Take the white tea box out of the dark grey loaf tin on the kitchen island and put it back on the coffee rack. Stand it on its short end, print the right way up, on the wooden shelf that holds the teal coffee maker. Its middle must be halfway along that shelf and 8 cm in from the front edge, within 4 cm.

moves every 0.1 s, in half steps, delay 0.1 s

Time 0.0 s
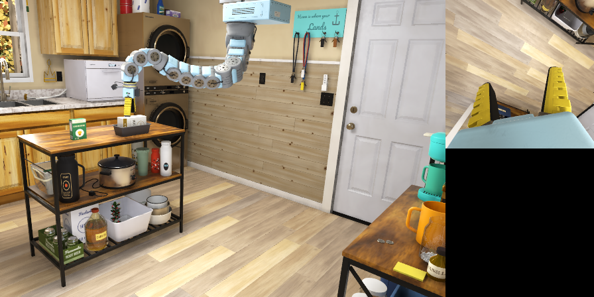C514 R387567673498600502496498600092e438511698

hold
B504500495
B513500483
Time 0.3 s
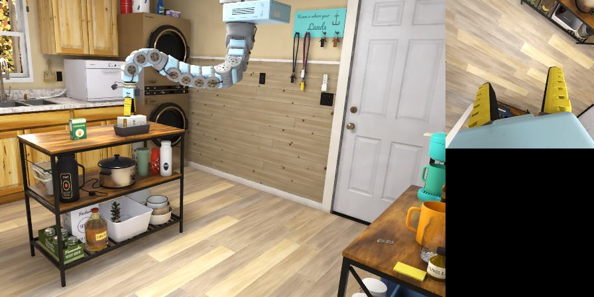C514 R386568674498600502496498600092e437511698

B526500468
B539501453
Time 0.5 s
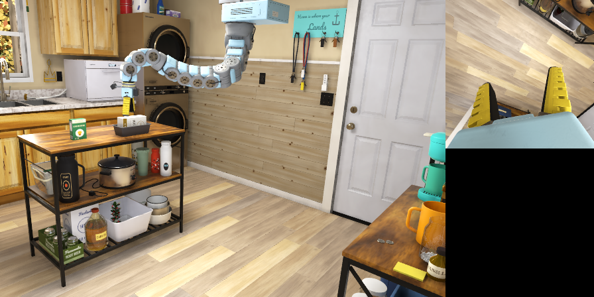C514 R380567684498600502501498600092e432511707

B548503442
B554505434
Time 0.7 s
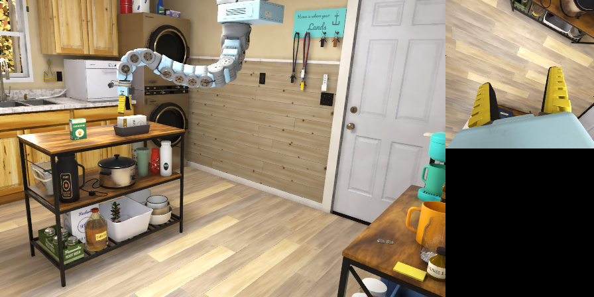C514 R369567706498600502510498599092e423511723

B556507432
B554510434
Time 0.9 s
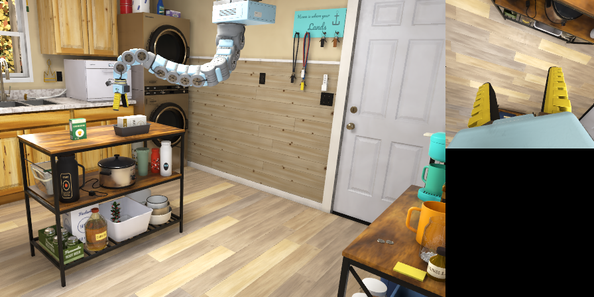C514 R357567732498600502521498598092e412511743

B547512439
B539512448
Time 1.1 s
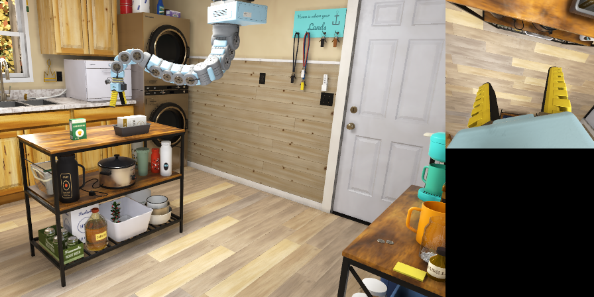C514 R347567756498600502530498595092e404511762

B529510462
B517507477
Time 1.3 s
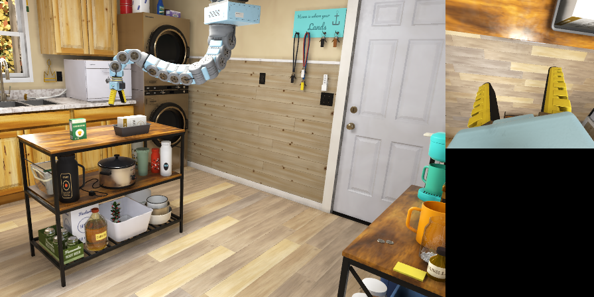C514 R342567771499600502536498593092e399511774

hold
hold
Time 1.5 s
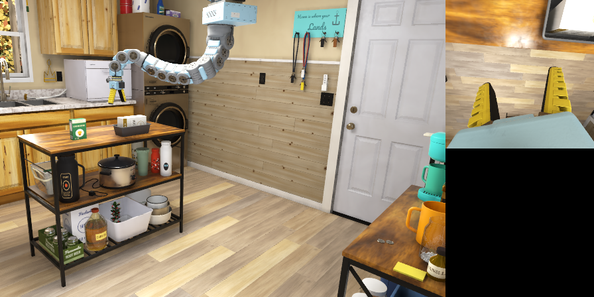C514 R341567775499600502537498593092e398511777

R500502515498510501500e501502516 B500500500
R494504537497524503500e499508538
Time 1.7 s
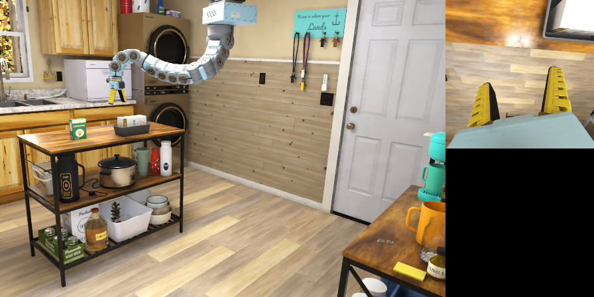C514 R341568775499600502540499592092e398511777

R487506556493536506500e504510555
R484508563493544511500e509514566
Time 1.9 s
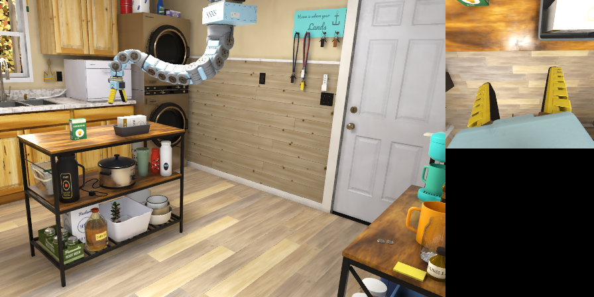C514 R340568782497600500552502585092e398513783

R478508580490552516500e515518583
R474510589489558518500e521522590
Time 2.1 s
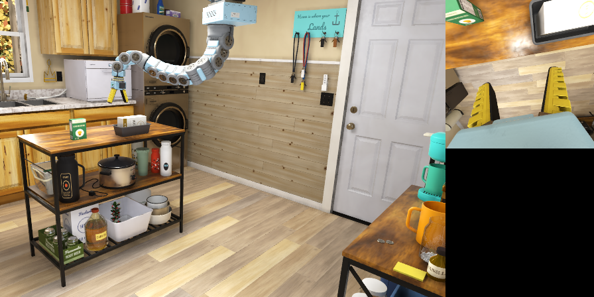C514 R338569790491600498568507573092e399514792

R480510594486560517500e523522591
R490512591484560515500e530520587
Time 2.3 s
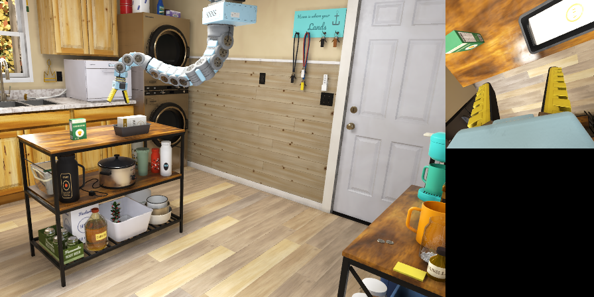C514 R335570801485599496582515555092e401517802

R501516587478562511500e534518584
R513518580472562504500e534518584
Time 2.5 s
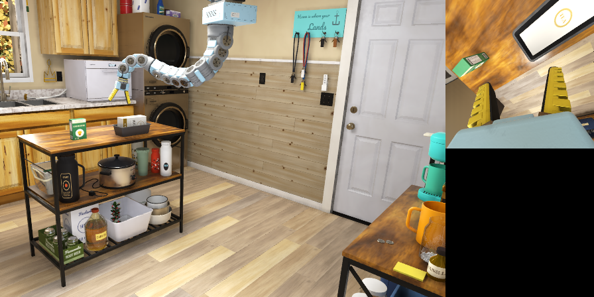C514 R335572810480598493592522533092e405518810

R522518573471560500500e533520582
R526520565468558497500e535524581
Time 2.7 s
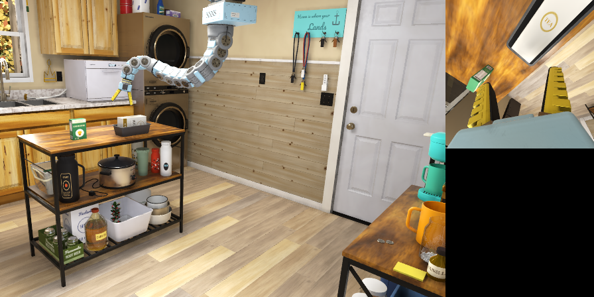C514 R338574818477597487597524508092e408521819

R533522561467556493500e535528581
R539524561466556491500e541524573
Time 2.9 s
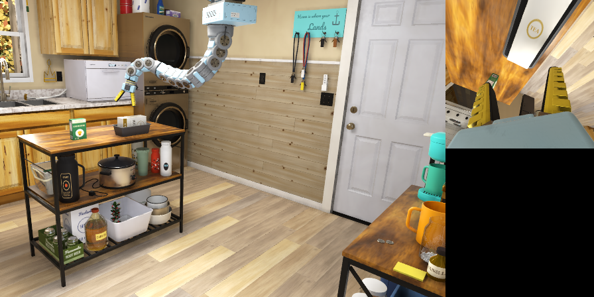C514 R341576825476595480596521484092e412524828

R544526564469556488500e541524567
R545530566473554485500e540522557
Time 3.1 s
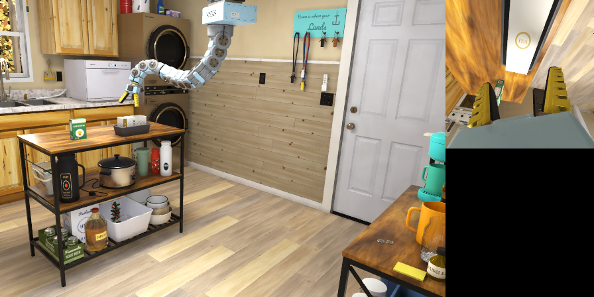C514 R346579832475593474591513461092e417526835

R538528557478546488500e535520546
R528524546483536493500e532520536
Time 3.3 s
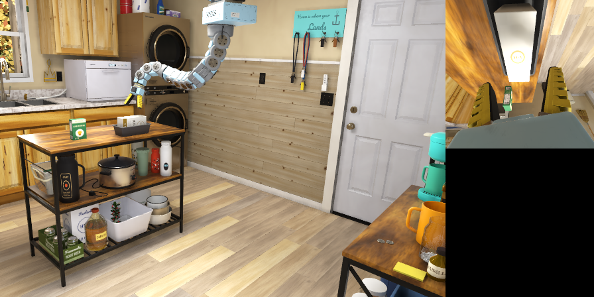C514 R351582839475592471583505444092e421528840

R521518535490526495500e524514524
R511510524495516497500
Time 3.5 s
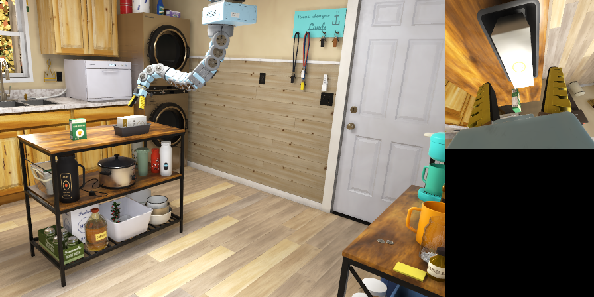C514 R353584843473591469576501435092e424530843

R505504511498508499500
hold
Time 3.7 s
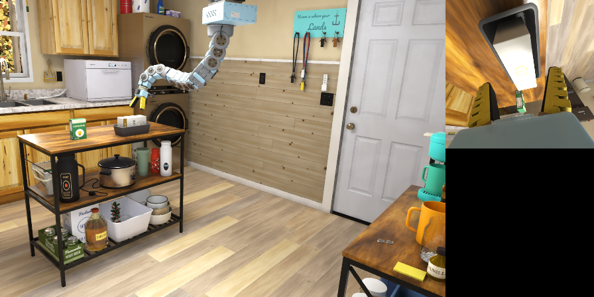C514 R354585844473591469574499433092e425530844

hold
hold
R495518489
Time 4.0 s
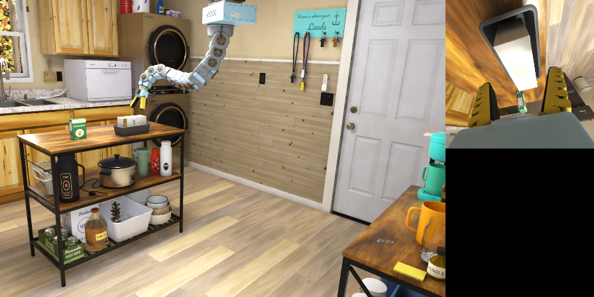C514 R354585844473591469574499433092e425530844

R491538478
R485558471
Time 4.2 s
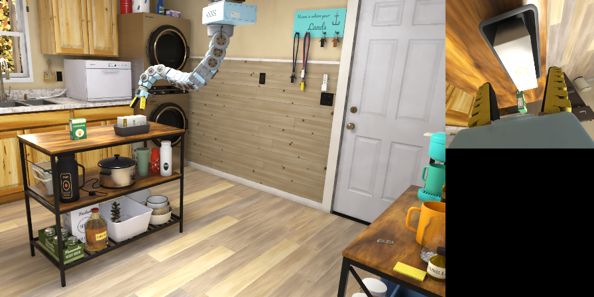C514 R353588843473591469574499433092e424533842

R479568473
R477566473
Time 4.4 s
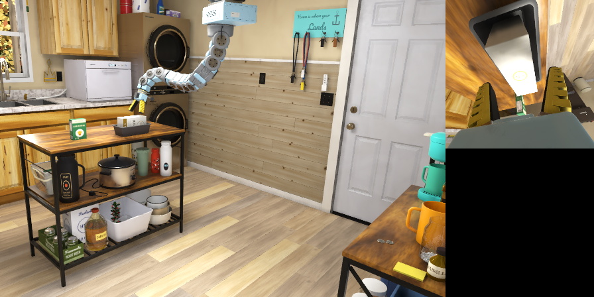C514 R351595840473591469574499433092e421537839

R484558480
R487542485
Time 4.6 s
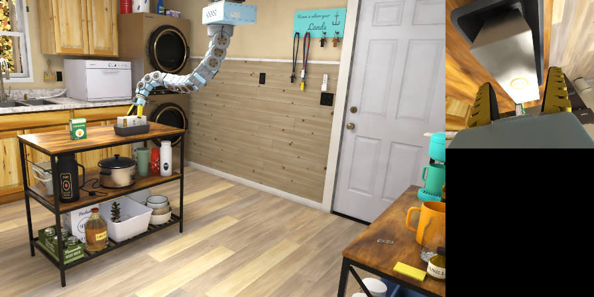C514 R349602837474591468574498433092e419540836

R489524491
R495512497
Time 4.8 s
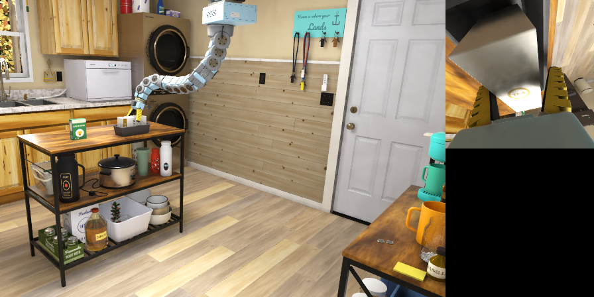C514 R348606835473591469574499433092e418541834

hold
hold
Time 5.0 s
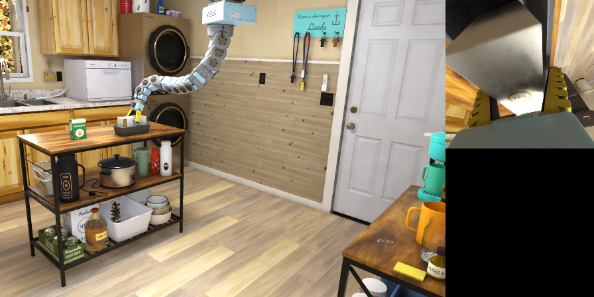C514 R347607835473591469574499433092e418541834

R502500499500500500460
R502500499500500500460
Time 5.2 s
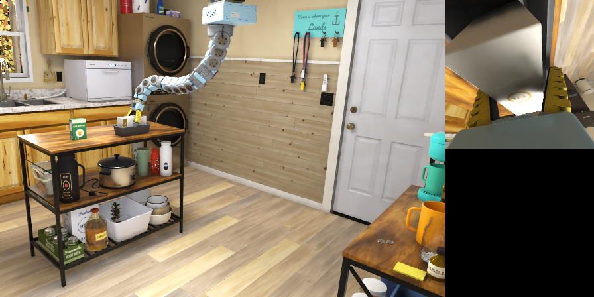C514 R347607835473591469574499433092e418541834

R500500500500500500460
R500502500500500500490
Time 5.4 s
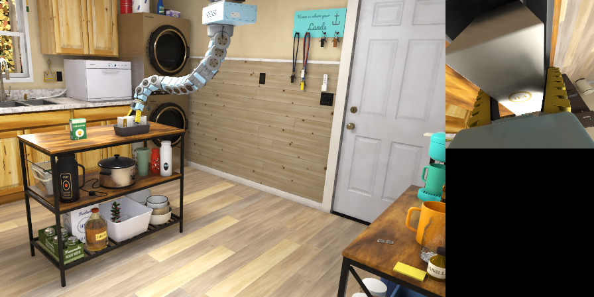C514 R348607835473591469574499433075e418541834

R500500500500500500490
R500502500500500500490
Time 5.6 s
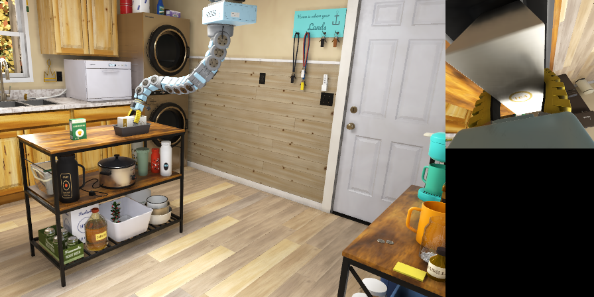C514 R348607835473591469574500433073e418541834

R500502500500500500490
R500502500500500500490
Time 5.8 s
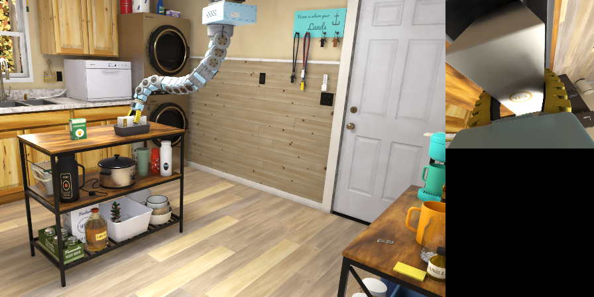C514 R348607835473591470574500433067e418541834

R500502500500500500490
R500502500500500500490
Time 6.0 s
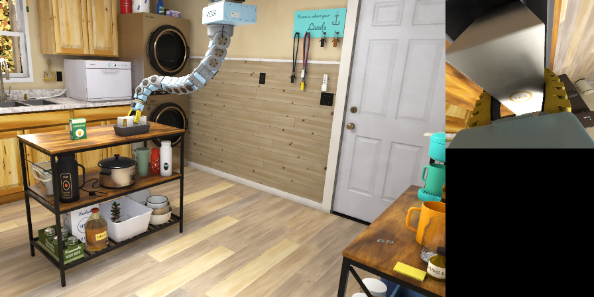C514 R348607835473591470574500433067e418541834

hold
hold
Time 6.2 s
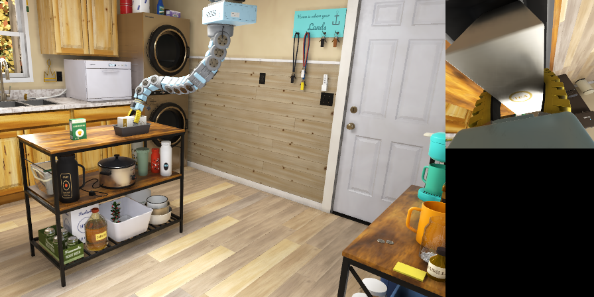C514 R348607835473591470574500433066e418541834

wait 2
R500486500
R500468500e505490511
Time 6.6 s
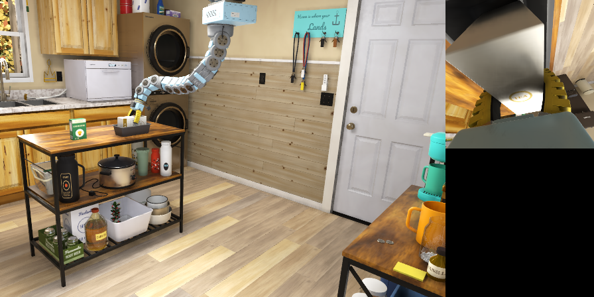C514 R348607835473591469574500433066e418541834

R498448501
R498432501
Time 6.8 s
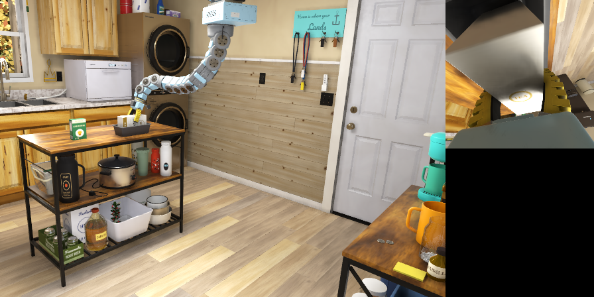C514 R348603835473592470574500433066e419539835

R496418501
R494412500500498500500
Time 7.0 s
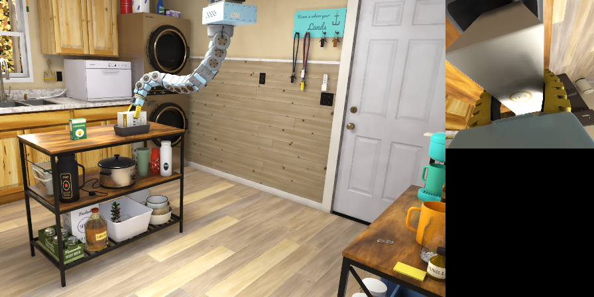C514 R348594835473591470574500433066e420534837

R482420489506490505500
R466436477512482507500
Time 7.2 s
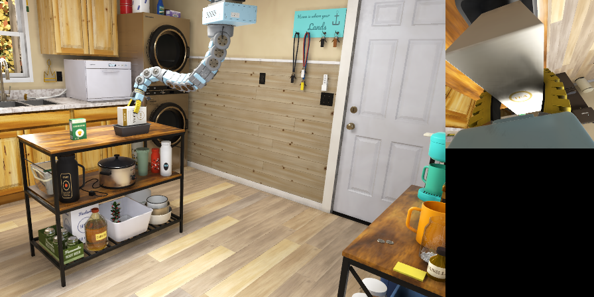C514 R347585835473592471575501434066e419529837

R459462468517478507500
R459484466517476509500
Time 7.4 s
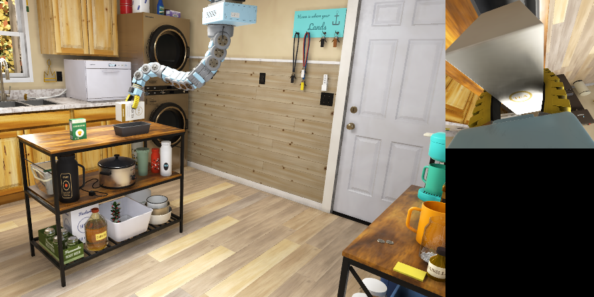C514 R343579832472592474580507440066e414526833

R461496466517476509500
R461498466517478509500
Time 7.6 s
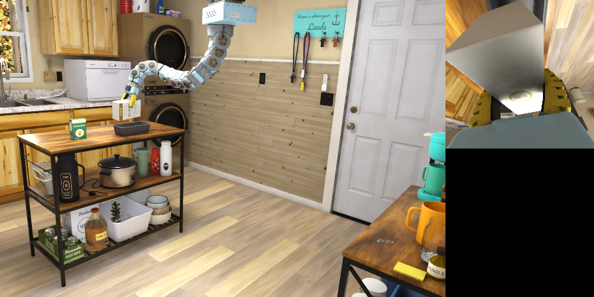C514 R338578828471593477585514449066e411526829

R466498469516482510500
R472498477513486509500
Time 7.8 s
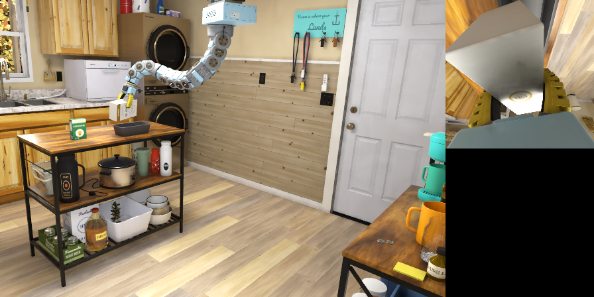C514 R334578824470594481588519457066e408527825

R481498485508490506500
R488498489506494505500
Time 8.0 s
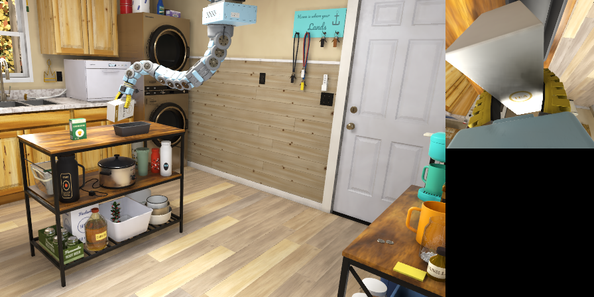C514 R331578822469593483590523462066e407527823

R494500495
hold
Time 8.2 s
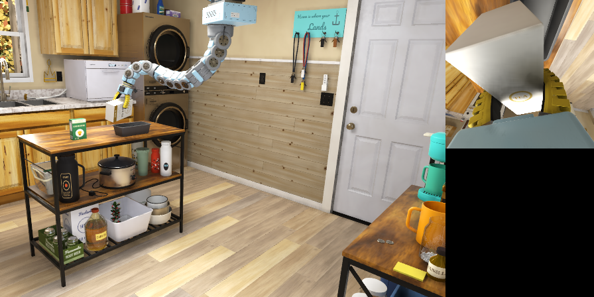C514 R330578821468593485590525464066e407527822

hold
hold
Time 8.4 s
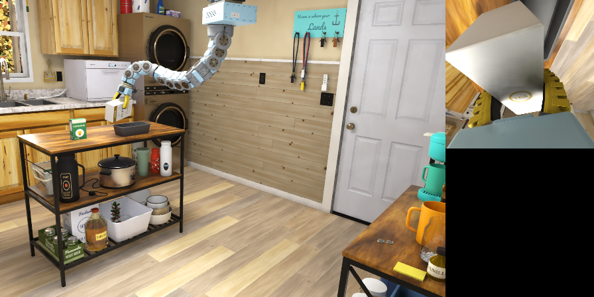C514 R330578821468593485590525464066e407527822

hold
B500499503
B499499508
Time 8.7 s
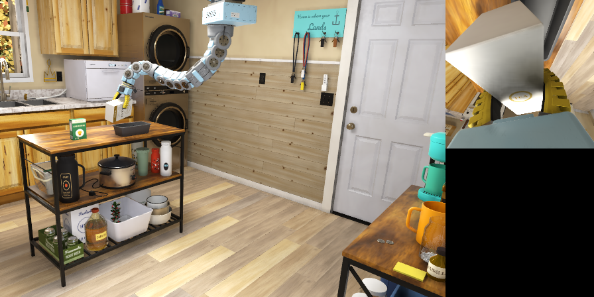C514 R330578821468593485590525464066e407527822

B498500513
B497499519
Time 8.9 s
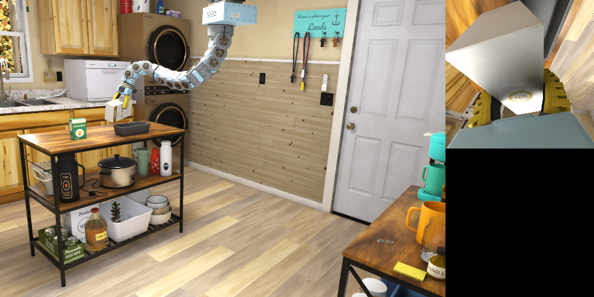C514 R330578818468593484590525466066e406527820

B496498525
B495498530
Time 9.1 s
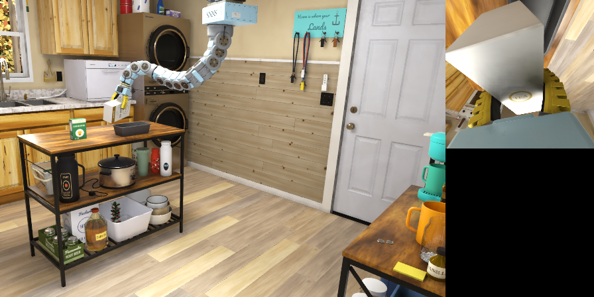C514 R328578812468593483591525468066e404527815

B493497535
B492497540
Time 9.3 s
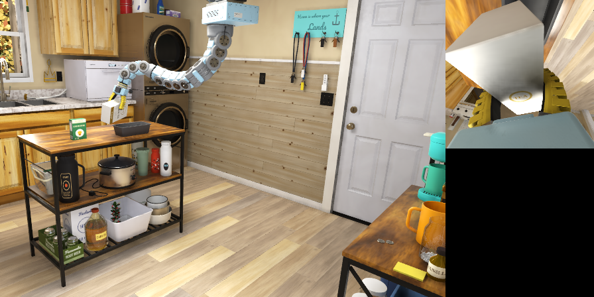C514 R327578802469593481593525473066e403527809

B491497545
B490497550
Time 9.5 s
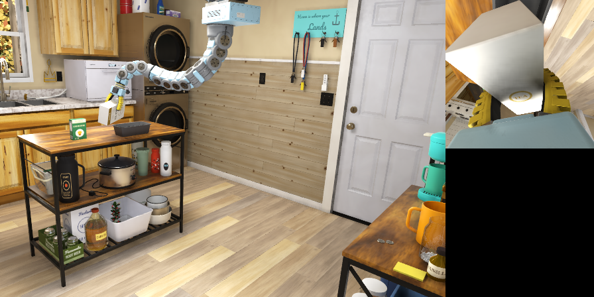C514 R326578789470593479594525479066e401527800

B488497554
B487497558
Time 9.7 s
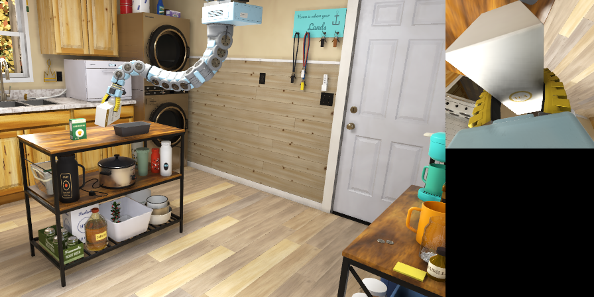C514 R326578772472593477596525487066e400527789

B485498562
B484499566
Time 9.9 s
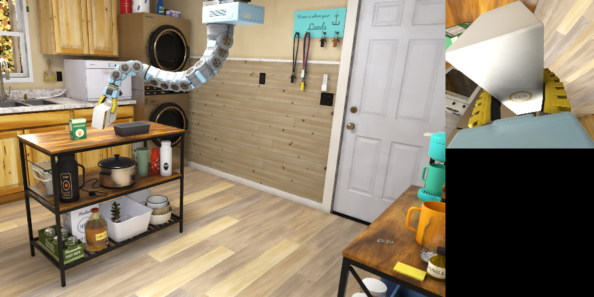C514 R328578753474593475597525496066e400527776

B482499569
B481499572
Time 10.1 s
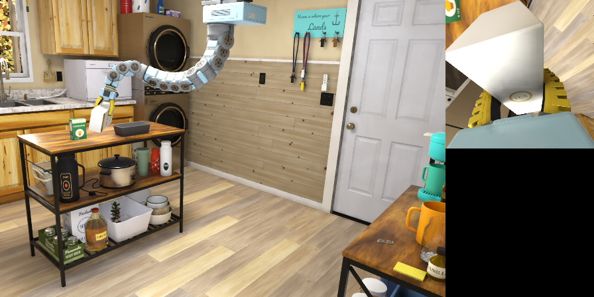C514 R331578731477593472597525506066e401527761

B479501575
B478503578
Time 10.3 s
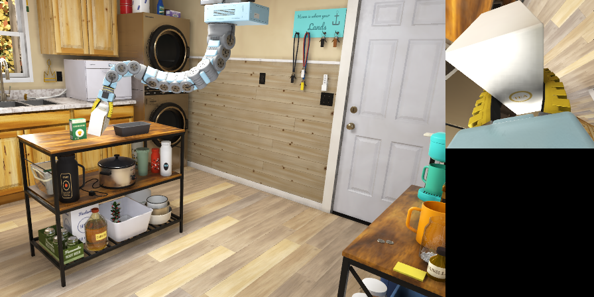C514 R338578707481593470595525517066e404527744

R501498498 B478503580
B477505581
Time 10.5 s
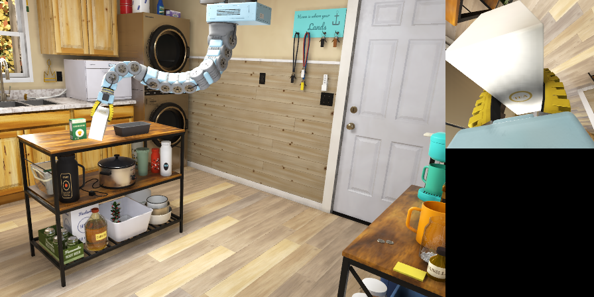C514 R349578682484593468593525528066e409527726

B477507582
B476509583
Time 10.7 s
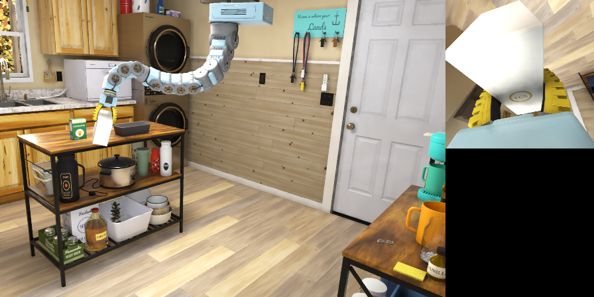C514 R362578656489593466588525540066e416527708

B477510584
B477512584
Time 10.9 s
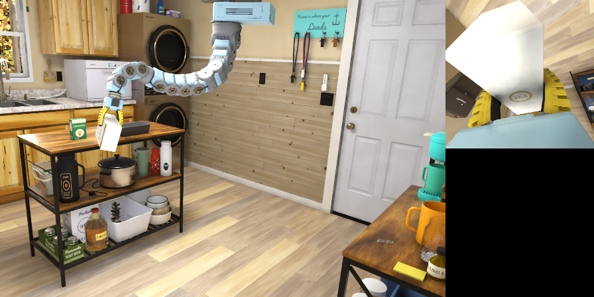C514 R379578632493593465582525551066e426527690

B478513584
B479514583
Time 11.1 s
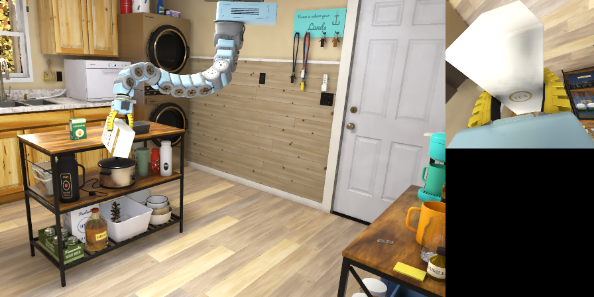C514 R398578609498593464575525561066e437527672

B481516582
B483517581
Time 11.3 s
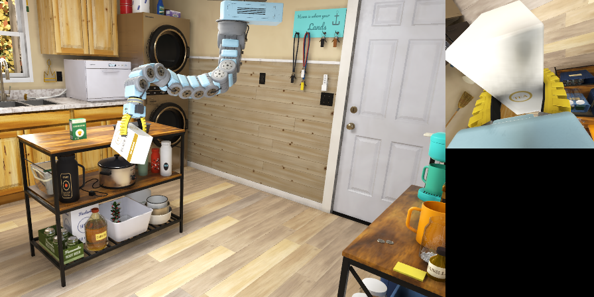C514 R419578588502593464566525570066e450527656

B484516580
B485516578
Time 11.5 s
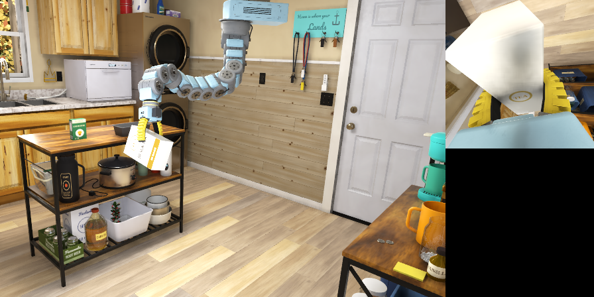C514 R442578571507593465557525578066e464527642

B488517575
B490516572
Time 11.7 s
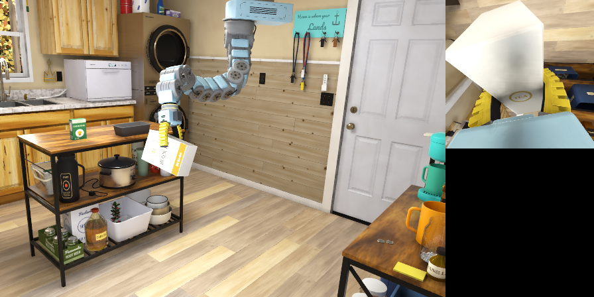C514 R465578556511593466547525584066e477527630

B491515569
B492515566
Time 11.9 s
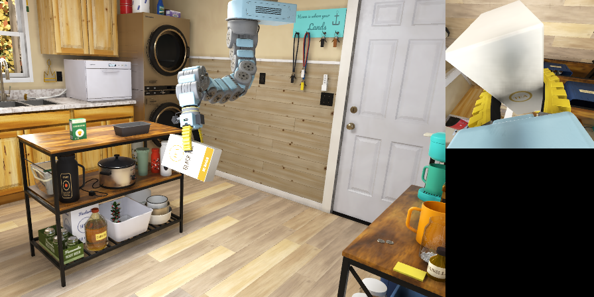C514 R487578546515593467538525589066e491527620

B494514563
B495513558
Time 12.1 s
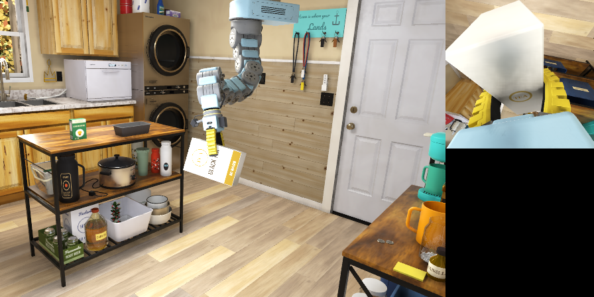C514 R508578538518593469528525592066e504527612

B496511554
B497510550
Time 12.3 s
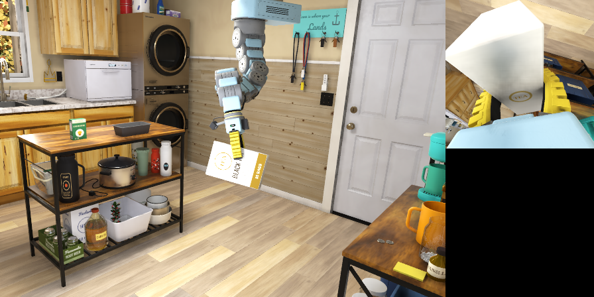C514 R526578532521593471520525595066e515527606

B498509545
B499508540
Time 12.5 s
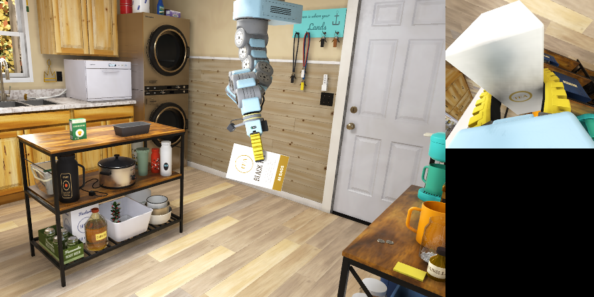C514 R542578529523593472513525596066e524527602

R498498500500498500500 B499507535
B499506531
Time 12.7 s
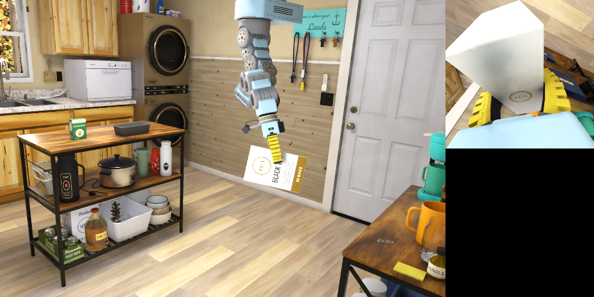C514 R554578527524593474507525596066e532527599

B499505525
B500503519
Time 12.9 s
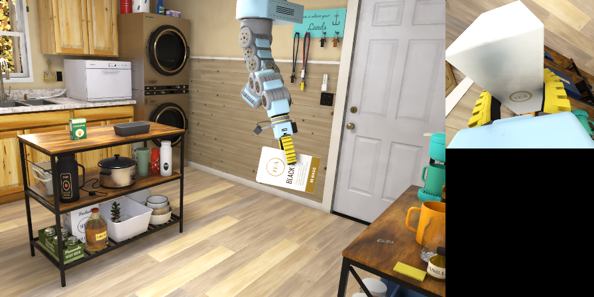C514 R564578526526593475502525597066e537527598

R500500500 B500502514
B500501509
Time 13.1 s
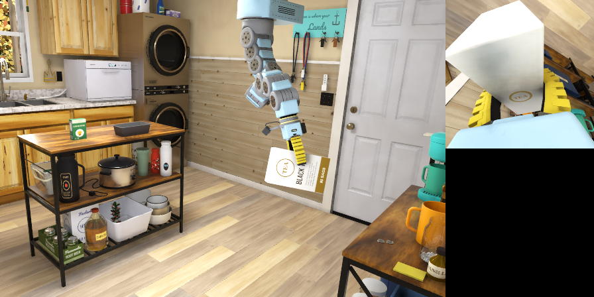C514 R569578526526593476499525597066e540527597

hold
hold
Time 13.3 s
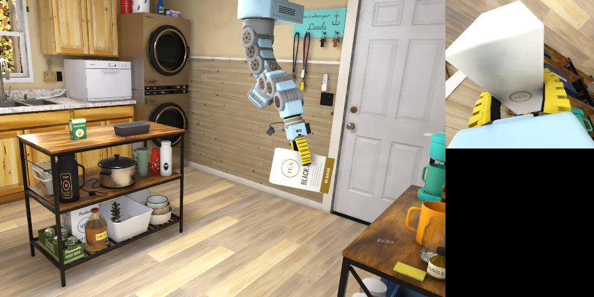C514 R571578526527593476498525597066e541527596

hold
hold
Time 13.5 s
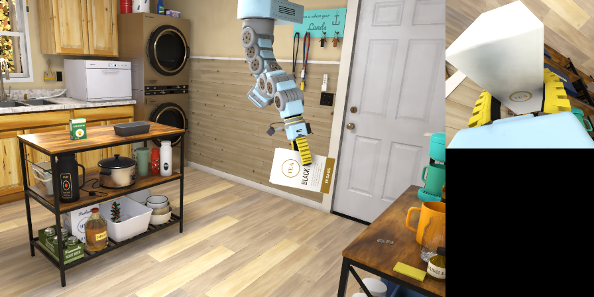C514 R571578526527593476498525597066e541527597

R510500503498494502500
R522500506496488502500
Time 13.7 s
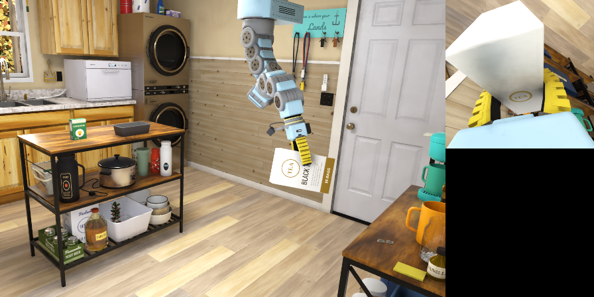C514 R571578526527593476498525597066e541527597

R533500509496482502500e517496508
R539500512494476503500e524494506
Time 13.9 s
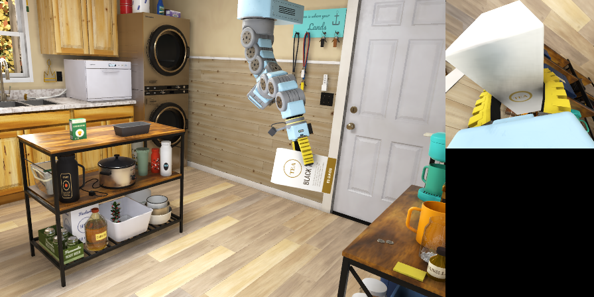C514 R574579527527593476492527596066e543527597

R549502515491472507500e529498507
R553504517491468507500e527504507
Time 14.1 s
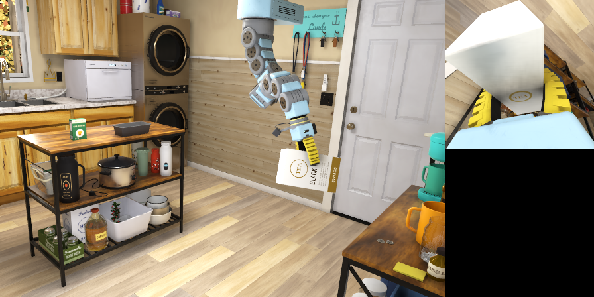C514 R579579528528593476482529594066e546527598

R558504520491466505500
R556504521489466505500e523506508
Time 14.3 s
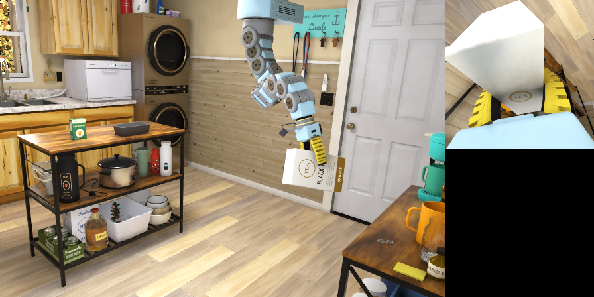C514 R585579530528593477469532590066e549528599

R558504522489466505500e525504512
R554504519489468505500e521508512
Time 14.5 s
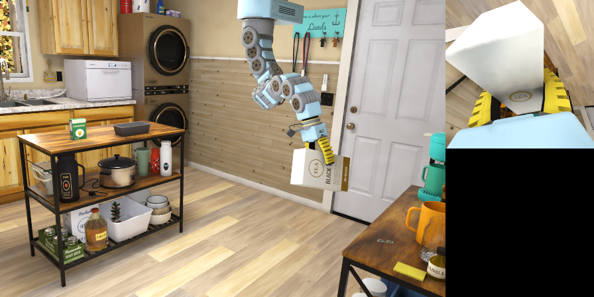C514 R592580533530593477457534583066e552529600

R554504519487468505500
R556504521487466505500
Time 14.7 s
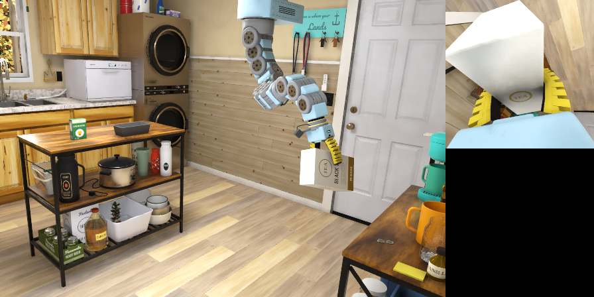C514 R598581535530592477446537576066e554530601

R554504521487466505500e525504510
R552504521487468505500e525502512
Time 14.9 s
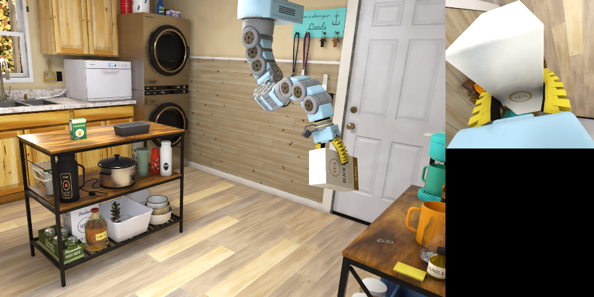C514 R604581538532592477436539566066e557531602

R552506523487468505500
R552506523485468505500
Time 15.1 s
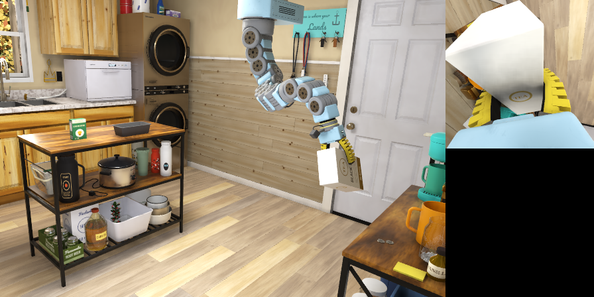C514 R610582540533591476427540556066e560532604

R552506523485468505500
R554508523485468505500
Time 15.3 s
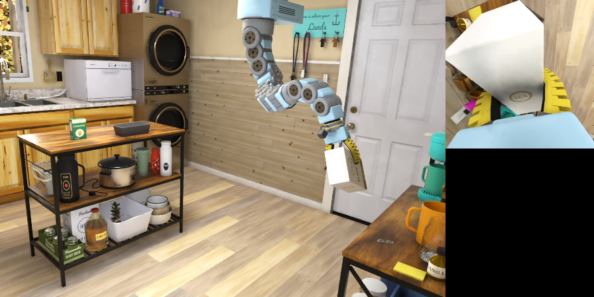C514 R616583543534591475420542544066e562533605

R552508523484468502500
R552506523484468502500
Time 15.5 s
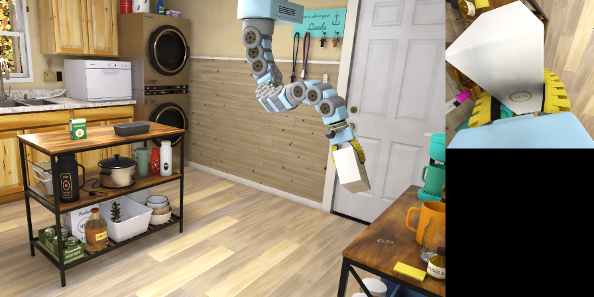C514 R622584545535590474415542531066e565534607

R550506523483470504500
R552504521482470504500
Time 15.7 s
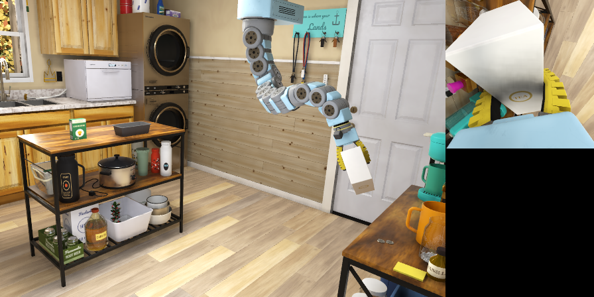C514 R628585548537589473411542518066e567535608

R552506521480470504500
R550508521480470502500
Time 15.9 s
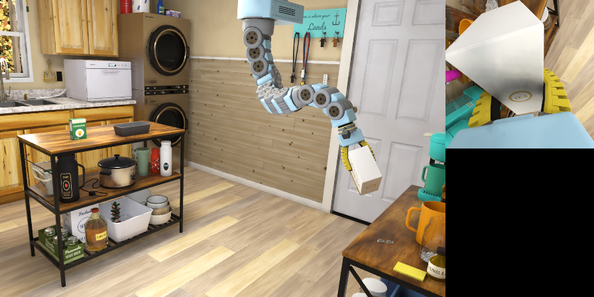C514 R634586550539588471409542504066e570536610

R548510521480472502500
R548510521478472502500
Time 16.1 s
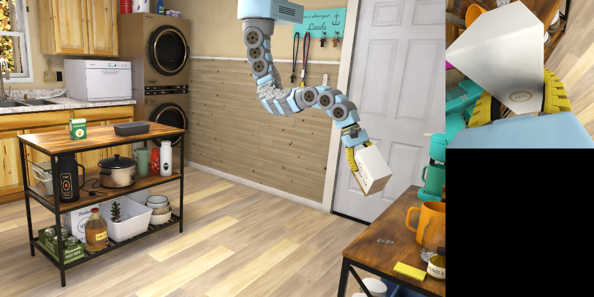C514 R639587552541586470409540490066e572537612

R550510519478472502500
R550512519478474502500
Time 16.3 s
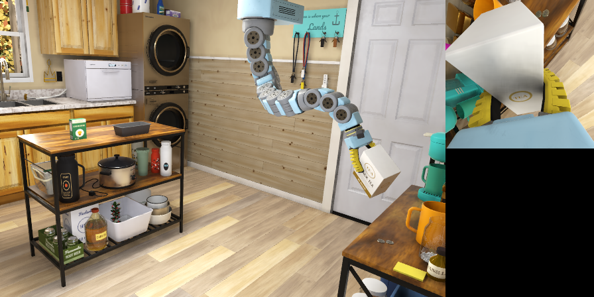C514 R645588555544584467410538477066e574539614

R553510517474474501500
R551512517474474499500
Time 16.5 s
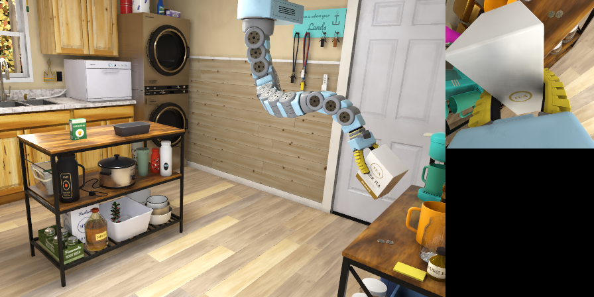C514 R651589556546581464413534465066e577542616

R549514513472476499500
R549516511472478499500
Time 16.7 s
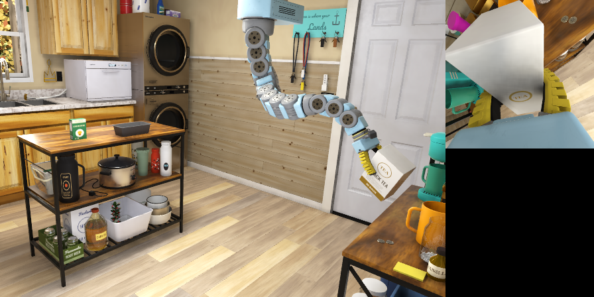C514 R656591558550577461417530453066e579544619

R549518511470480497500
R546518506468482495500
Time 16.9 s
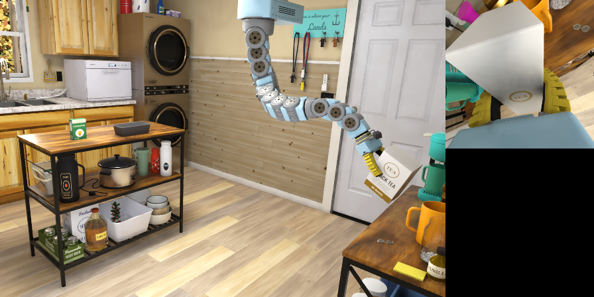C514 R662593559554573458422525443066e582548621

R544518502468486495500
R544518500467488493500
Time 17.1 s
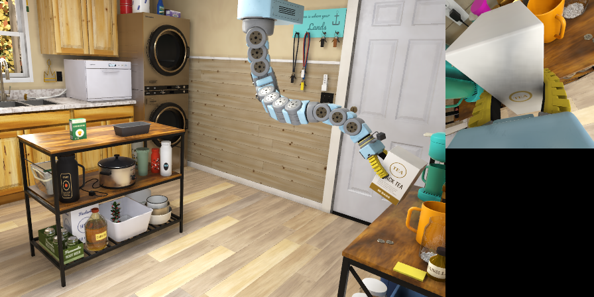C514 R667595560558567453426518435066e584551624

R542522498465490491500
R537530494467492491500
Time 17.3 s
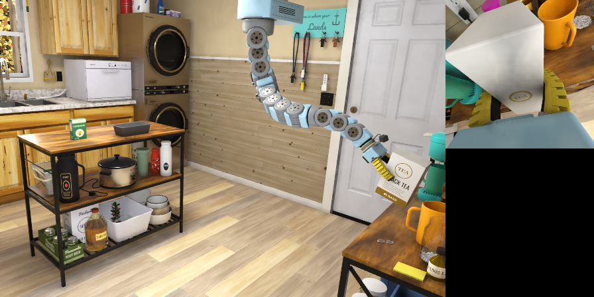C514 R673597560562559448430512430066e587556628

R531540491471494489500
R523548490475498490500
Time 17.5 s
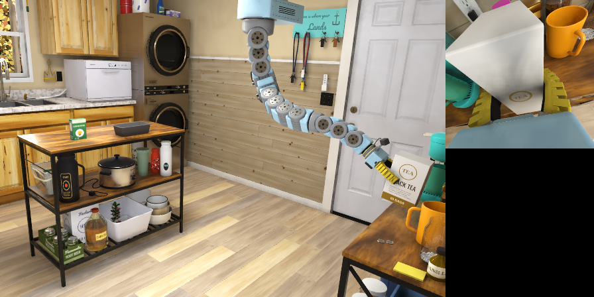C514 R677601559566550444433506426066e591561631

R511552495483500492500
R502548496492502497500
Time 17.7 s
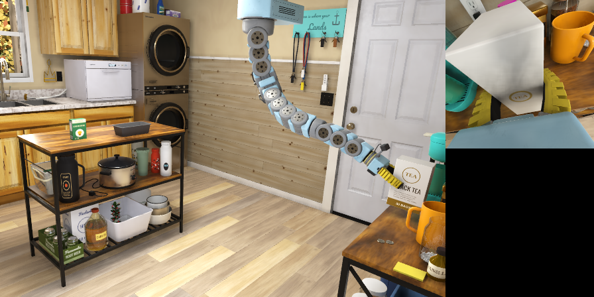C514 R679606558568543441434502425066e594566634

R502530498496502498500
R500520498
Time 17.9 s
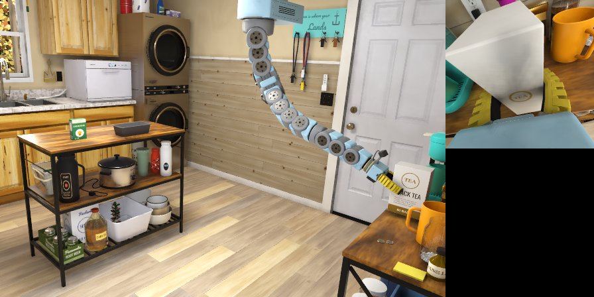C514 R680611558568541439433501426066e596568635

R496510498500500500500
hold
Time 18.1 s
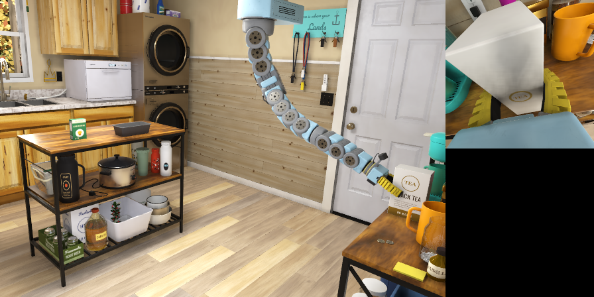C514 R680612558568541439433500426066e596569635

R498502502
hold
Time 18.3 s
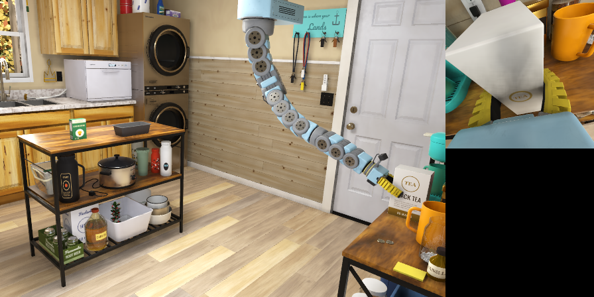C514 R680612558568540439433500425066e596569635

hold
hold
Re504492502
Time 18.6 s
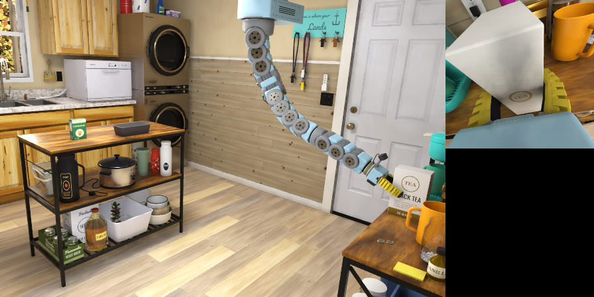C514 R680612558568541439433500425066e595569635

hold
Re506492503
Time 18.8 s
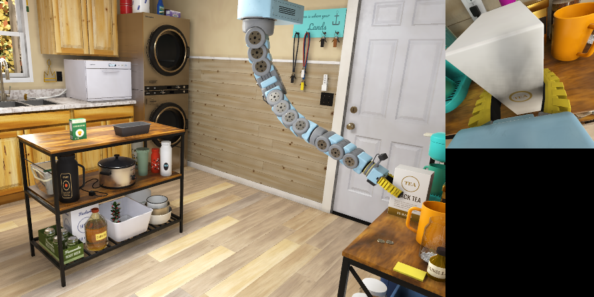C514 R680612558568540439433500425066e596568635

hold
hold
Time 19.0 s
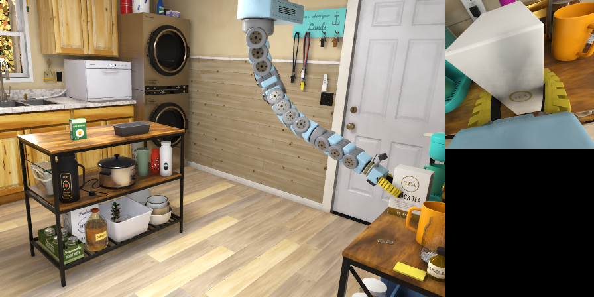C514 R679612558568541439433500426066e596568635

Re508492503
hold
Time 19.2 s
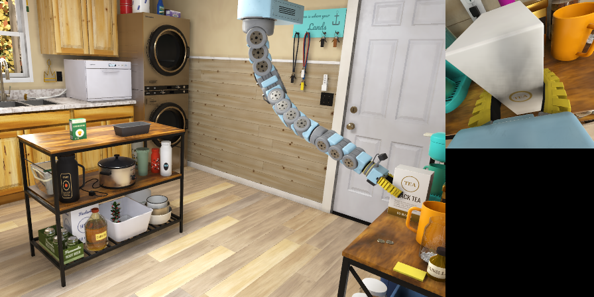C514 R679612558568541439433500426066e597567635

hold
hold
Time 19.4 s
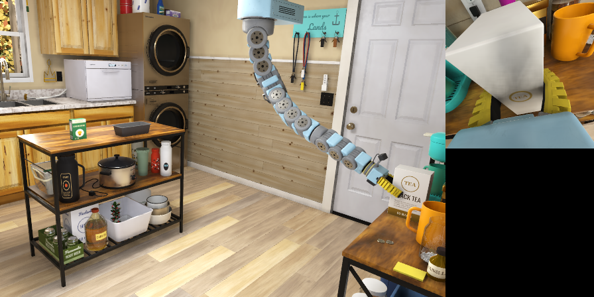C514 R679612558568541439433500426066e597566635

Re510492503
hold
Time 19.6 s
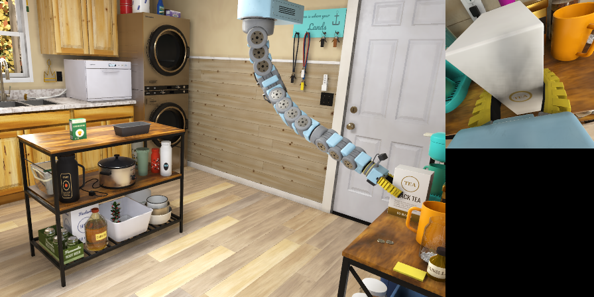C514 R679612558568541439433500426066e598566636

hold
hold
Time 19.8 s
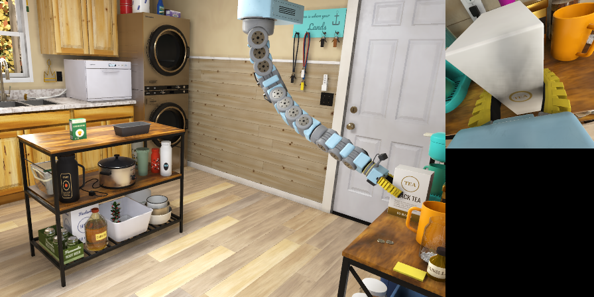C514 R679612558568541439433500426066e598565636

hold
Re508494503
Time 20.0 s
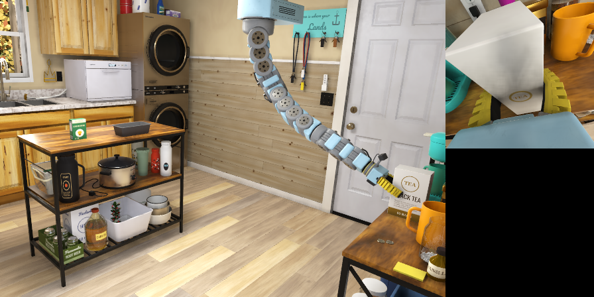C514 R679612558568541439433500426066e598565636

hold
hold
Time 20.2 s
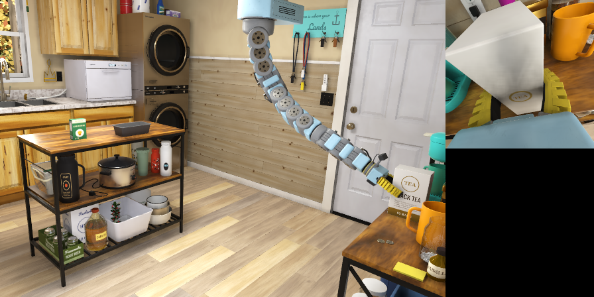C514 R679612558568541439433500426066e599564636

R500500502500500500523e512492503
R498500502e507490507
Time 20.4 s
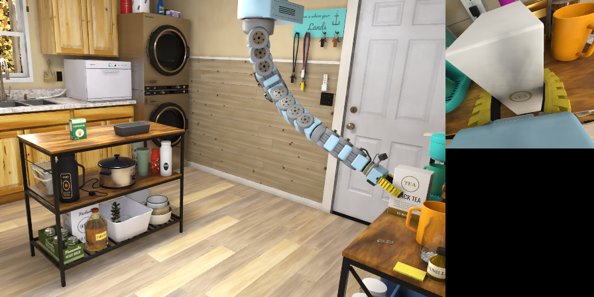C514 R679612558568541439433500426066e600563637

R489500509502500502500e497490510
R485494515504500502500e491486513
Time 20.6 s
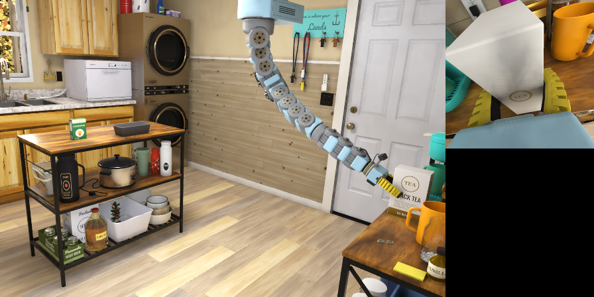C514 R679613558568541439433500426088e600563638

R482494518504500504500e488484517
R481494514504502504500
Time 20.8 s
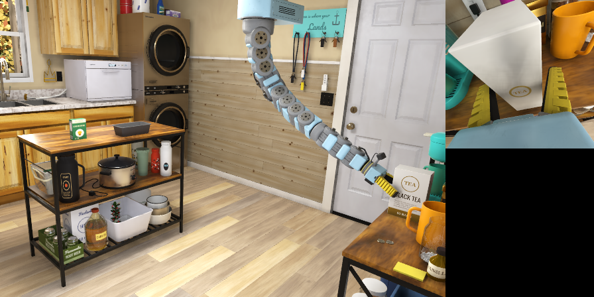C514 R677612560568543440434500425092e598561639

R484498517504500504500
R487500515504500504500
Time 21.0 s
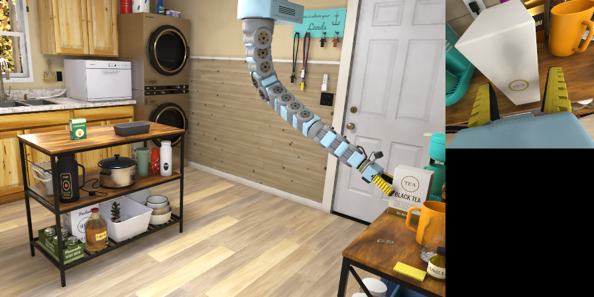C514 R675611562567545441433500425092e597560641

R491492509
R495494512502502502500e512490523
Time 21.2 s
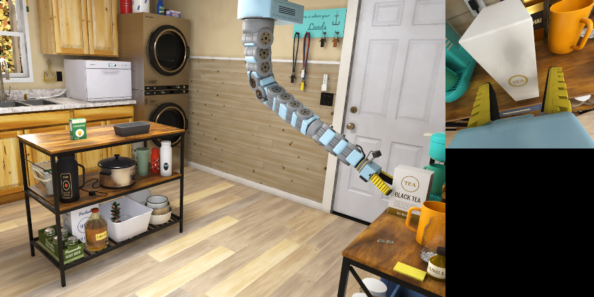C514 R673611563566546441434500425092e596559642

R487504513504502504500e519492532
R489490513e521490534
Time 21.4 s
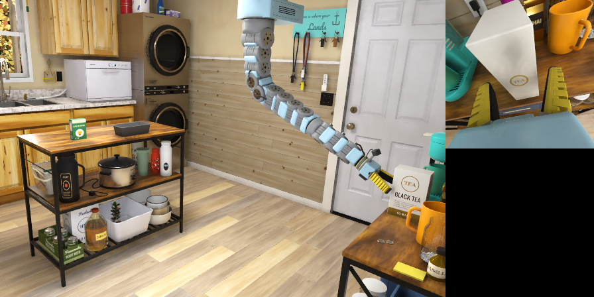C514 R672611565566547442434501425092e597558644

R491478507e523486534
R491486509e521490532
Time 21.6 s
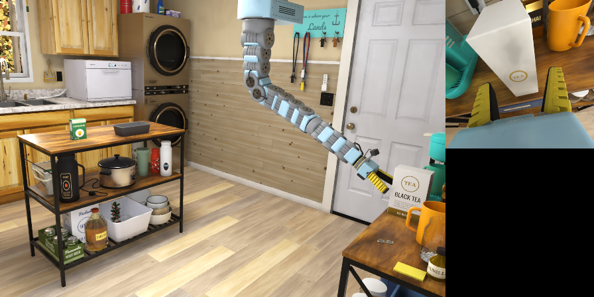C514 R671609565566548442434501425092e599557647

R487498515502502504500e517494530
R482500518503500506500e513494531
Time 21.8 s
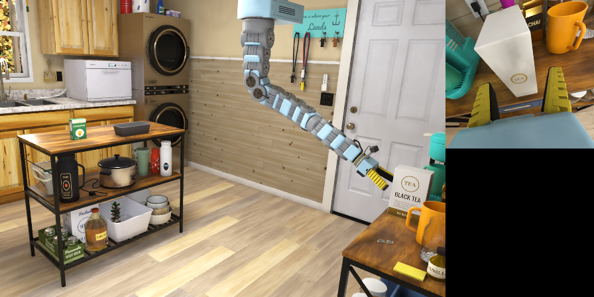C514 R670608566566548442434501425092e601556650

R478498520505502507500e512496537
R474494522503502506500e512496539
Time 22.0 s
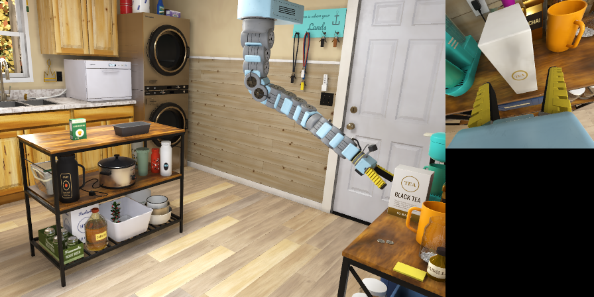C514 R668607568565550443434501425092e602555654

R473496526503502506500e510494539
R473498526505502507500e507494537
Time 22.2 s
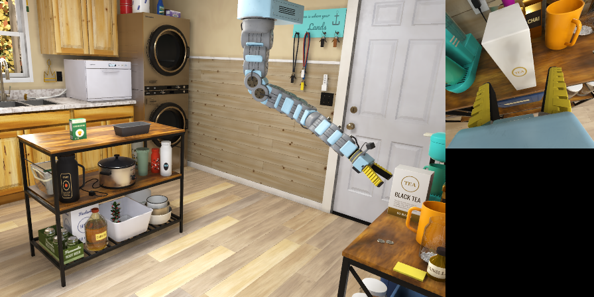C514 R665606570564551443434500425092e603555658

R467492529507502509500e506492539
R458490536507502511500e506490547
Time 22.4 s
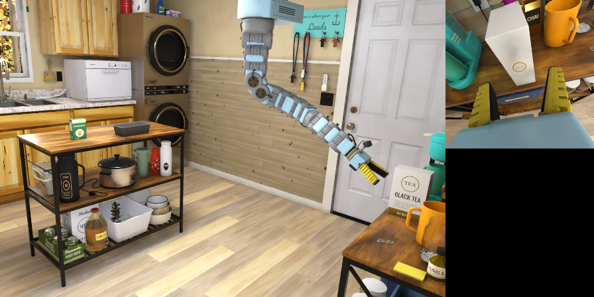C514 R663604573563554444434501425092e604554662

R456492540509502511500e502492544
R463494533507502509500e496500538
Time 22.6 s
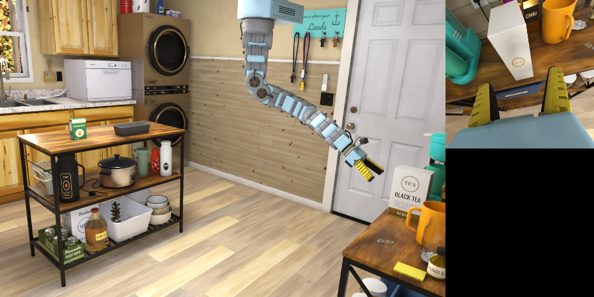C514 R658602577562557446434501425092e604553668

R472496521505502509500e496502526
R485500513
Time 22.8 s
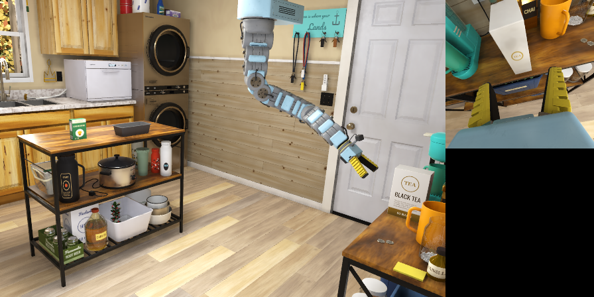C514 R655601581560560447433501425092e603553671

hold
hold
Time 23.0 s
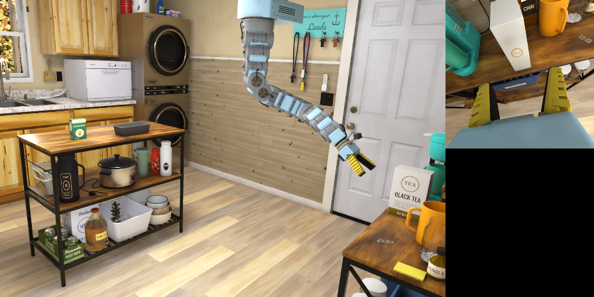C514 R653601581559561447433501426092e603553671

hold
hold
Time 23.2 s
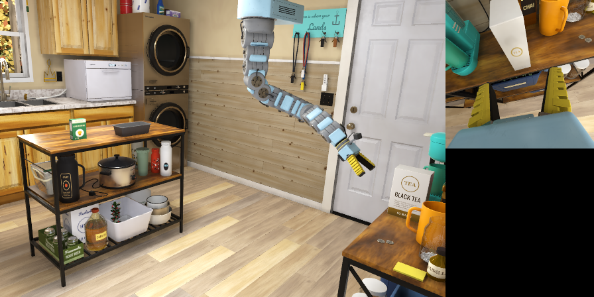C514 R653601581559562447433500426092e603553671

R498502500
R498502500
R498502500
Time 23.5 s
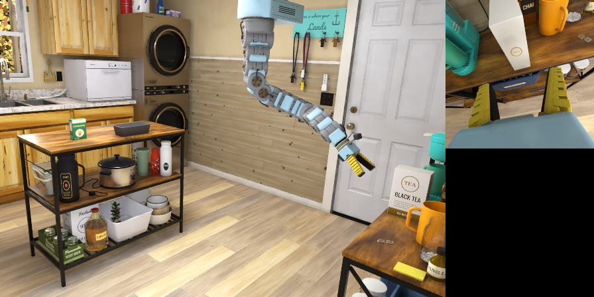C514 R653601581558562447433500426092e603553671

hold
hold
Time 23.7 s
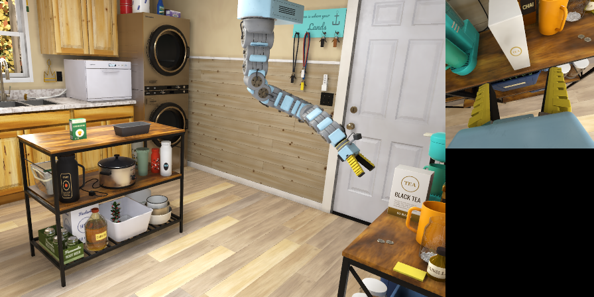C514 R653601581558562447433500426092e603553671

hold
hold
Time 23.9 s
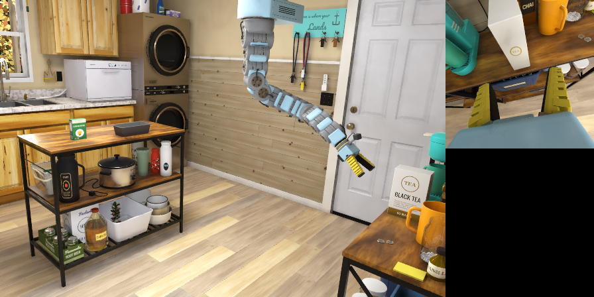C514 R653601581558562447433500426092e603553671

hold
hold
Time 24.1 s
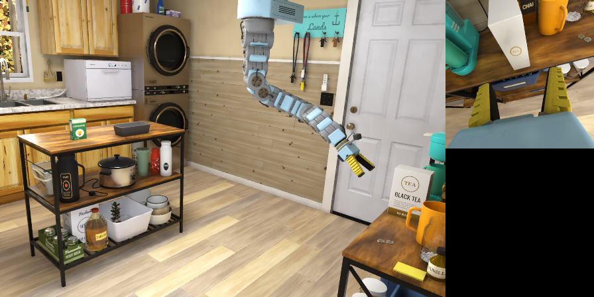C514 R653601581558562447433500426092e603553671

hold
hold
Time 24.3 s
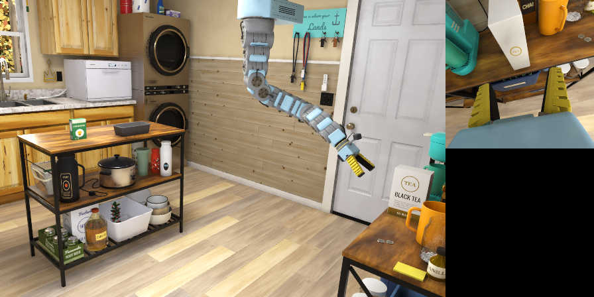C514 R653601581558562447433500426092e603553671

done
